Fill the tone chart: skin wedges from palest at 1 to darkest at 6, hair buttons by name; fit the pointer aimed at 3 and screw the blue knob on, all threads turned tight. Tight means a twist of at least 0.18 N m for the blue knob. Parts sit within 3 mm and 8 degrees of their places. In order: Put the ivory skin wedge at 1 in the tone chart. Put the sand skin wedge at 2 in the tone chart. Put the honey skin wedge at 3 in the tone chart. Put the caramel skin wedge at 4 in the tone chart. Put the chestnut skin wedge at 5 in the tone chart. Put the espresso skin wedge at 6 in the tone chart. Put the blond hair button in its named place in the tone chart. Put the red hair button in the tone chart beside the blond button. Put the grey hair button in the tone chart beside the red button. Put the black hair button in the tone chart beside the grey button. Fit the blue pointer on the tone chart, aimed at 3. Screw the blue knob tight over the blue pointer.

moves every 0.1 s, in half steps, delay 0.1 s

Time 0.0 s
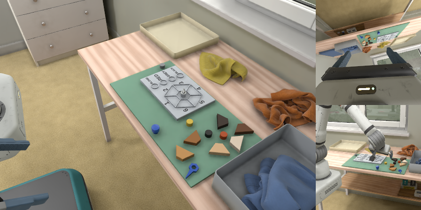C545 R441607312556567548448484584110e377508348

hold
B504500500
B513500500
B525500500
B536500500
B544500500
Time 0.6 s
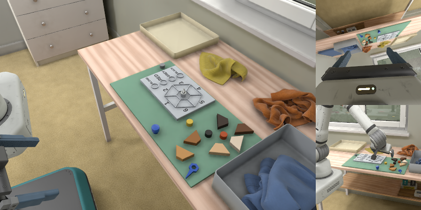C545 R447607315556567548448484584110e381508350

B548500500
B549500500
B546500500
B538500500
B527500500
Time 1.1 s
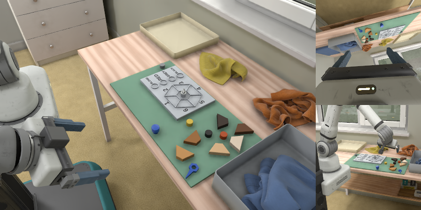C545 R468607325556567548448483584110e402508360

B514500500
hold
hold
hold
hold
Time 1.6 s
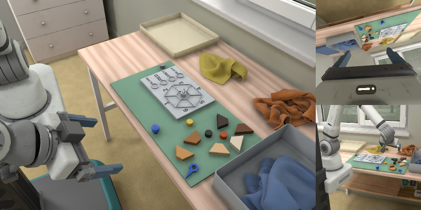C545 R472607327556567548448484584110e408508363

hold
R504498498498496499500
R512496497492488497500
R524494495486476492500
R536490495480464487500
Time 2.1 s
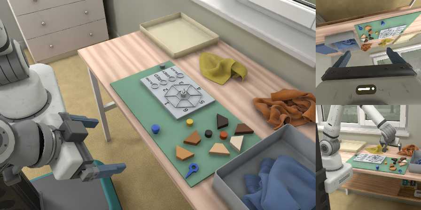C545 R474607327554568549443487581110e409508362

R548486493475452484500
R559484494470442480500
R568482496466432475500
R580480500463424472500
R589478504461416468500
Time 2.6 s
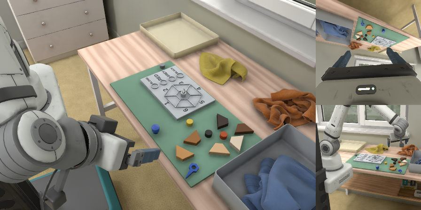C545 R488603325541573555412516545110e417512358

R599476512460408467500
R603476520461400466500
R608474529462396464500
R612474537463392462500
R614472548465390464500
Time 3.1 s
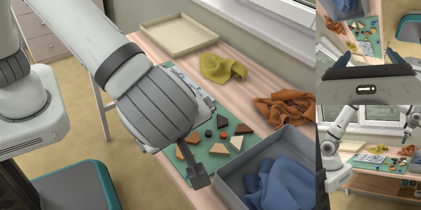C545 R513597329516584552420542457110e435519356

R614472558466390465500
R611472568467392468500
R605472574470394470500
R596470582473396472500
R588470586475400476500
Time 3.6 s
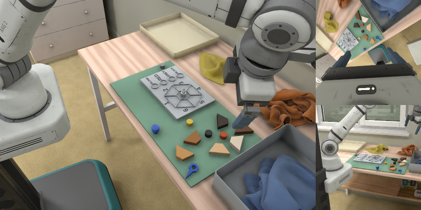C545 R541589345499595532503532405110e456531364

R577470588476408479500
R567474588478416483500
R555476584481424486500
R546478579484432488500
R536478572486442489500
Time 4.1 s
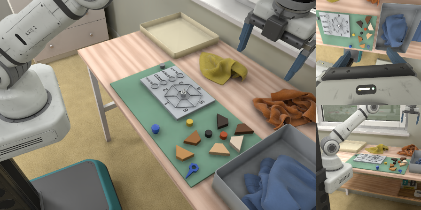C545 R559583366497599510572509431110e471542377

R527482560488454493500
R520486547491464496500
R513492532492474497500
R507494520497484498500
hold
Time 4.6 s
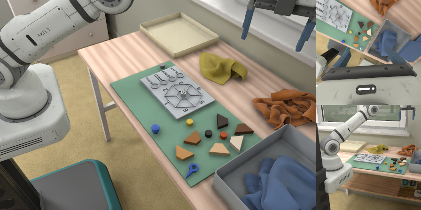C545 R565579379500600500591500459110e477549387

hold
hold
hold
hold
R500504500
R500510500e497506500
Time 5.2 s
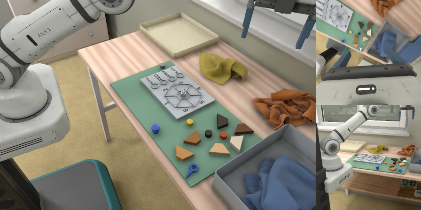C545 R565579379500600500592500460110e477549387

R500518500e499518502
R500528500e500532500
R498536499e499536502
R498544499e497538500
R498548499e494534501
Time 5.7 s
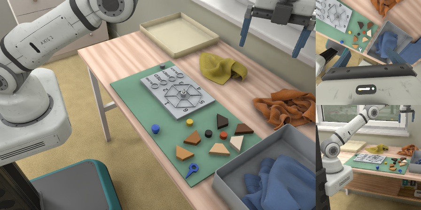C545 R565586379500600500592500460110e477554387

R500550500e494534501
R500546500e496536502
R500538500e499540502
R500538500e499540502
R500538500e499540502
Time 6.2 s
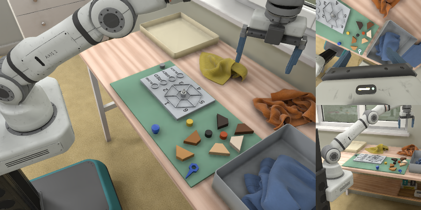C545 R565597379500600500592500460110e476563387

R500540500e499538502
R500538500e499538502
R498538499e497538500
R498538499e499540502
R498540499e499542502
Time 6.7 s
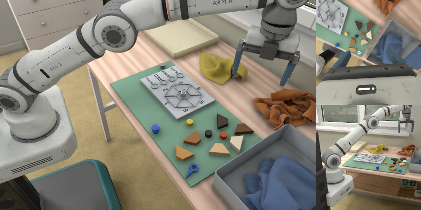C545 R565607379500600500592500460110e476573387

R500540500e500544500
R500542500e500542500
R499542502e499540502
R499542502e499542502
R500540500e500546500
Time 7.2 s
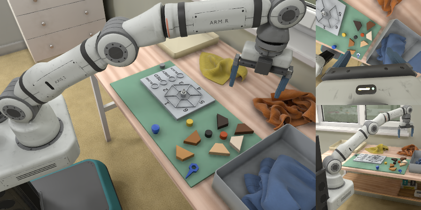C545 R565618379500600500592500460110e476583387

R500540500e502546501
R500544500e500542500
R500544500e499540502
R500538500e500542500
R498538499e500542500
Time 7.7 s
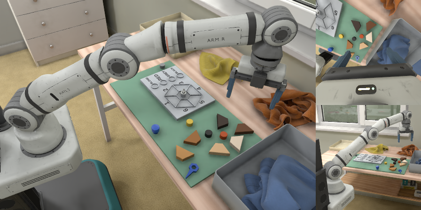C545 R565628380500600500592500460110e476594388

R498542499e500542500
R500542500e500544500
R500540500e500542500
R500540500e500542500
R500540500e500542500
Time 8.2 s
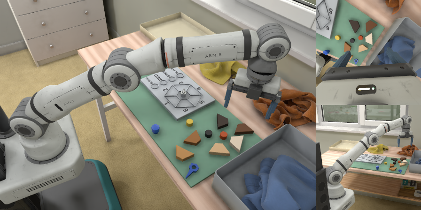C545 R565639380500600500592500460110e476605388

R500542500e500540500
R500540500e499540502
R498538499e500540500
R500538500e500542500
R500540500e500542500
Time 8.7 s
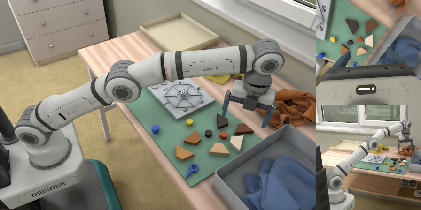C545 R565649379500600500592500460110e476615388

R500536500e502544501
R498528499e506550499
R500518500e506540499
R500510500e503520500
R500502500e500504500
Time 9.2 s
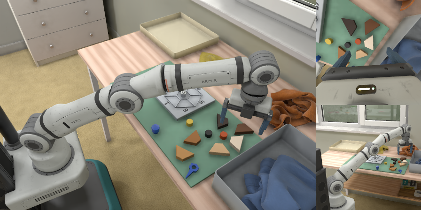C545 R565656379500600500592500460110e477626387

Re499500502
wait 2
R500502500500500500460
R500508500500500500460
R500518497498500499460
R500534497498502499460
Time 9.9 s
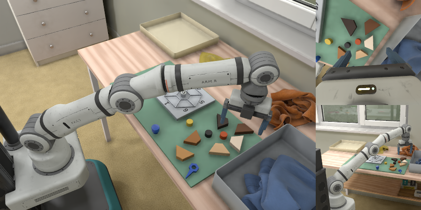C545 R565657379500600500592500460103e477626387

R498548496498502499460
R501560496499502502460
R499556494499500502468
R500546497500500500500
R498528499
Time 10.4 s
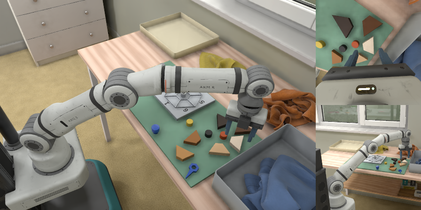C545 R565669378499600499591500459058e474621388

hold
hold
hold
R500500500
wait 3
R500510500
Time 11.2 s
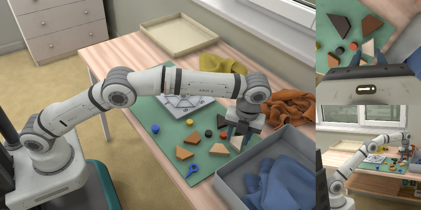C545 R565672378500600499591500459044e473620388

R500520500
R500526500
R500522500
R499514502
hold
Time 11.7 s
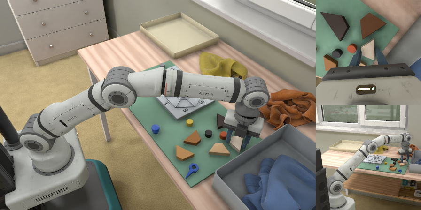C545 R565677378500600499591500459044e473620388

hold
R498498499500502500488
hold
hold
hold
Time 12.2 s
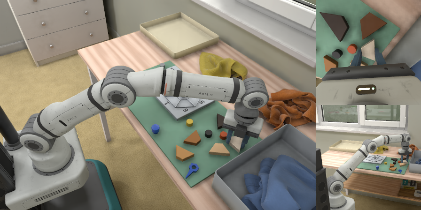C545 R565677378500600499591500459038e472620388

R500498500
R501488498
R500474500
R496452505500506500500
R492436511500512500500
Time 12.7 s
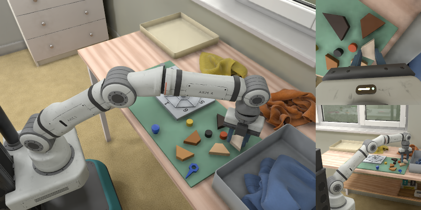C545 R565674378500600499591500458037e473620388

R485438516498524499500
R480456520500532500500
R472472527500538500500
R469482532500538500500
R466486535500540500500
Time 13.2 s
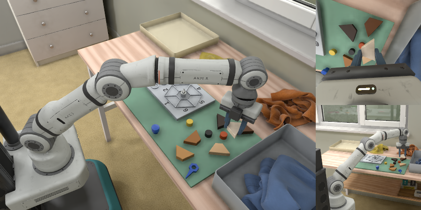C545 R560663383500600499578499437037e469615390

R468490533500540500500
R468494533500538500500
R466496535499538502500
R466498535500538500500
R466498535502538501500
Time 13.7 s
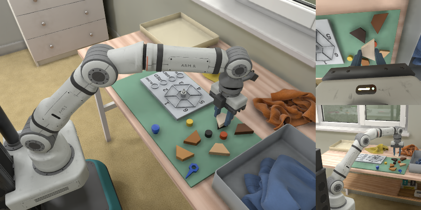C545 R552661392500600498552498415037e460606394

R465498534500538500500
R466500532500540500500
R466500535500540500500
R466498535502538501500
R466498535500538500500
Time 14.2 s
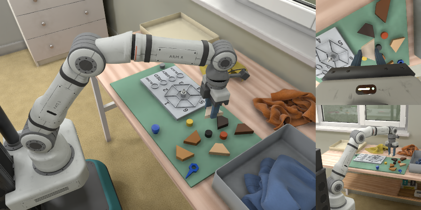C545 R544661401500600499521499402037e452599397

R466498535500538500500
R466500535499538502500
R468500533500538500500
R466498535500540500500
R465498534500540500500
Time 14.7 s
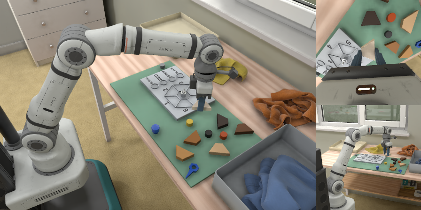C545 R536661410500600499488499401037e445594400

R466500535500538500500
R466500535500538500500
R466498535500538500500
R466500535502538501500
R468500533502538501500
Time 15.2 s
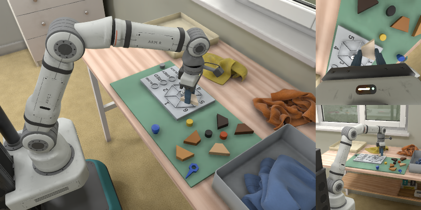C545 R527661418500600499455499411037e437590402

R468498533500540500500
R468500533500540500500
R466500535500538500500
R466500535500538500500
R466504535499538502500
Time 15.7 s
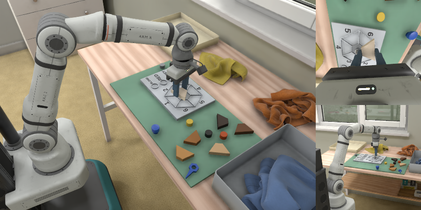C545 R519661427500600499428500431037e431588404

R472522527500532500500
R481544518500522500500
R491548508500512500500
R498536503
R500520500
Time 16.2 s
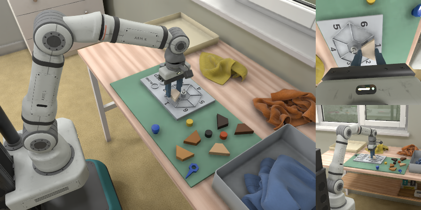C545 R514669432500600499415500447037e428587406

hold
hold
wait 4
R500502500
R500506500
R500512500503500500500
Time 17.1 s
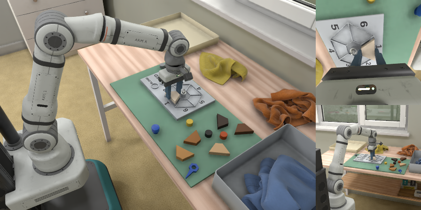C545 R514670432500600499415500447037e429587406

R500514500
R500512500
R500508500
R500504500
hold
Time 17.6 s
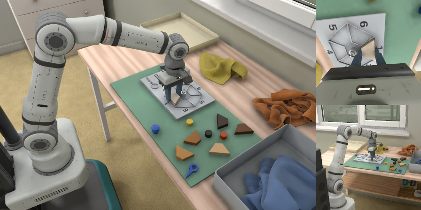C545 R514673432501600500415501447038e430587406

hold
hold
R499500502500500500510
R499500502500500500506
hold
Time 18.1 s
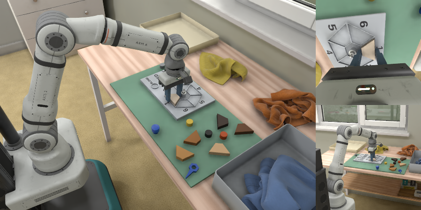C545 R514674433500600500415500447045e430587406

hold
R501498498
R501488498
R500474497
R501446496498498499500
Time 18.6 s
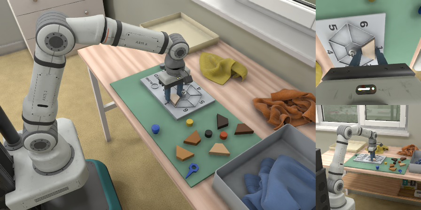C545 R514672432500600500415500447043e430587406

R507428490497492498500
R521436468492482494500
R535460444487474490500
R545480426482470487500
R549490422484468485508
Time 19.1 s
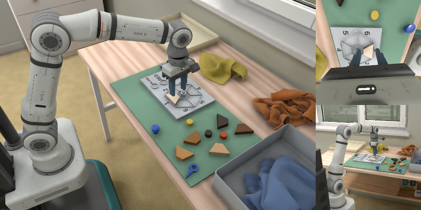C545 R519659424506600494423500436043e427586404

R552498421485468484500
R550500420485468484500
R549498422486468482500
R549496422489468482500
R550498423489468482500
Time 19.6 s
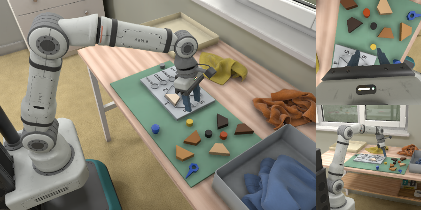C545 R531658405522596485444500417051e428586400

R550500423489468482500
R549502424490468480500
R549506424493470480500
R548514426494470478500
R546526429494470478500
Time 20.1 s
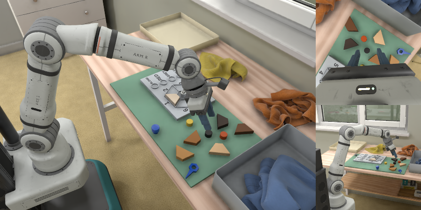C545 R544659385541590486469500405051e429586395

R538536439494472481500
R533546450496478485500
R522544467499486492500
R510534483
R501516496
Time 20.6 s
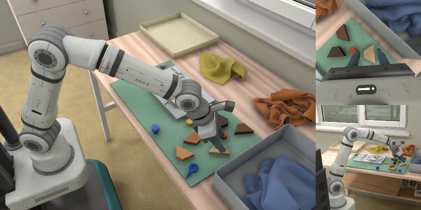C545 R552669373554584493487499401051e433588389

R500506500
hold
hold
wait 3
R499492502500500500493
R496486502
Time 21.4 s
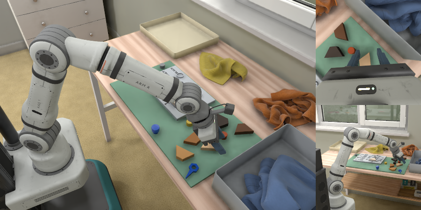C545 R552670372554584493487499401051e434589389

R480486513500498500500
R466496525500496500500
R465518526500494500500
R476536515
R488540506500498500500
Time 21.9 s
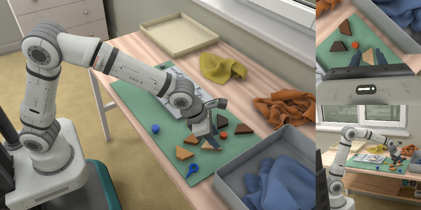C545 R547669376554584494490499401044e429586390

R496528502
R500514500
hold
hold
R500500500500500500488
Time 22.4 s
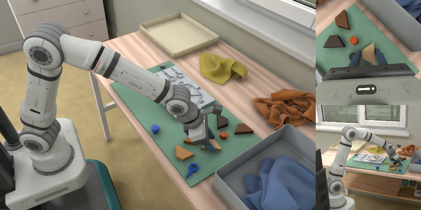C545 R545675377555584494491499400044e430587390

hold
hold
hold
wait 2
R500496500
R500486500
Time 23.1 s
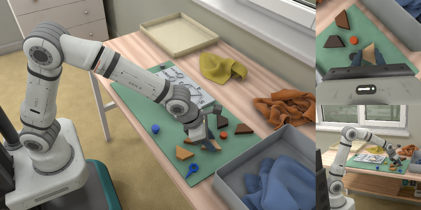C545 R545676377555584494491499400037e430587390

R499472502
R497450508500506500500
R492434514500514500500
R489436522500526500500
R487450528500534500500
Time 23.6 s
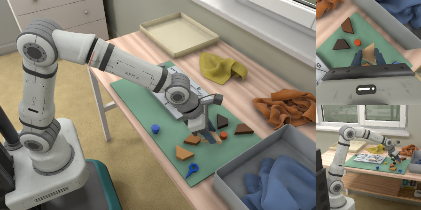C545 R544665379554584491484499401037e426585391

R485464534500540500500
R481470538500540500500
R480478540500540500500
R479482542500540500500
R478488543500540500500
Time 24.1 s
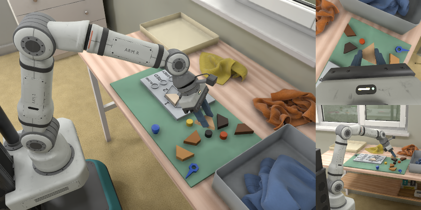C545 R540657388549583473453500412037e422584396

R476490545500540500500
R476494545500540500500
R475496546500540500500
R477498548500540500500
R477500548500540500500
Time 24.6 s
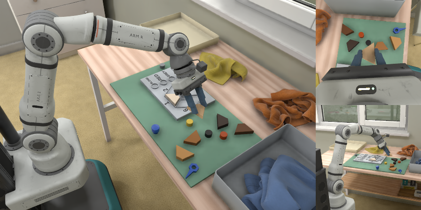C545 R535655398538583460428500431037e424585402

R478500546500540500500
R475500546500540500500
R475500546502540501500
R475500546502540501500
R475500546500540500500
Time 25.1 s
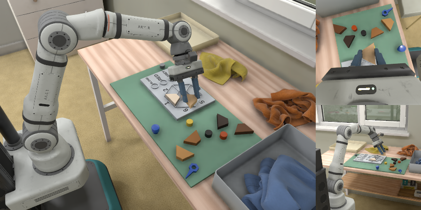C545 R529655411521583449407501463037e430588408

R477500548500540500500
R477502548500540500500
R477502548500540500500
R475502546500540500500
R475502546500538500500
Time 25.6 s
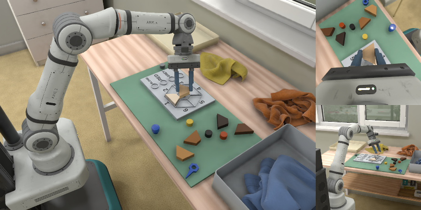C545 R523655423503583445400502498037e437593416

R475504546500538500500
R477506548500540500500
R477512548502540501500
R476518545500540503500
R479532542499534502500
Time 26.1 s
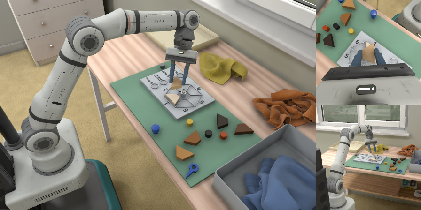C545 R517657435484584448405501531037e444598422

R482544534500528500500
R489544522500516500500
R494536508
R499522502
R500508500
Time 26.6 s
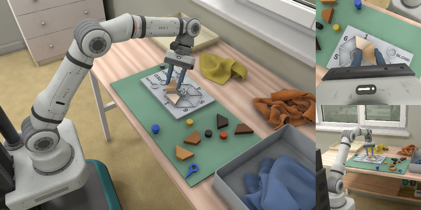C545 R514667441475584451412501547037e448603426

hold
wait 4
R500502500
R498506499
R498514499
R498518499
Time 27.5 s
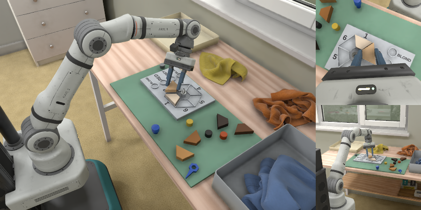C545 R514668441475584451411501546037e448603426

R500520500
R500518500501500498500
R500512500
R500508500
hold
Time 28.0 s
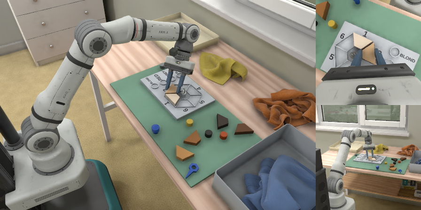C545 R514672441476584451411501546037e449603426

hold
R500502500500500500510
R500502500500500500506
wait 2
R500498500
R500488500
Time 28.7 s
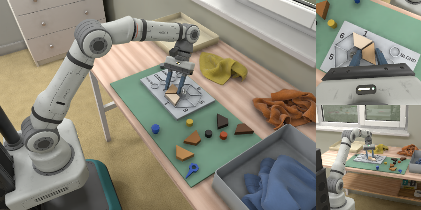C545 R514672441476584452411502546043e449603426

R498472499
R500446497500496500500
R500428490500490500500
R503436472500478500500
R504458451499468502500
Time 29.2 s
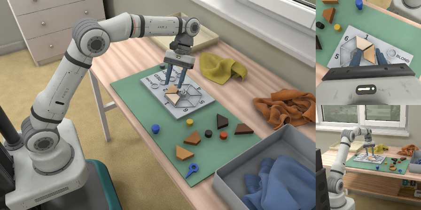C545 R514663441477584451410501544043e447601425

R506480435497464500500
R507490430497462500500
R507496430497462500500
R507498430497462500500
R507498430497462500500
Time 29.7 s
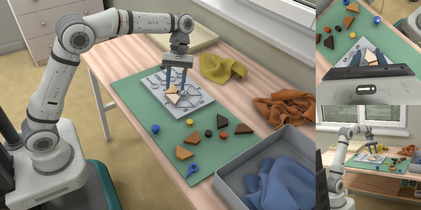C545 R515657425493583445401501515043e438593417

R507498430498460499508
R507500430498460499500
R506498429498462499500
R507498430497462500500
R507500430497462500500
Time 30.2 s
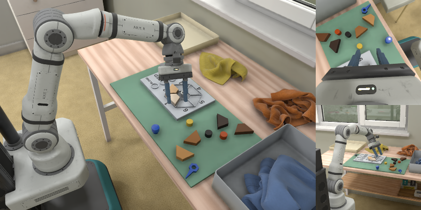C545 R517657408512582444402501481052e426586408

R506500432498462499500
R506500432497462498500
R506500432497462498500
R506504432498462499500
R506506432498462499500
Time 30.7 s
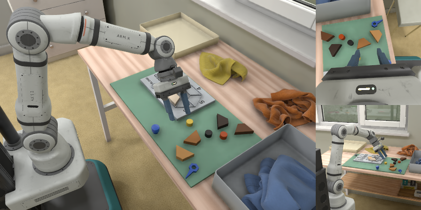C545 R518657392529580448412501453051e415582400

R506512435498462499500
R507520438500462497500
R506528439500462497500
R505536444500466497500
R503542452498472499500
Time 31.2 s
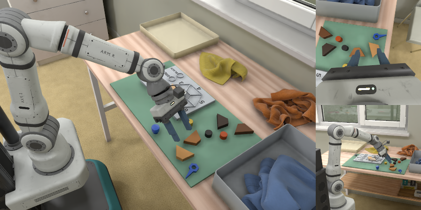C545 R520661374547579461435501424051e407580395

R504540468498484499500
R502532484
R501518496
R498506499500500500500
hold
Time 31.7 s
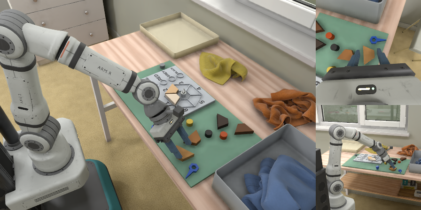C545 R520670367552579466445500416051e408580393

hold
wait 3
R500510500
R500520500
R500526500
R500524500
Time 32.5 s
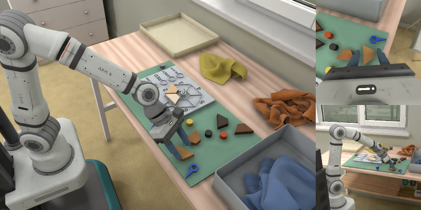C545 R520671367552579467446500416051e409581393

R500516500
hold
hold
R500498500500500500481
hold
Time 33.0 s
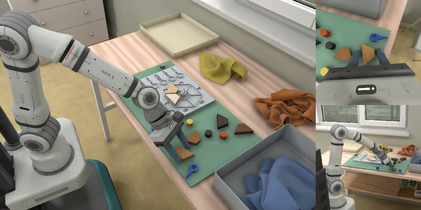C545 R520675367552579467446500416051e411581393

hold
hold
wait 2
R500498500
R500488500
R500474500
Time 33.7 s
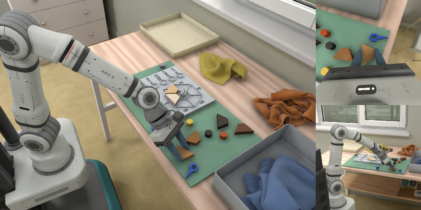C545 R520675367552579467446500416037e411581393

R500450507500498500500
R502430521500494500500
R502422547500488500500
R505430574500482500500
R506450595500478500500
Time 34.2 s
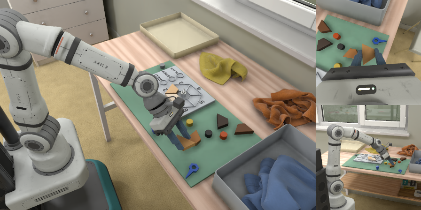C545 R520662371553579468449500414037e404580394

R506470605500476500500
R507486610500476500500
R506494615500476500500
R506498615500476500500
R508500613502476501500
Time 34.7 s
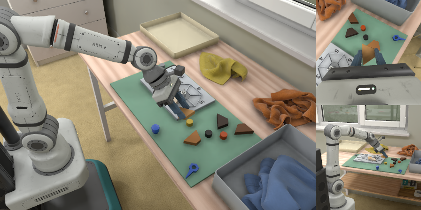C545 R522655397558578479467499406037e401580396

R508500613503476500500
R508502613502476501500
R506500615500476500500
R506502612500476500500
R508504613501476498500
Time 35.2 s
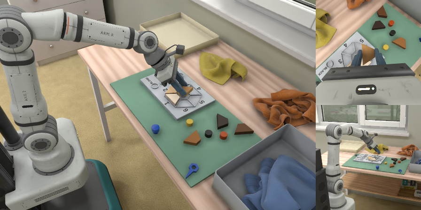C545 R524654423561579490484499401037e406580400

R507512608501476498500
R504536581500482500500
R501558548502488501500
R502556521
R500538507
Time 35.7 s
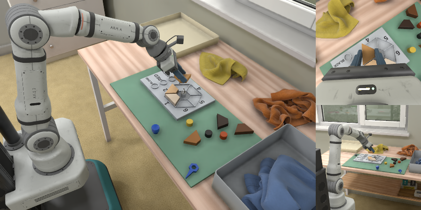C545 R526661448562579501503499400037e414582406

R500518500
hold
hold
hold
hold
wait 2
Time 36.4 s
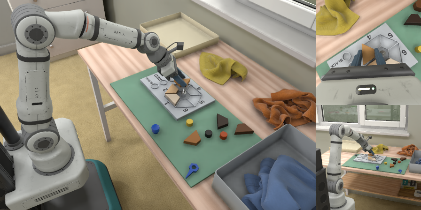C545 R526666449562579502504500400037e416583407

R498502499
R498506499
R498512499
R498518499
R498520499498498499500
R500518500
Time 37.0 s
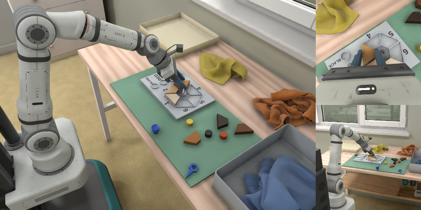C545 R526669449562579502504500400037e416583407

R500514500500500500500
R500510500
hold
hold
R500502500500500500510
R500502500500500500506
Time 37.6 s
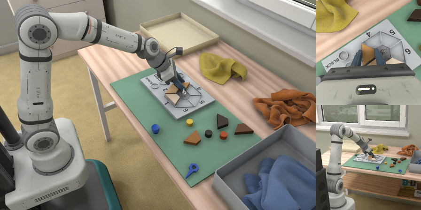C545 R526672449562579503504500400037e417583408

hold
hold
R500496500
R500486500
R498470499
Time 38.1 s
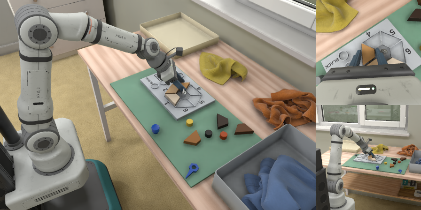C545 R526672449562579503504500400043e417583408

R499442494500496500500
R502422484500490500500
R507434450500480500500
R508462416500472500500
R512486394500468500500
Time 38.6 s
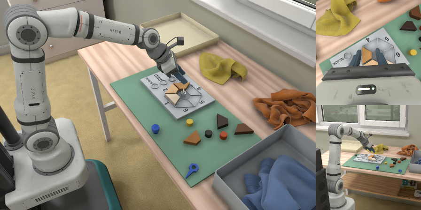C545 R526659445561579507511500401043e411581403

R510494393500466497508
R512500394500466497500
R511500396498466499500
R512502394500464500500
R510504393500464500500
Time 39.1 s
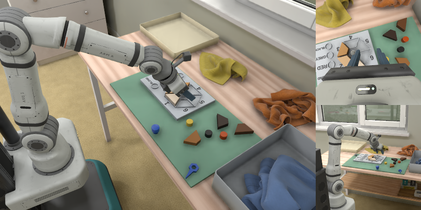C545 R528657418557579523538499408051e408580396

R512512391500464500500
R510524393498464499500
R509540404498468499500
R507554420498472499500
R506552449500482500500
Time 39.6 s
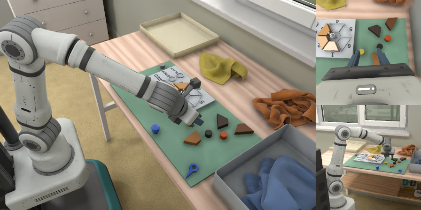C545 R530662392547579539564499423051e418583388

R503542472
R500522490
hold
hold
hold
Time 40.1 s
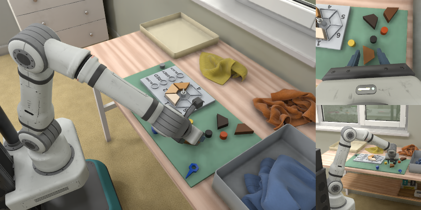C545 R531671384544579543570500429051e425585384

hold
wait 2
R500510500
R502520501498500499500
R502526501
R500524500
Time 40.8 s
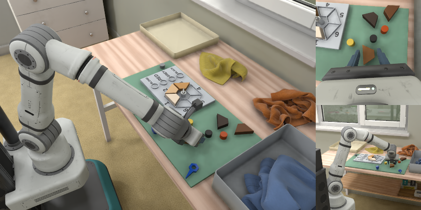C545 R531673384544579542570499429051e426585384

hold
R500506500
hold
R500500500500500500481
hold
hold
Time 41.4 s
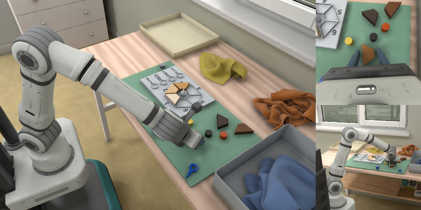C545 R531676384544579542570499429051e427586384

hold
hold
hold
R500492500
R500480500
R501464506500504500500
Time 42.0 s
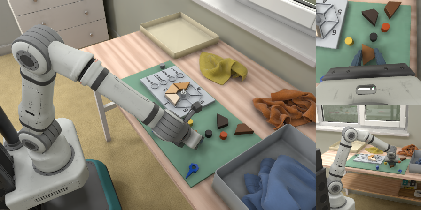C545 R531675384544579542570499429037e427586384

R500452513500514500500
R502452524501524498500
R502464534501532498500
R504480538500538500500
R503488542500540500500
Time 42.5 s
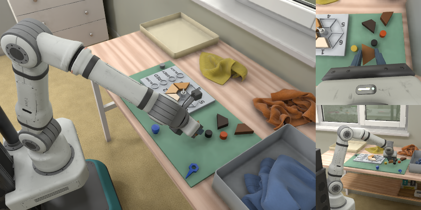C545 R532666389551578536559499419037e419583388

R503490542500540500500
R502490541500540500500
R503490540500540500500
R502490541500540500500
R503492542502540501500
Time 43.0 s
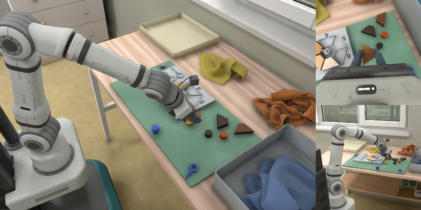C545 R533663399560578516528498404037e412581393

R503490542502540501500
R503490542503540500500
R503490542501540498500
R502492541500540500500
R503492540500540500500
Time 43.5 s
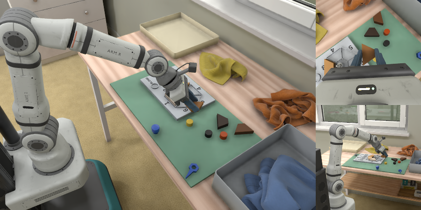C545 R533660410563578496494500400037e412581398

R503492540500540500500
R503490540500540500500
R502492541500540500500
R502492541501540498500
R502492541501540498500
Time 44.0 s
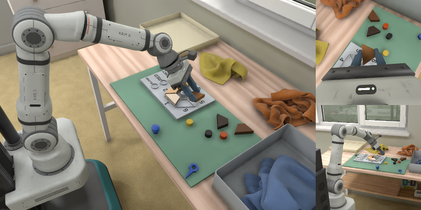C545 R534658420558578475461500408037e418583404

R502492541500540500500
R503494542500540500500
R502496544500540500500
R500498543500540500500
R500502543500540500500
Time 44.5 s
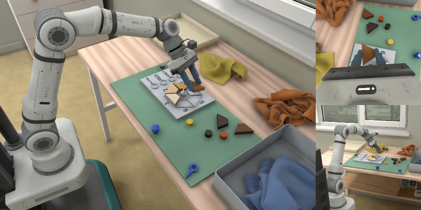C545 R535656431546578457431501427037e428588414

R502516544500534500500
R502540547500522500500
R501550538500512500500
R500546520
R499528504
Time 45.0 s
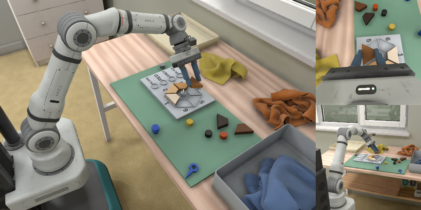C545 R535663442534578447416501446037e439596424

R500512497
hold
hold
hold
hold
hold
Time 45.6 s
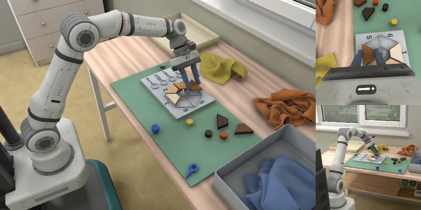C545 R535666442534578447415501447037e440597425

hold
R500502500
R500508500
R499514502
R499516502
R500518500
R500518500
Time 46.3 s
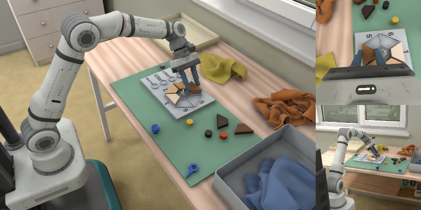C545 R535669442534578447415501447037e440597425

R500514500
R500508500
hold
hold
R500502500500500500510
R500502500500500500506
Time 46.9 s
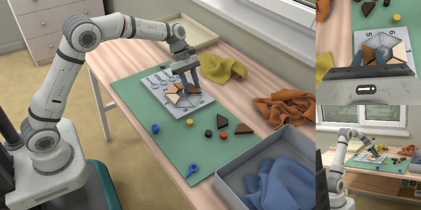C545 R536671442534578448415501447037e441598426

hold
hold
R498496499
R500486500
R501472498
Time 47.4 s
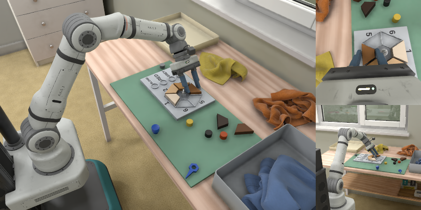C545 R535672442534578447416501447043e441598426

R506452495500494500500
R514442485500486500500
R528452466498476499500
R542476451498468499500
R552494441498464499500
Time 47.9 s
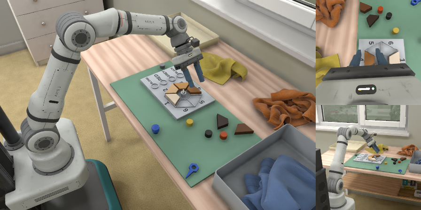C545 R539661438540577451422501437043e438595422

R552498441498462499508
R552498441500462497500
R550498443500462497500
R550498443500462497500
R550498443498462496500
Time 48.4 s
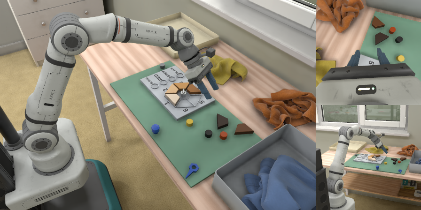C545 R552660423555576466447500415051e436591412

R552500441498462496500
R552500441498462499500
R550502443500462500500
R550504443500462497500
R550508443500462497500
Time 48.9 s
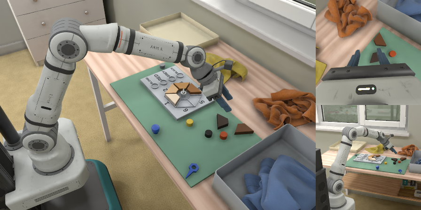C545 R565661408564575485477500403051e439591403

R549512444500462497500
R546524449500466497500
R538536456500472497500
R523540472498482499500
R510530487
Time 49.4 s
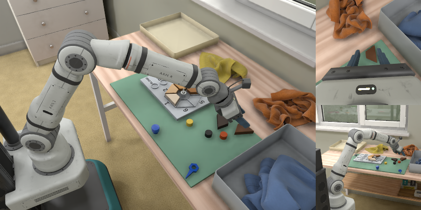C545 R576667396567574503505500400051e447595395

R501516498
R500506500
hold
hold
hold
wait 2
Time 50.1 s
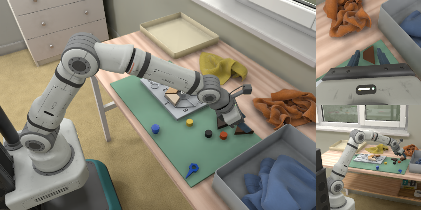C545 R576670395567574504507499400051e449597394

R500510500
R500520500
R500528500
R500524500
R500516500
hold
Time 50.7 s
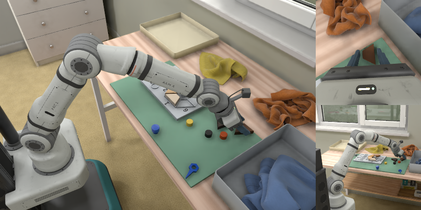C545 R576674395567574504507499400051e450598394

hold
R498498499500500500481
hold
hold
hold
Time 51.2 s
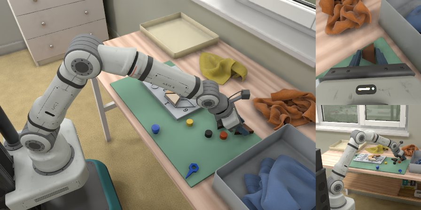C545 R576675395567574504507499400040e451598394

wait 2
R500498500
R500486500
R498472503500498500500
R489454512500490500500
R479448522500482500500
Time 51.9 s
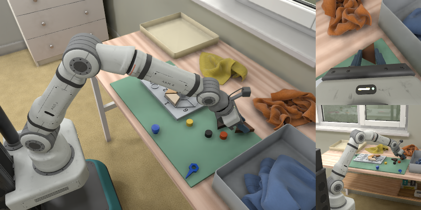C545 R576672395567574505508499400037e450597394

R465458534501472498500
R453478542500464500500
R450492547500460500500
R448496549502460501500
R448498549502460501500
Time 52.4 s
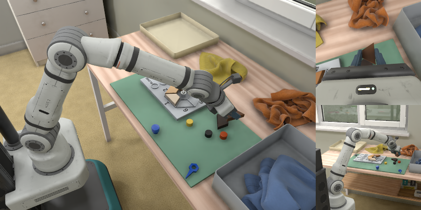C545 R566665405563574522534499406037e442592394

R448498549500460500500
R447498548500460500500
R447498548500460500500
R447498548500460500500
R447500550500460500500
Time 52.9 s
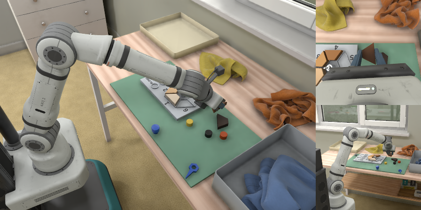C545 R553664417552574542564499423037e436589394

R447498550500460500500
R446498549500460500500
R447502548500464500500
R449506544500470500500
R462510534502480501500
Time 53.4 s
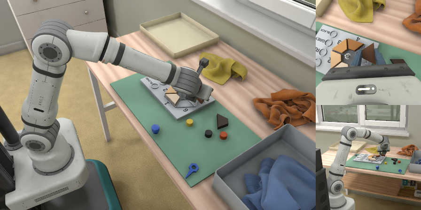C545 R540665429536575556585498448037e433588395

R476512522
R490510510
hold
hold
hold
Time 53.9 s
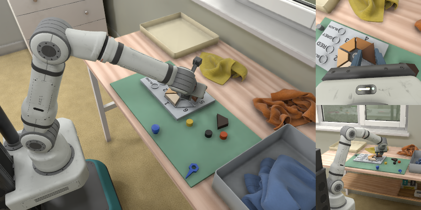C545 R535667434531574559589499454037e431587396

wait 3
R500502500
R500508500
R500514500
R500518500498502499500
R500518500
R498518499
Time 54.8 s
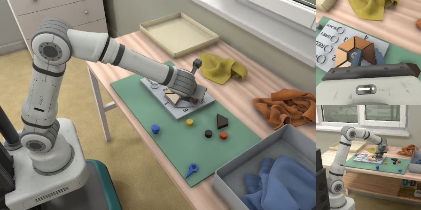C545 R535669434532575559588499453037e432588396

R498514499
R500510500
hold
hold
R500502500500500500510
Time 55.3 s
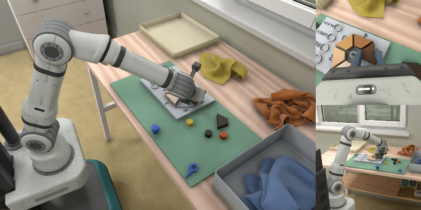C545 R535672434532575558588499453037e433588396

R500502500500500500506
hold
hold
R500492500
R500480500
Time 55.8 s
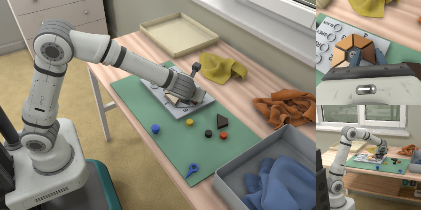C545 R535672434532575558588499453044e433588396

R502468497497506500500
R506464492496516502500
R510468490495528504500
R512482487494534505500
R514494485491538506500
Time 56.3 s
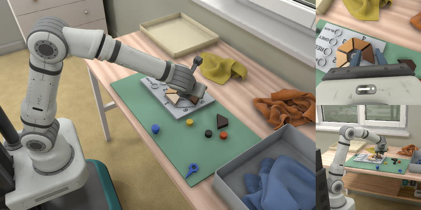C545 R536666432537576553583499444043e429586396

R514498485492538507500
R514500485492538507500
R514500485494538508500
R514498485494540508500
R512498487494540508500
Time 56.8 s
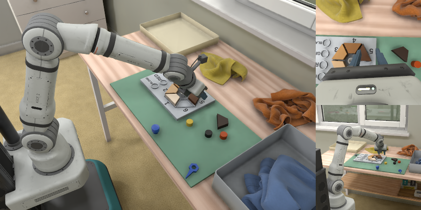C545 R540665428547582534561499421043e426585398

R511500486494540508500
R512500484497540508500
R512500484498540509500
R512500484497538510500
R509502484497538510500
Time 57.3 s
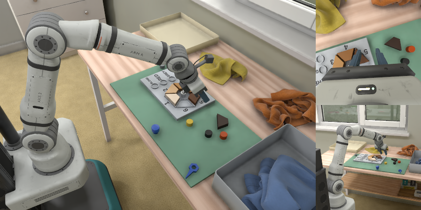C545 R543664425550586515530499405043e427586401

R509500484498538509500
R509502484500540510508
R511502486500540510500
R511502486500538510500
R509500484502538511500
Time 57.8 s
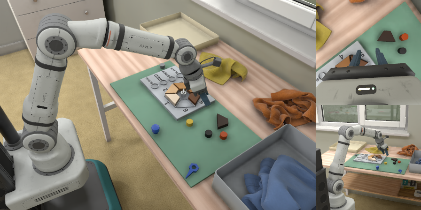C545 R546665421544590498497499400048e432588403

R509502484502538511500
R509502484503538510500
R510500487503538510500
R509500484503540510500
R510500487504538508500
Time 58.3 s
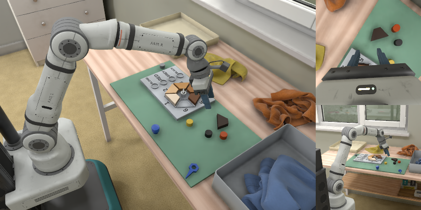C545 R548665417533593487465500407051e440592405

R508502486506538509500
R510500487506538509500
R511502486506538509500
R510502487507538508500
R508500486508538506500
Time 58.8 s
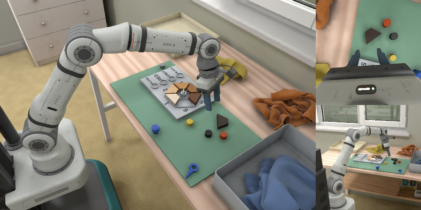C545 R550665413520596482435500424051e448597406

R510500487508538506500
R510500487508538506500
R511502488508538506500
R510502487509538504500
R510502487509538504500
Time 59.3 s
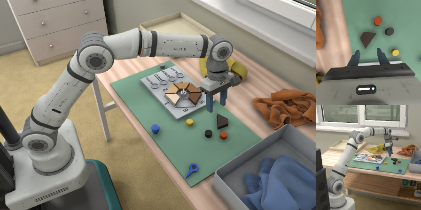C545 R553666410510598484414500449051e456603405

R510502487509538504500
R510502490509538504500
R510502487510538503500
R510502487509538502500
R510502487510538500500
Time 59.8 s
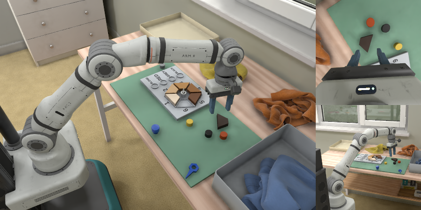C545 R555666407503599490403500477051e461607402

R512506487510538500500
R515510484510534500500
R512520487507526500500
R508526489
R504522495
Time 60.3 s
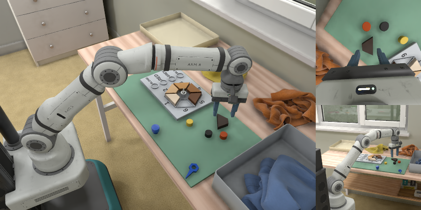C545 R558668404501600498400501509051e465611399

R503512500500500500500
hold
hold
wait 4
R498510499
R497520500
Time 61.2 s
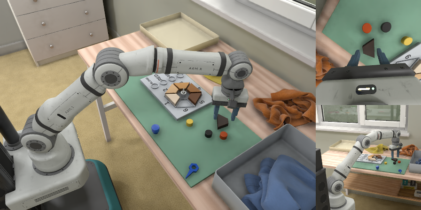C545 R559672403500600499401501512051e466612399

R499526502
R500522500
R500514500
hold
R500500500
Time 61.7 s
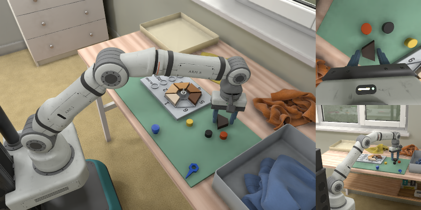C545 R558677403500600499401500512051e466612399

R500500500500500500481
hold
hold
hold
hold
hold
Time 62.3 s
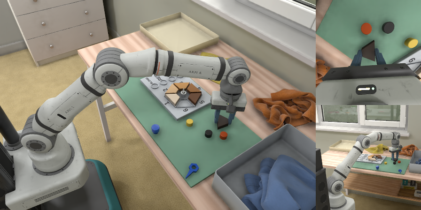C545 R558677403500600499401500512038e466612399

R500498500
R500486500
R498472499
R492458504500490500500
R487452508500480500500
R483456512500470500500
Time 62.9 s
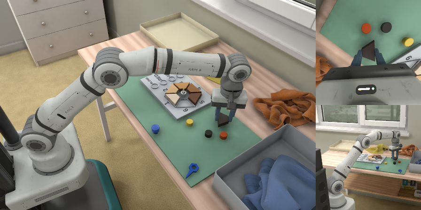C545 R558673403500600499401500512038e465611399

R480468513500464500500
R478482513500462500500
R475486516500460500500
R474490515500460500500
R474492518500460500500
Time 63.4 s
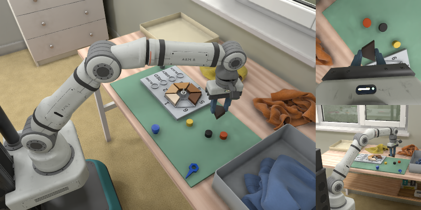C545 R553665407501600499402500480038e460606400

R472494517500462500500
R474496518500462500500
R475496516502460501500
R475496516502460501500
R472498517500460500500
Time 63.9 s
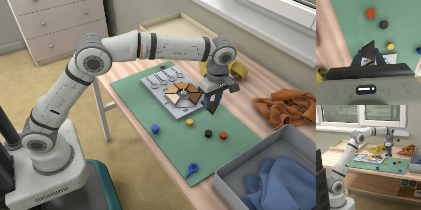C545 R547664411501600499415500448038e454601402

R472498517500460500500
R472498517500460500500
R475498516500462500500
R474498518500462500500
R474500518500460500500
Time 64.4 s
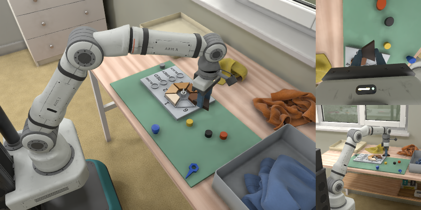C545 R540663415501600499437500422038e448597403

R474500518500460500500
R472500517500460500500
R472500517500462500500
R472500517500462500500
R474500518500460500500
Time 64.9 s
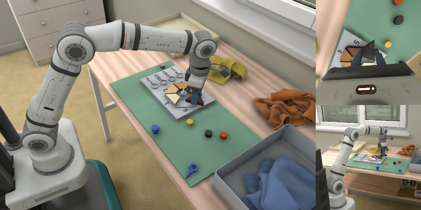C545 R534664419501600499465500406038e442593404

R474500518500460500500
R471506518499464502500
R471510518499468502500
R478518513500480500500
R487524508
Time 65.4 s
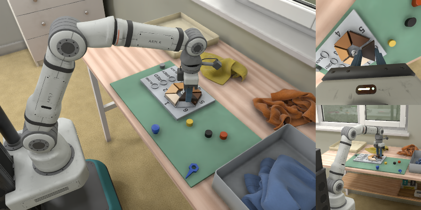C545 R527665425501600499500499400038e437591405

R495518504
R499506502
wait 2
R500500500
R500500500500498500500
hold
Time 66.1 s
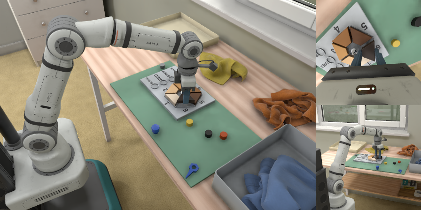C545 R525668426501600499503499400038e436590405

hold
R500502500
R500506500
R500514500
R499518502500498500500
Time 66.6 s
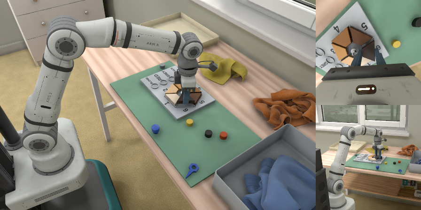C545 R525669426501600499504499400038e437590405

R499520502
R500518500
R500514500
R500508500
hold
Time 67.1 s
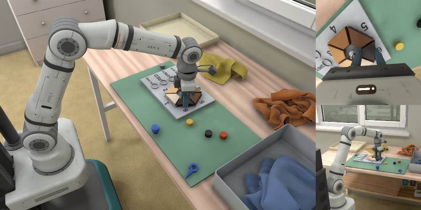C545 R525673426501600499505499400038e438591406

R500502500
hold
hold
R500502500500500500510
R500502500500500500506
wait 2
R500492500
R500480500
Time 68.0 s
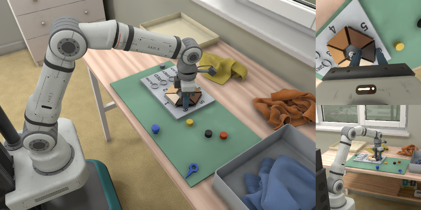C545 R525674426501600499505499400044e438591406

R502468494501502496500
R505458484501504488500
R505458474501508478500
R506470465500512470500
R508484459501514466494
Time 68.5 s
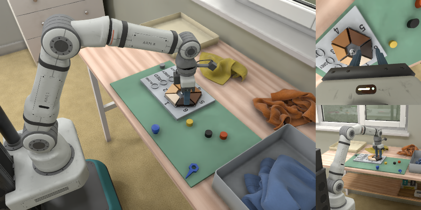C545 R526666423508600499502499400044e433588404

R511492458499512464500
R510494457498512463500
R510496457498514463500
R508498456496514465500
R508500459496514465500
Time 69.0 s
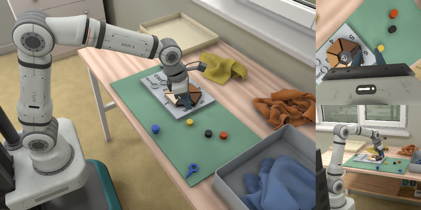C545 R528664413538592496491499400038e419583399

R507508460495512466500
R506518459496512469500
R502526467497508478500
R500528480498504489500
R500520490
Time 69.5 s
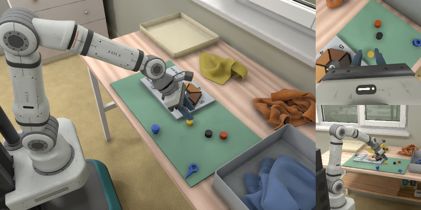C545 R530667403560579488481500402038e411581397

R502510497
hold
hold
hold
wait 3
R500512500
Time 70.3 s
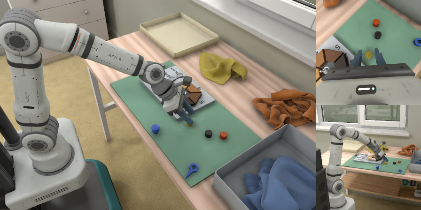C545 R530669402561578488480500402038e412581397

R497522500
R497528500
R500524500
R500516500
hold
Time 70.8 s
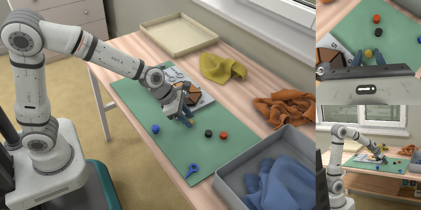C545 R530675402561578488480500402038e414582398

hold
R500500500500500500482
hold
hold
hold
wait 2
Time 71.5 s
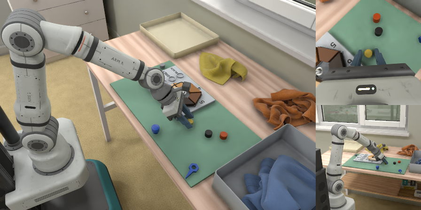C545 R529675402561578488480500402036e415582398

hold
hold
R500496500
R500486500
R499474502
R491456516500498500500
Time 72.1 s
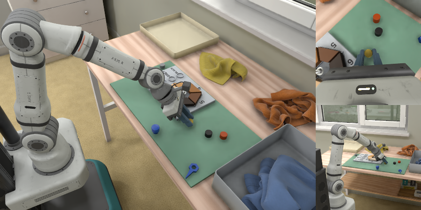C545 R530674402561578488480500402024e414582398

R480444533500494500500
R461454558500490500500
R447476580500486500500
R439492594500484500500
R438494596500484500500
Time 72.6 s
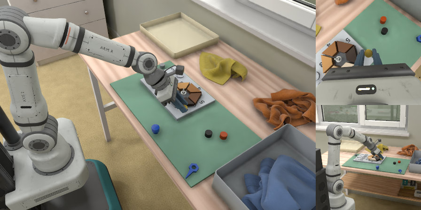C545 R523664413562578491486500401024e405580397

R436496595502484501500
R438496596502484501500
R438498596500482500500
R438500596500482500500
R442508587502486501500
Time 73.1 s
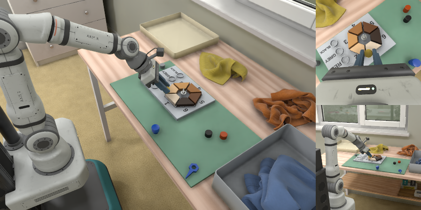C545 R508663437563578500500500400024e397579397

R451516576502490501500
R468524549
R486526522
R496518505
R500508503
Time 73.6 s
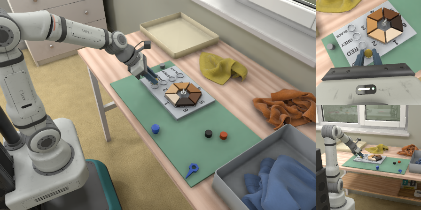C545 R497667452563578505507500400024e397579398

R500500500
hold
hold
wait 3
R500504500
R500508500
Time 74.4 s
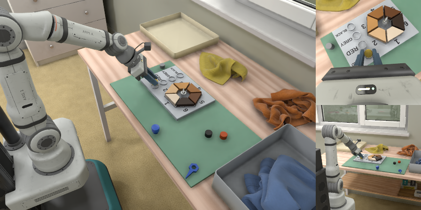C545 R497668453563578505508500400024e397579398

R499514502
R497516500
R498516499
R500512500
hold
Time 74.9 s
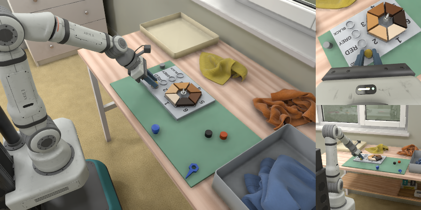C545 R497671453563578505508500400024e398579399

R500502500
hold
hold
R500502500500500500510
R500502500500500500506
hold
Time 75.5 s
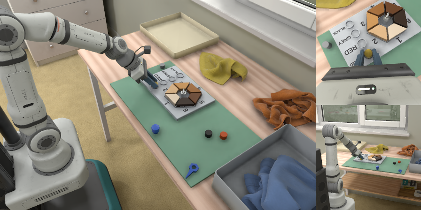C545 R497672453563578505508500400024e398579399

hold
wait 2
R500494500
R500482500
R504462495
R511442488500502500500
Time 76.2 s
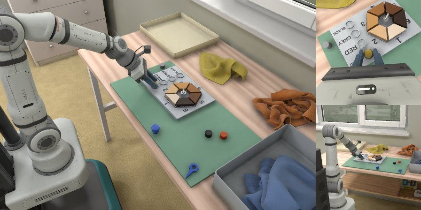C545 R497671453563578505508500400030e398579399

R528444469500506500500
R554464445500510500500
R572488424500514500500
R578496419500514497500
R577498418500514497500
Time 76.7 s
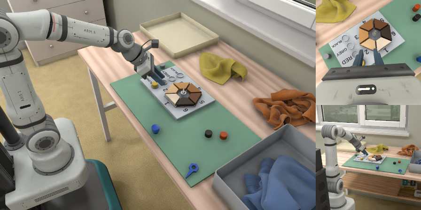C545 R507661443563578501502500400030e397579397

R577498418500514497500
R577500418498516499508
R577500418500514497500
R577500418500514497500
R577500418500514497500
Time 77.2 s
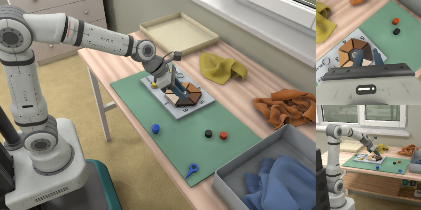C545 R526661422563577493490500401030e407580399

R578500419498514499500
R578500419498514499500
R577502418498514499500
R576506419500514497500
R569518424500514497500
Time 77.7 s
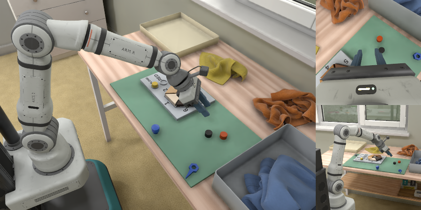C545 R545661401563576485478500402038e422584398

R561532436500512497500
R544538455498508499500
R522536477
R506524492
hold
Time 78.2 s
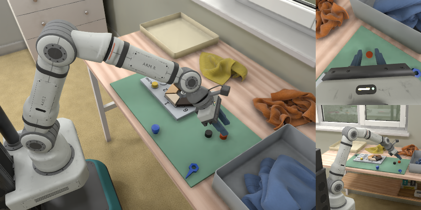C545 R558668387562576480470500405038e435589396

hold
hold
hold
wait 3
R500510500
R500522500
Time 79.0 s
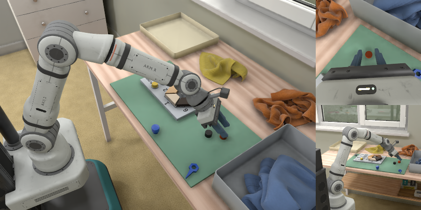C545 R558669387562576480470499405038e436589396

R500530500
R500526500
R500516500
hold
hold
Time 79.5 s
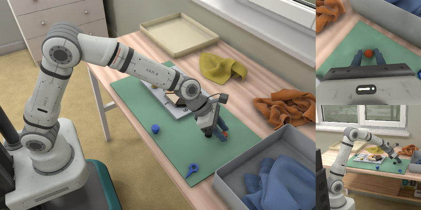C545 R558675387562576480470499405038e438590396

R500498500500500500481
hold
hold
hold
hold
hold
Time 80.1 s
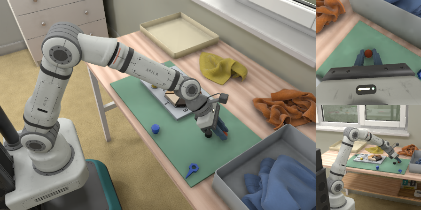C545 R558675387562576480470499405024e438590396

R500498500
R500488500
R499474502
R490452513500498500500
R480436527500496500500
R464436548500492500500
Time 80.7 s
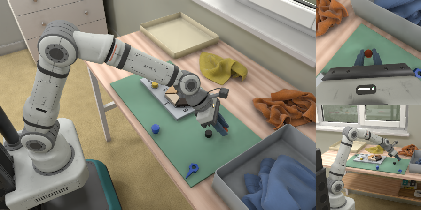C545 R557668388563576480471499404024e436589396

R451446566500488500500
R442466581500486500500
R435478586500486500500
R436492589502486501500
R434496591502486501500
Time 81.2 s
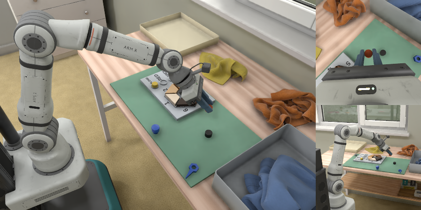C545 R544658406565575487481499402024e421584399

R436500589500486500500
R436500589500486500500
R434500588502486501500
R434500591502484501500
R434502591500484500500
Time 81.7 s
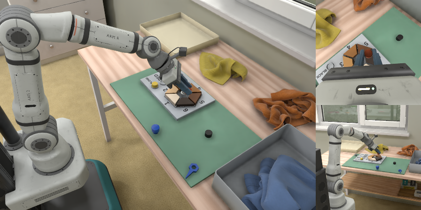C545 R527658429566575495492500400024e409581401

R436504589500486500500
R434508588502486501500
R436514585502486501500
R445530576500488500500
R456542562500490500500
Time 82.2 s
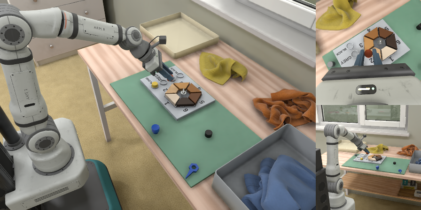C545 R512660451566575503505500400024e403580401

R473542540
R487532518
R496518505
hold
hold
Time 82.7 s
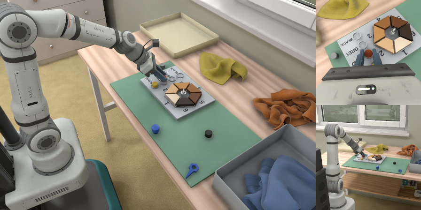C545 R507668459566575505508500400024e404580404

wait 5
R500504500
R500508500
R500514500
R498516499
R498516499
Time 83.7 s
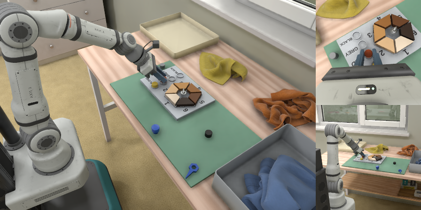C545 R507670459566575505508500400024e405581405

R500510500
hold
R500502500
hold
hold
R500502500500500500510
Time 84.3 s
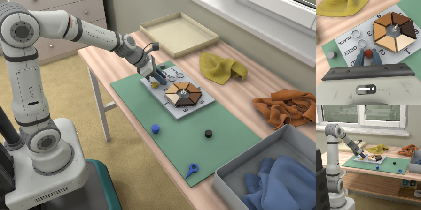C545 R507672459566575505508500400024e406581405

R500502500500500500506
hold
hold
R500492500
R500482500
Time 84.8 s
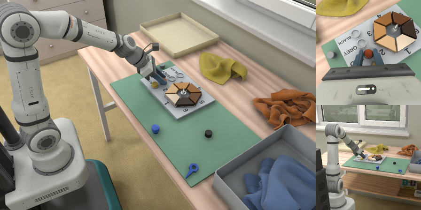C545 R507672459566575505508500400030e406581405

R499464504500498500500
R499446514499494502500
R499448542499486502505
R498468576500474503500
R498494603500466503500
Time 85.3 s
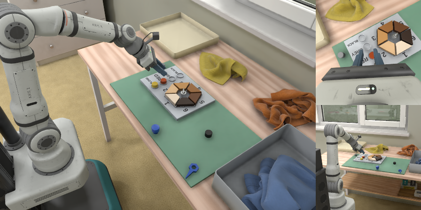C545 R506662464565576509514500401030e403580404

R496502612500462503500
R496514605499466502500
R497528590500472500500
R498538563500480500500
R498534533
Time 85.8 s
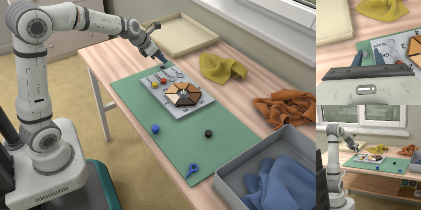C545 R506665489559577526541499409035e411583413

R500522510
hold
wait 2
R498500499
hold
hold
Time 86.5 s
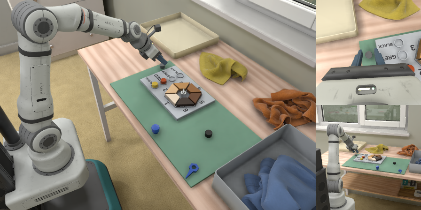C545 R506669492558577527544499410035e413584416

hold
R500512500
R500522500
R500530500
R500526500
R500518500
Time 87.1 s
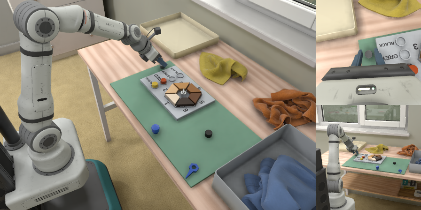C545 R506673492558577527544499410035e414584417

hold
hold
R500498500500500500484
hold
hold
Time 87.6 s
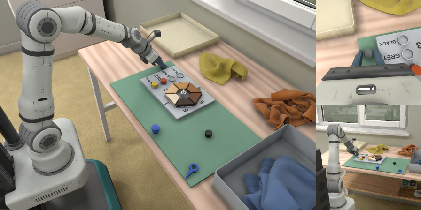C545 R506675492558577527544499410034e415585418

hold
R500498500
R500486500
R501472496
R508452479
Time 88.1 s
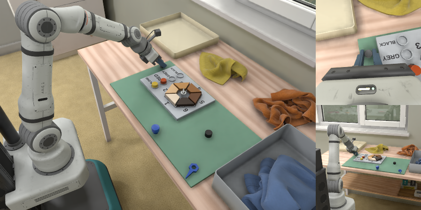C545 R506674492558577527544499410024e415585418

R517444458
R528456426
R536480405
R541498398
R537504408
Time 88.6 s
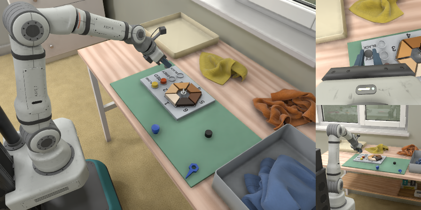C545 R511665478558577528544500410024e411582409

R524514441
R512522471
R502518494
hold
hold
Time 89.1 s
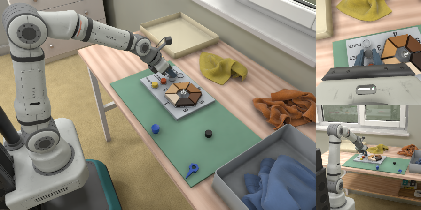C545 R516668465558577527544499410024e411582406

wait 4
R500504500
R500508500
R500514500
R500518500
R500516500
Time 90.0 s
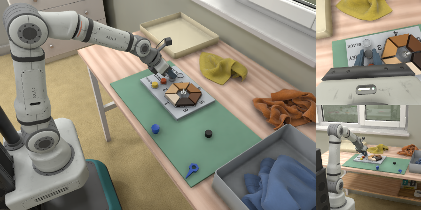C545 R516670465558577527544499410024e412582406

R500510500
R500504500
hold
hold
R500502500500500500510
R500502500500500500506
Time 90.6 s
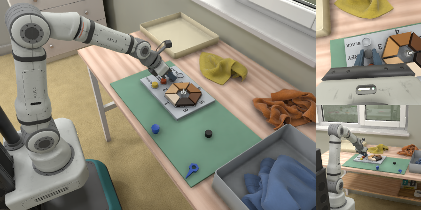C545 R516672465558577527544499410024e413582407

hold
hold
R500494500
R500482500
R502460494
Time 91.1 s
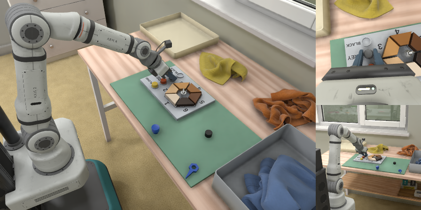C545 R516671465558577527544499410030e412582407

R505436486
R516432462500508500500
R530448430500520500500
R539476404500528500500
R543496392500532500500
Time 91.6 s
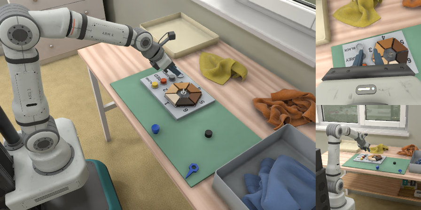C545 R520659455560577522536499407030e408581403

R543508390500532500508
R544512391500532500500
R543512392498532499500
R543512392498534499500
R544510391500534500500
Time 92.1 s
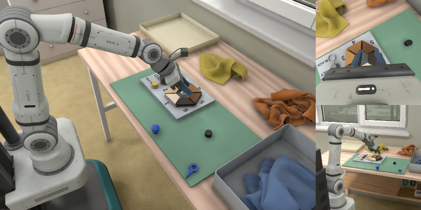C545 R530660428564577506509499400038e410581400

R544510391500534500500
R543512390500532500500
R542512391498532499500
R540516397498530499500
R537520410498526499500
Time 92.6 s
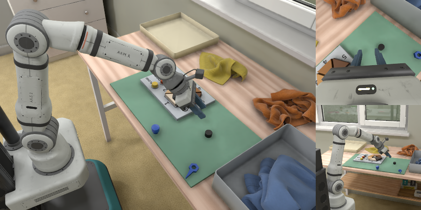C545 R539663403563577490484500401038e418583398

R528526433500518500500
R515528464
R504522488
R498512499
hold
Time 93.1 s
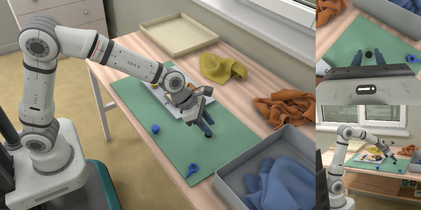C545 R545669389561577481471500404038e425585396

hold
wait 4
R500512500
R500522500
R500528500
R500524500
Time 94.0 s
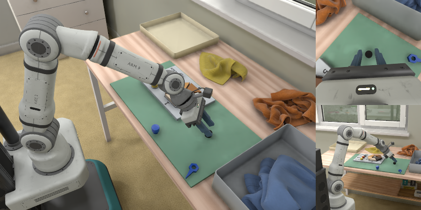C545 R545671389561577481471500404038e426585396

R500516500
R500508500
hold
R500500500500500500481
hold
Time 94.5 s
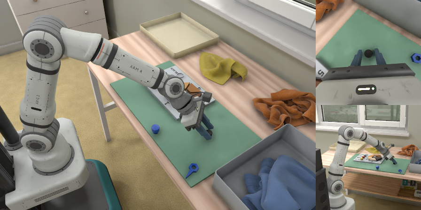C545 R545675389561577482471500404038e428586396

hold
hold
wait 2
R500498500
R500486500
R498470503
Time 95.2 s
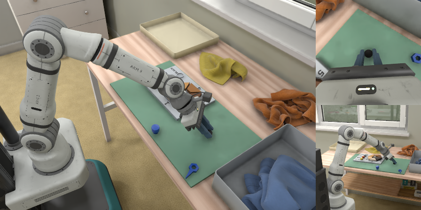C545 R545675389561577482471500404024e428586396

R494448518500498500500
R491432538500494500500
R484434568500490500500
R477448590500486500500
R472470607500486500500
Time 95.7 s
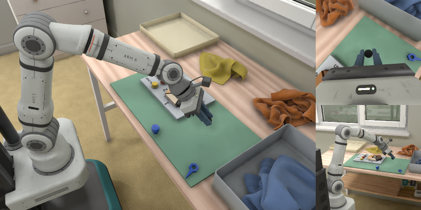C545 R544664394562577483474500404024e421584397

R472484611500484500500
R472496614500484500500
R470498613500484500500
R469500614502484501500
R469500614502484501500
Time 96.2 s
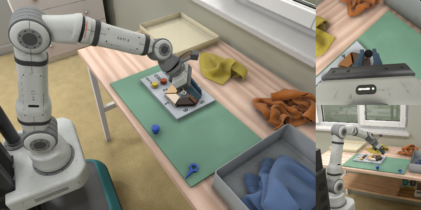C545 R537658424564576491487499401024e416582402

R472502614502484501500
R472502614500484500500
R472506614500484500500
R472512611500486500500
R474528598502486501500
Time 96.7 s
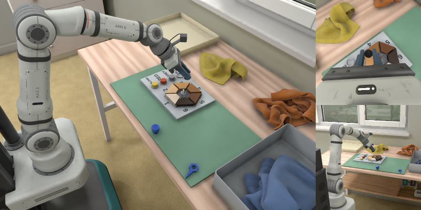C545 R530659453564577500501499400024e416583409

R479542582503488500500
R488542553501492498500
R492534527
R498518506
hold
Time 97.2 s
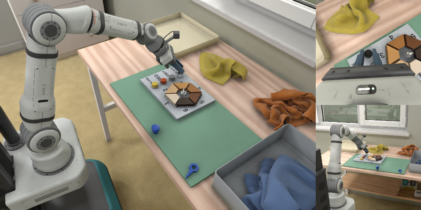C545 R525667470564576505509500400024e420586416

R500500500
hold
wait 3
R500504500
R500508500
R499514502
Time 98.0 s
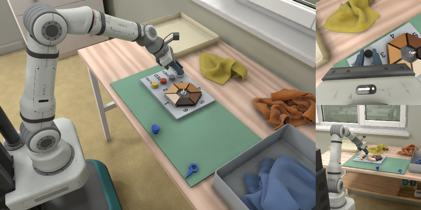C545 R525668470564576506509500400024e420586416

R499516502
R500514500
R500508500
R500506500
R500502500
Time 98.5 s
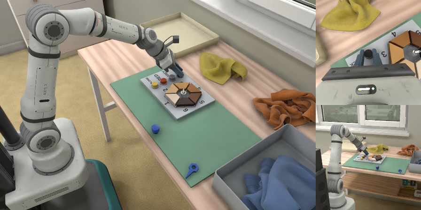C545 R525671471564576505509500400024e421586417

hold
hold
R500502500500500500510
R500502500500500500506
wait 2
R500492500
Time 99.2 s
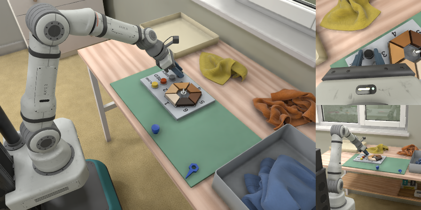C545 R525672471565576506509500400030e421586417

R500480500
R500458493
R500434483
R502430457500494500500
R504450425500484500500
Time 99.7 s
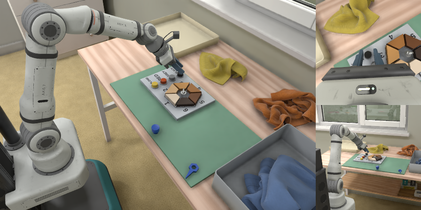C545 R525664469565576506509500400030e419585414

R504478398500478500500
R504498388499476502500
R504506388499476502500
R507510388500476500500
R504510388500476500511
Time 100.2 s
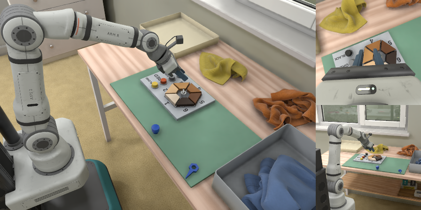C545 R526659446562577516526500403030e410581402

R504510388499476502500
R503512390497476500500
R506510389498476499500
R506510389500476500500
R506512389499476502500
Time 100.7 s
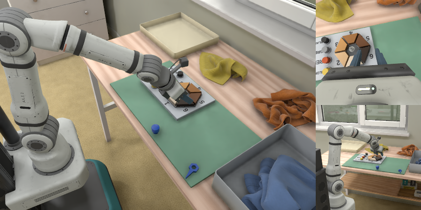C545 R526662417557577528545499411041e408580395

R504512391497476500500
R504512391498476499500
R504512388500476500500
R505512386499476502500
R504512388497476500500
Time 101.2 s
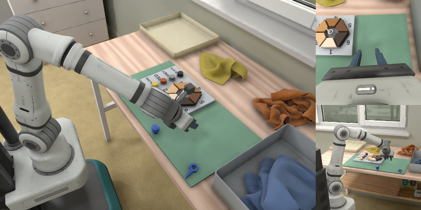C545 R527664389549578539562499422041e416582388

R506512389497476500500
R505514394500478500500
R504520401500482500500
R502524427500486500500
R502528461
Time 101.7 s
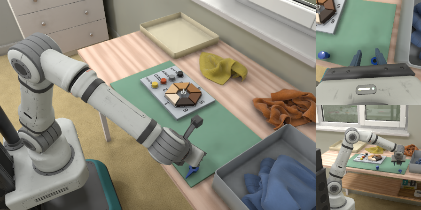C545 R528668362540578547577499436041e428588375

R501524488
hold
hold
hold
R500500500
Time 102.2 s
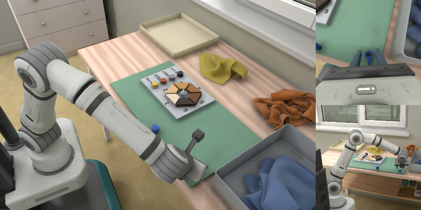C545 R528672357539579548579499438041e432590371

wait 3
R500510500
R500518500
R500524500
R500520500
R500514500
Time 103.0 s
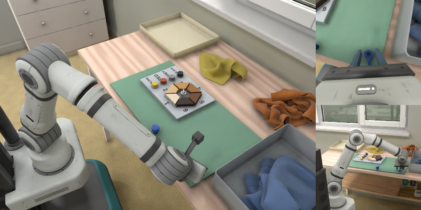C545 R528675357539579548579499438041e433591371

hold
hold
R500500500497500500481
hold
R500500500500500500500
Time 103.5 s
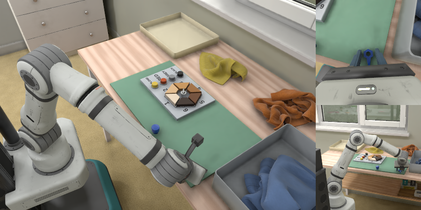C545 R528677357539579548579499438041e433591371

R500500500
hold
hold
R500498500
R500488500
R500472503500502500500
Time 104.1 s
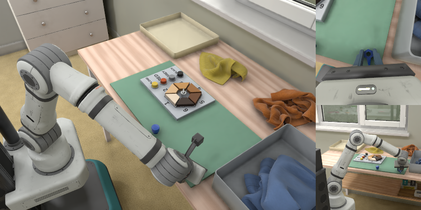C545 R528677357539579548579499438027e433591371

R500456510500510500500
R500448520500520500500
R499458532500530500500
R498476539500536500500
R499488542500540500500
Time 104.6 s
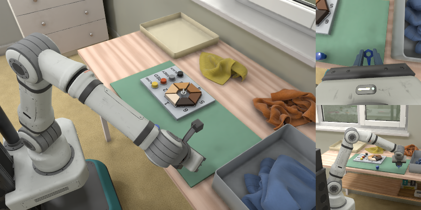C545 R528668361544579543570499429027e426587376

R499490542500540500500
R499492542500540500500
R499492542500540500500
R498492543500540500500
R498492543500540500500
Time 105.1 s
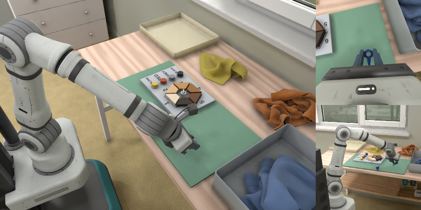C545 R528665372558578523538499408027e415582386

R498494543500540500500
R499496542500540500500
R499494542500538500500
R499494542500538500500
R497494540501538498500
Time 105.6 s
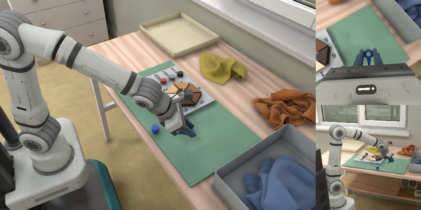C545 R528664383562578502506499400027e408580392

R498496539501538498500
R498496539502538501500
R499494542502540501500
R497494540500542500500
R497492540500542500500
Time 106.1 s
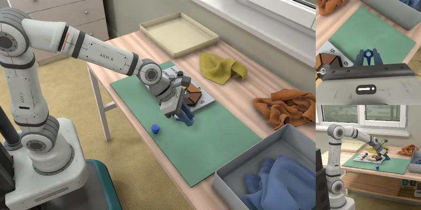C545 R528662393560578483473500404027e407580395

R497494540500542500500
R499494542501540498500
R498496543501540498500
R496494542500540500500
R498494543500542500500
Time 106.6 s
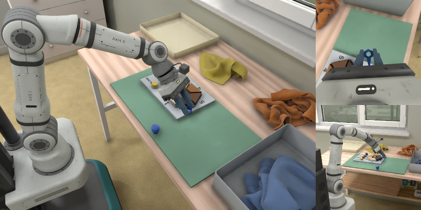C545 R527660404552577463441501419027e413582400

R498496543500540500500
R498496543500540500500
R496496542500540500500
R496494542502540501500
R495494544502540501500
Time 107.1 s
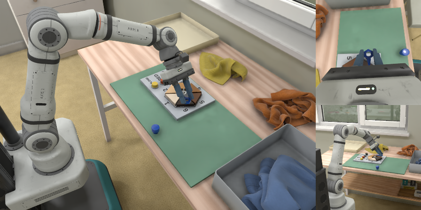C545 R526659415536577448417501445027e424585408

R496494545500540500500
R496496545500540500500
R496498545500540500500
R498498543500540500500
R496502549500536500500
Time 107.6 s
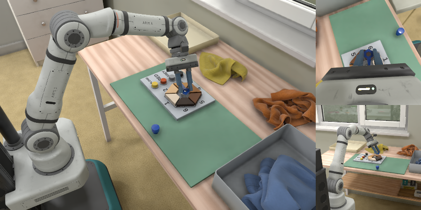C545 R525658426515578439403502477027e435592418

R496506555500532500500
R496516545500520500500
R498524526
R498520509500502500500
hold
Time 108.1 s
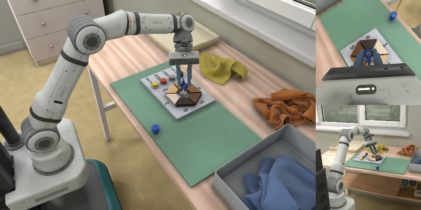C545 R525661436504578438400502496027e444600426

hold
hold
hold
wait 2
R500504500
R500508500
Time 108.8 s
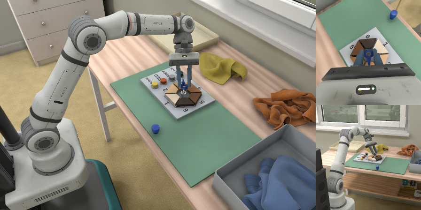C545 R525662436504578438400502496027e444600426

R500516497
R500520497
R501524498
R500524500
R500518500
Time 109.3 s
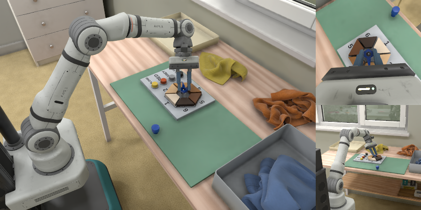C545 R525667436504578438400502496027e445601426

R500512500
hold
hold
R500504500502500501510
R500504500502500501507
hold
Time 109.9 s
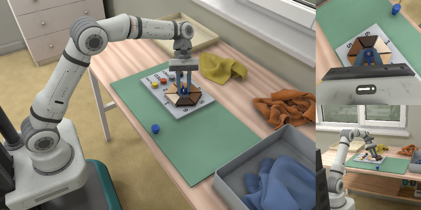C545 R525669436504578438400502496027e446601427

R500502500
R500496500
R500484500
R498472499500498500500
R494460491503490500500
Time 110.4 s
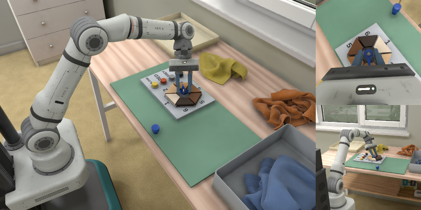C545 R525668436503578438400501496034e446601426

R489456482506480499500
R486462475510472500500
R485476474512466501500
R485488474512464504500
R483490472512464504500
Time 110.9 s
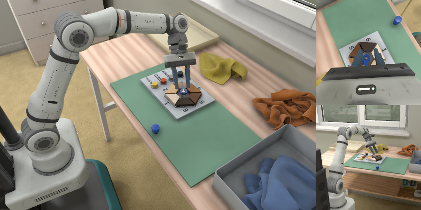C545 R523660432512581443402502482034e436593420

R484494471514464505500
R484496471514462505500
R483498472512462507500
R480498473510464507500
R480498473510464507500
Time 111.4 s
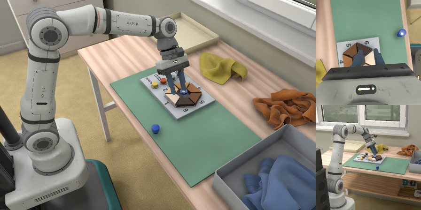C545 R519658424526588460415501448034e422585409

R482498471511464508508
R482500471510464510500
R483502472509462512500
R482500474507462510500
R482500471507464510500
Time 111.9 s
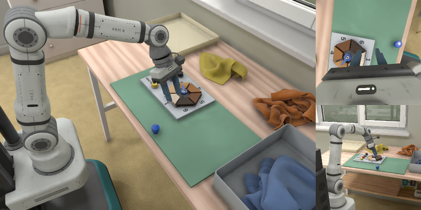C545 R514659418529593476435500424042e412581401

R479500472506464512500
R480502473506464512500
R480502473506462512500
R479502472505462514500
R480502470503462512500
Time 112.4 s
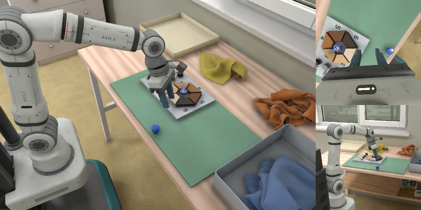C545 R509659411525596490463500407042e406580397

R482502471502464514500
R480504470502464514500
R479504472500464513500
R479506472500462513500
R482506471499462514500
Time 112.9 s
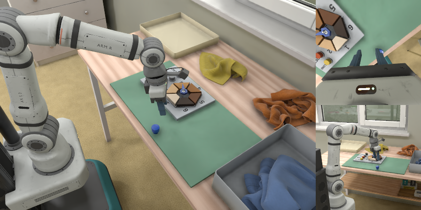C545 R503660403515599498494499400042e405580395

R482512471498464513500
R482514471498464513500
R480522473496466512500
R483530472496470512500
R486532479498482506500
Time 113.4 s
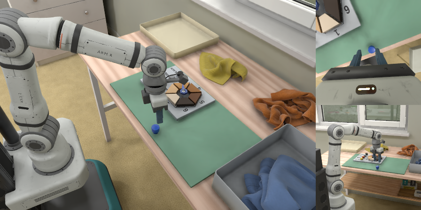C545 R499663396504600500525499403042e407580394

R492528487
R496516495
hold
R500500500
hold
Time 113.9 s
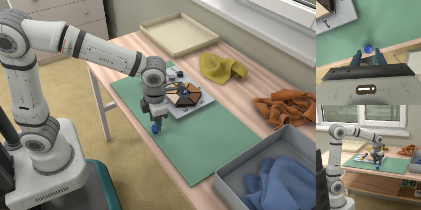C545 R497669393501600499533499406042e408580394

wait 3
R500514500
R500528500
R500536500
R500532500
R500520500
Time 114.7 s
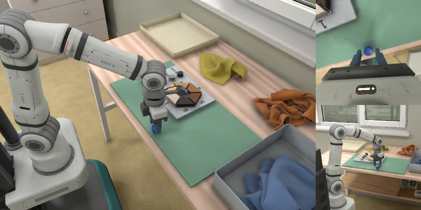C545 R497673393501600499533499406042e410581394

hold
hold
R500498500500500500482
hold
hold
hold
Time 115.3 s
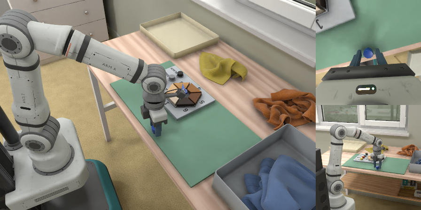C545 R497676393501600499533499406042e411581394

hold
hold
hold
R500490500500500500495
R502476501500498500500
R506456509500494500500
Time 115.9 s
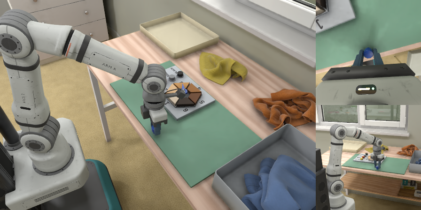C545 R497675393501600499533499406029e411581394

R513444522500488500500
R526450542499478502500
R537466558499468502500
R543480570500462500500
R542482571501462498500
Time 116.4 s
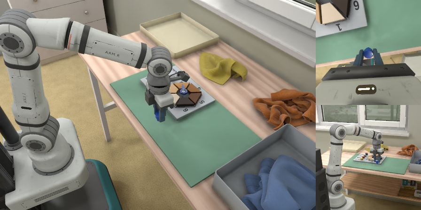C545 R502664400501600499546498411029e412581395

R543482570501464498500
R543484570500464500500
R543484570500464500500
R543484570500462500500
R544486568500462500500
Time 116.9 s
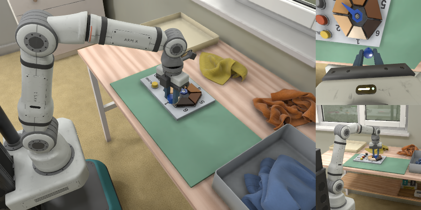C545 R512660418501600498572498431029e423584401

R543488570500464500500
R541496568503472500500
R539504562503480500500
R526516539500488500500
R511520518
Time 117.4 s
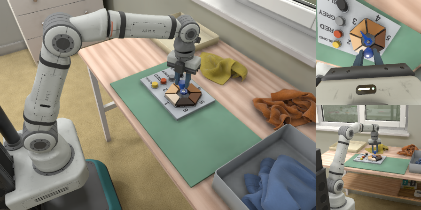C545 R523658435501600499588499453029e435590408

R502514504
hold
hold
hold
hold
hold
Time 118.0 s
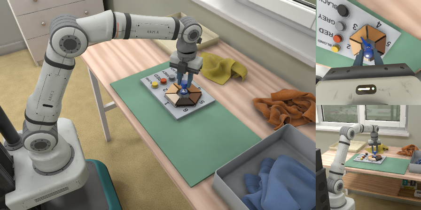C545 R525661437501600499589498455029e437591409

hold
R500504500
R500510500
R500516500500502500500
R498518499
R498516499
R500510500
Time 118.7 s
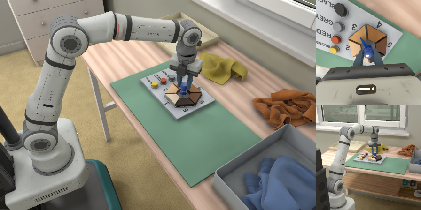C545 R525664437501600499589498454029e437591409

hold
R500502500
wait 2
R500502500500526500500
R500502500500556500500
R500502500500586500500
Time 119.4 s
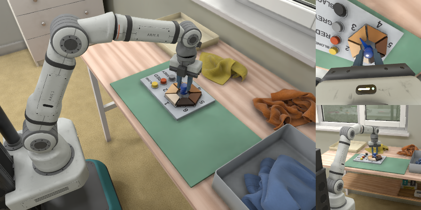C545 R525665437501600499586498449029e437591409

R500502500501602498500
R500502500501612498500
R500502500500614500500
R500502500502616501500
R500502500500614500500
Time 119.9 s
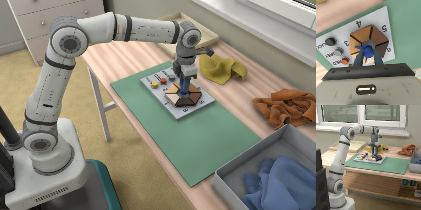C545 R525665437501600499519499402029e437591409

R500502500500614500500
R500502500500614500500
R500502500500614500500
R500502500500614500500
R500502500500614500500
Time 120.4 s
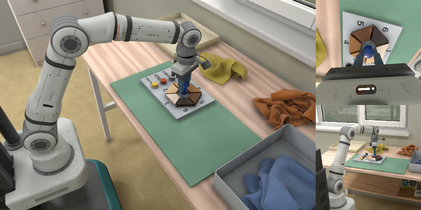C545 R525665437501600499428500430029e437591409

R500502500500614500500
R500502500500614500500
R500502500500614500500
R500502500500614500500
R500502500500612500500
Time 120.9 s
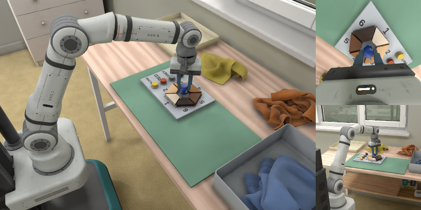C545 R525665437501600499402501521029e437591409

R500502500500598500500
R500502500500576500510
R500502500500542500507
R500502500500510500500
R500502500500472500500
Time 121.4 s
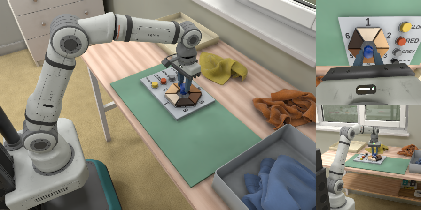C545 R525665437501600499442501581032e437591409

R500498500501442498500
R500498500501412498500
R500498500500394500500
R500500500500384500500
R500500500500382500500
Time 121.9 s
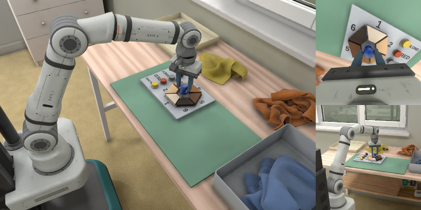C545 R525665437501600500408501539036e437591409

R498500499500380500500
R500500500500380500500
R500500500500380500500
R500500500500382500500
R500500500500382500500
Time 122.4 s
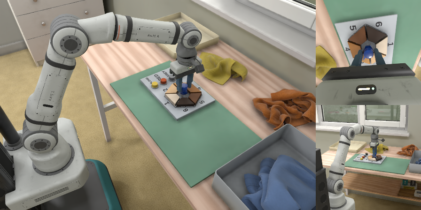C545 R525665437501600500419501441036e437591409

R500500500500380500500
R500498500500380500500
R500498500500380500500
R500500500500382500500
R500500500500382500500
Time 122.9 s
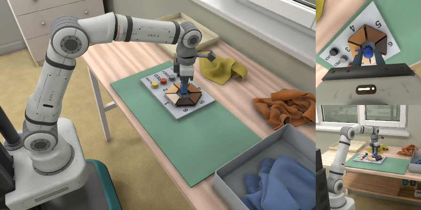C545 R525665437501600499509499400036e437591409

R500500500500380500500
R500498500500380500500
R500500500500380500500
R500500500501382498500
R500500500501382498500
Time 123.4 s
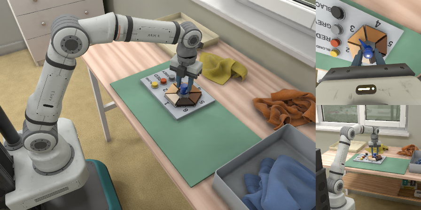C545 R525665437501600499590499456036e438591409

R498498499500380500500
R498500499500380500500
R500500500500380500500
R500500500501382498500
R500500500500384500500
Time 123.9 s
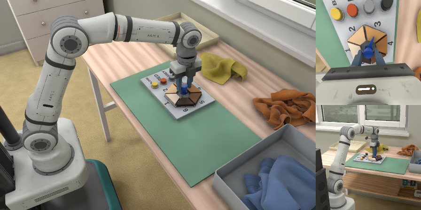C545 R525665437501600500589499546036e437591409

R500500500500400500500
R500500500500420500488
R500498500501456498500
hold
hold
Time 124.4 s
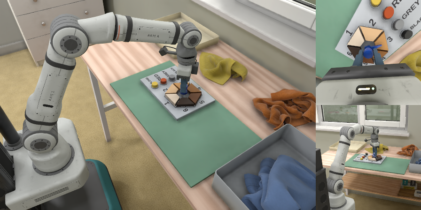C545 R525665437501600500523500597029e437591409

hold
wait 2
R500498500500528500500
R500498500500560500500
R500498500500590500500
R500498500500606500500
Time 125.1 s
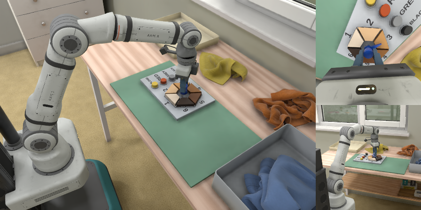C545 R525665437501600500540500592028e437591409

R500498500500616500500
R500498500500620500500
R500498500500620500500
R500498500500620500500
R500498500500620500500
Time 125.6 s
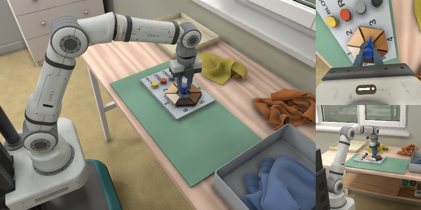C545 R525665437501600499598499518028e437591409

R500498500500620500500
R500498500500620500500
R500498500500620500500
R500498500500620500500
R500498500500618500500
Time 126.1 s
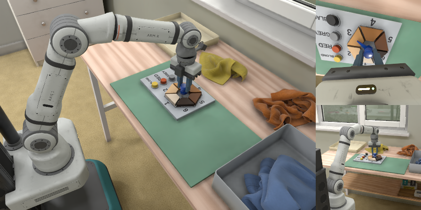C545 R525665437501600499565498424028e437591409

R500498500500618500500
R500498500500620500500
R500498500500620500500
R500498500500620500500
R500498500500620500500
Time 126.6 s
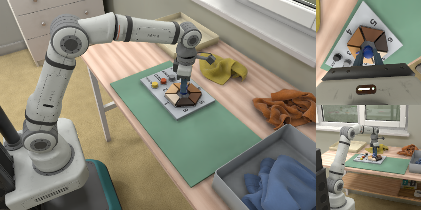C545 R525666437501600499469499405028e437591409

R500498500500620500500
R500498500500620500500
R500498500500620500500
R500498500500620500500
R500498500500620500500
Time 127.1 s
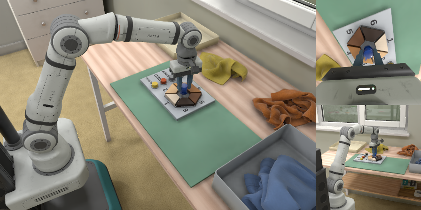C545 R525666437501600499402501478028e437591409

R500498500500620500500
R500498500500616500500
R500498500500600500500
R500498500500580500510
R500498500500546500507
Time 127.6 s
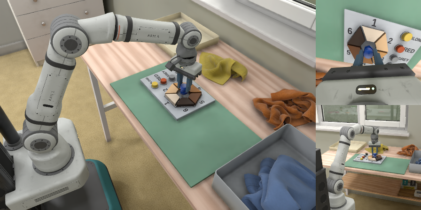C545 R525666437501600500428501569028e437591409

R500498500500510500500
R500498500500472500500
R500500500500442500500
R500500500500414500500
R500500500500394500500
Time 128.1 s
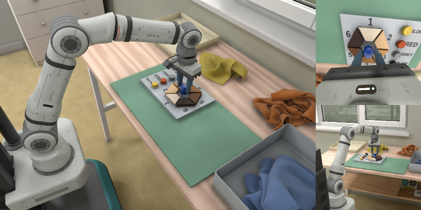C545 R525665437501600500429501570035e437591409

R500500500500384500500
R500500500500380500500
R500498500500380500500
R498498499500380500500
R498500499500382500500
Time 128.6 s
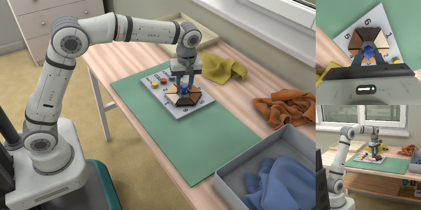C545 R525665437501600499402501480035e437591409

R500500500500382500500
R500500500500380500500
R500500500500380500500
R500498500500382500500
R500498500500382500500
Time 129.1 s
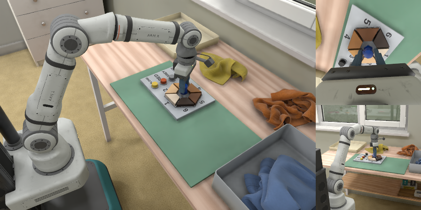C545 R525665437501600499467500406035e437591409

R500500500500380500500
R500500500500380500500
R500500500500382500500
R500500500500382500500
R498500499500380500500
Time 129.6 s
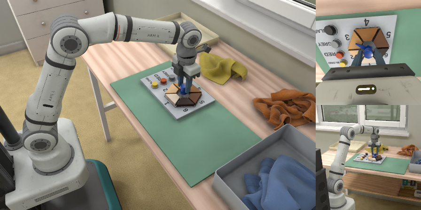C545 R525665437501600499555499417035e437591409

R500500500500380500500
R500498500500382500500
R500500500500382500500
R500500500500380500500
R500500500500380500500
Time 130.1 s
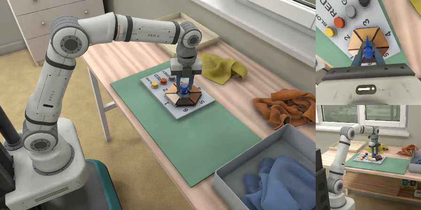C545 R525665437501600499599499514035e437591409

R500498500501380498500
R500498500501384498500
R498498499500400500500
R500500500500422500488
R500500500500456500500
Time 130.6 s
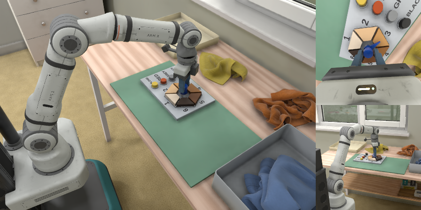C545 R525665437501600500542500591035e437591409

hold
hold
hold
hold
hold
R500500500500528500500
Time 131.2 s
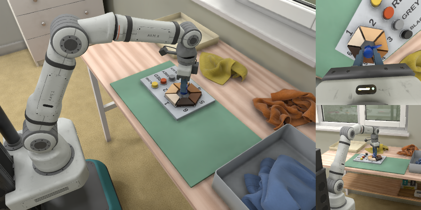C545 R525665437501600500524500597028e437591409

R500500500500560500500
R500500500500590500500
R500500500500606500500
R500500500500616500500
R500500500500618500500
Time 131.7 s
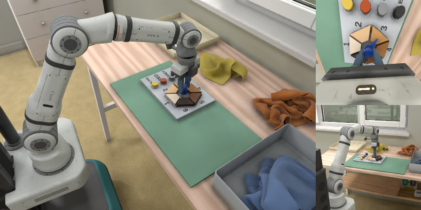C545 R525665437501600500578499563028e437591409

R500500500500620500500
R500500500500620500500
R500500500500620500500
R500500500500618500500
R500500500499620502500
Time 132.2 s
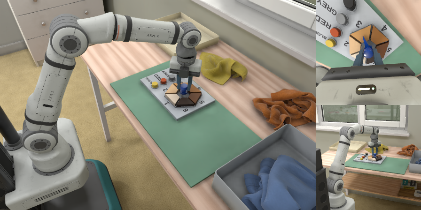C545 R525665437501600499597498475028e437591409

R500500500500620500500
R500500500500620500500
R500500500500618500500
R500500500500618500500
R500500500500620500500
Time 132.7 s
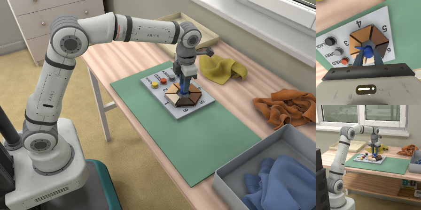C545 R525665437501600499519499402028e437591409

R500500500500620500500
R500498500500620500500
R500498500500620500500
R500498500500620500500
R500498500500618500500
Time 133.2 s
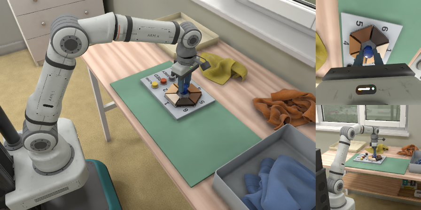C545 R525665437501600499425500434028e437591409

R500498500500618500500
R500498500500620500500
R500498500500620500500
R500498500500620500500
R500498500500616500500
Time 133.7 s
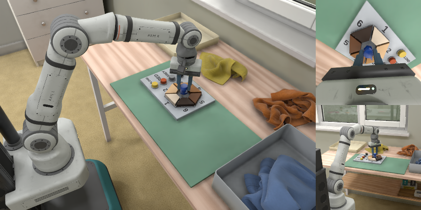C545 R525665437501600499405501530028e437591409

R500498500500600500500
R500498500500578500510
R500498500500544500507
R500498500500512500500
R500500500500474500500
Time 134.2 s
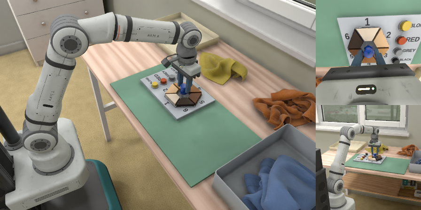C545 R525665437501600500443501582035e437591409

R500500500500442500500
R500500500500412500500
R500500500500394500500
R500500500500384500500
R500500500500380500500
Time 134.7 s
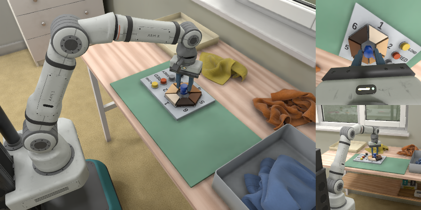C545 R525665437501600500405501532035e437591409

R498500499500380500500
R500500500500382500500
R500498500500382500500
R500500500500380500500
R498500499500380500500
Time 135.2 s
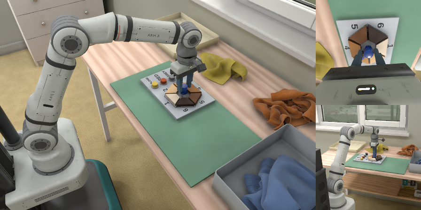C545 R525665437501600499418500443035e438591409

R500500500500382500500
R500498500500382500500
R500500500500380500500
R498500499500380500500
R500500500500382500500
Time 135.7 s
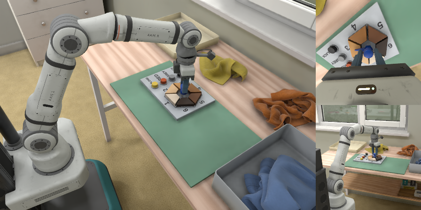C545 R525665437501600499517499401035e437591409

R500498500500382500500
R500498500500380500500
R500500500500380500500
R500500500500382500500
R500500500500382500500
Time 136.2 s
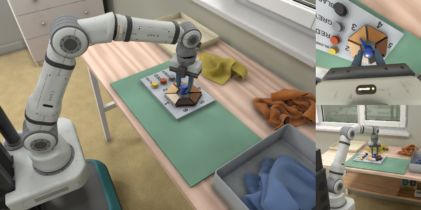C545 R525665437501600499593499464035e437591409

R500500500500380500500
R500500500500380500500
R500500500500382500500
R500498500500382500500
R500500500500384500500
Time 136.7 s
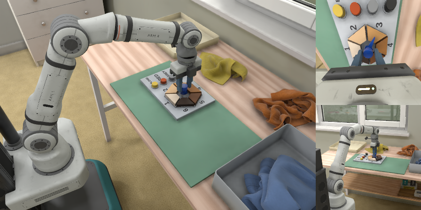C545 R525665437501600499579500561035e437591409

R500500500501398498500
R500500500501420498488
R498498499500456500500
hold
R500500500500500500500
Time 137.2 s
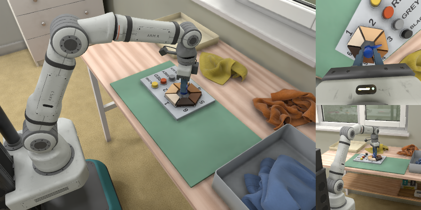C545 R525665437501600500524500597029e437591409

hold
hold
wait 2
R500500500500526500490
R500500500500556500500
R500500500500584500500
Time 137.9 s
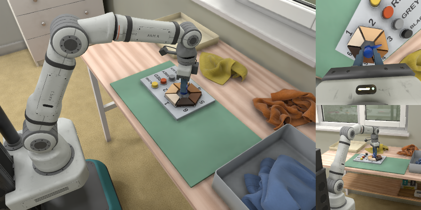C545 R525665437501600500530500595028e437591409

R500500500500600500500
R500500500500610500500
R500500500500612500500
R500500500500612500500
R500500500500612500500
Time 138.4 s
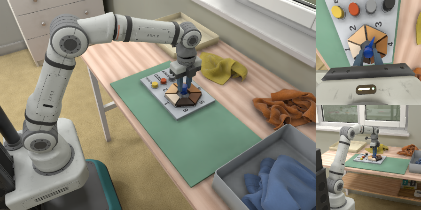C545 R525665437501600500591499541028e437591409

R500500500500612500500
R500500500500612500500
R500498500500612500500
R500498500500612500500
R500498500500612500500
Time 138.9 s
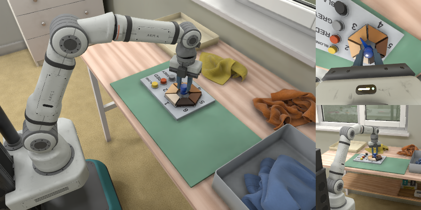C545 R525665437501600499585498448028e437591409

R500498500500612500500
R500498500500612500500
R500498500500612500500
R500498500500612500500
R500498500500612500500
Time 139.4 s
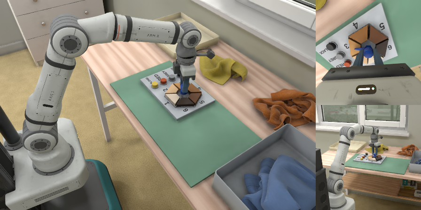C545 R525665437501600499506499400028e437591409

R500498500500612500500
R500498500500612500500
R500498500500612500500
R500498500500610500500
R500498500500600500500
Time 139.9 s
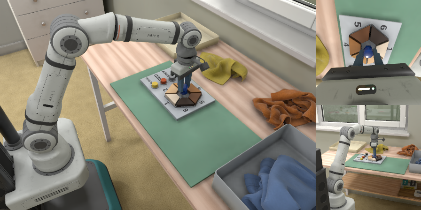C545 R525665437501600499421500439028e437591409

R500498500500586500500
R500498500500570500500
R500498500500556500500
R500498500500544500500
R500498500500532500500
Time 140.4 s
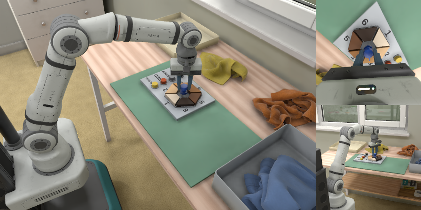C545 R525665437501600499400501504028e437591409

R500498500500520500500
hold
hold
hold
hold
R500498500500502500511
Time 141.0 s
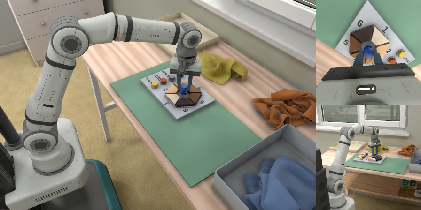C545 R525665437501600499402501518028e437591409

hold
hold
hold
R500498500
R500490500
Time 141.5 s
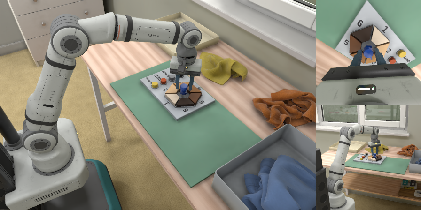C545 R525665437501600499402501519039e437591409

R500476500500498500500
R494450498
R488426496
R473408492
R462402487
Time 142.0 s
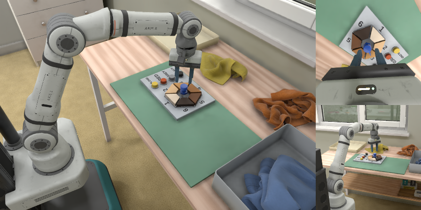C545 R523654437501600499402501518039e435590409

R454406485
R456420485
R467442490
R479464492
R491484496
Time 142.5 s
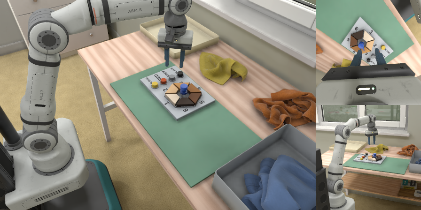C545 R513634434501600499402501519039e426586405

hold
hold
hold
hold
hold
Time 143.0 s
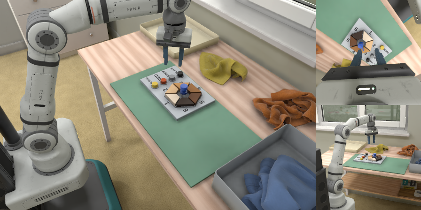C545 R513633433501600499402501519039e425585405

hold
hold
hold
hold
hold
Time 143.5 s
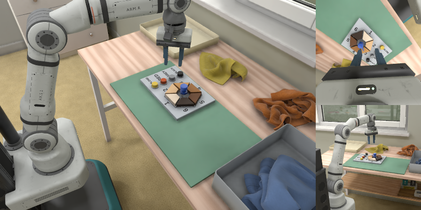C545 R513633433501600499402501519039e425585405

done
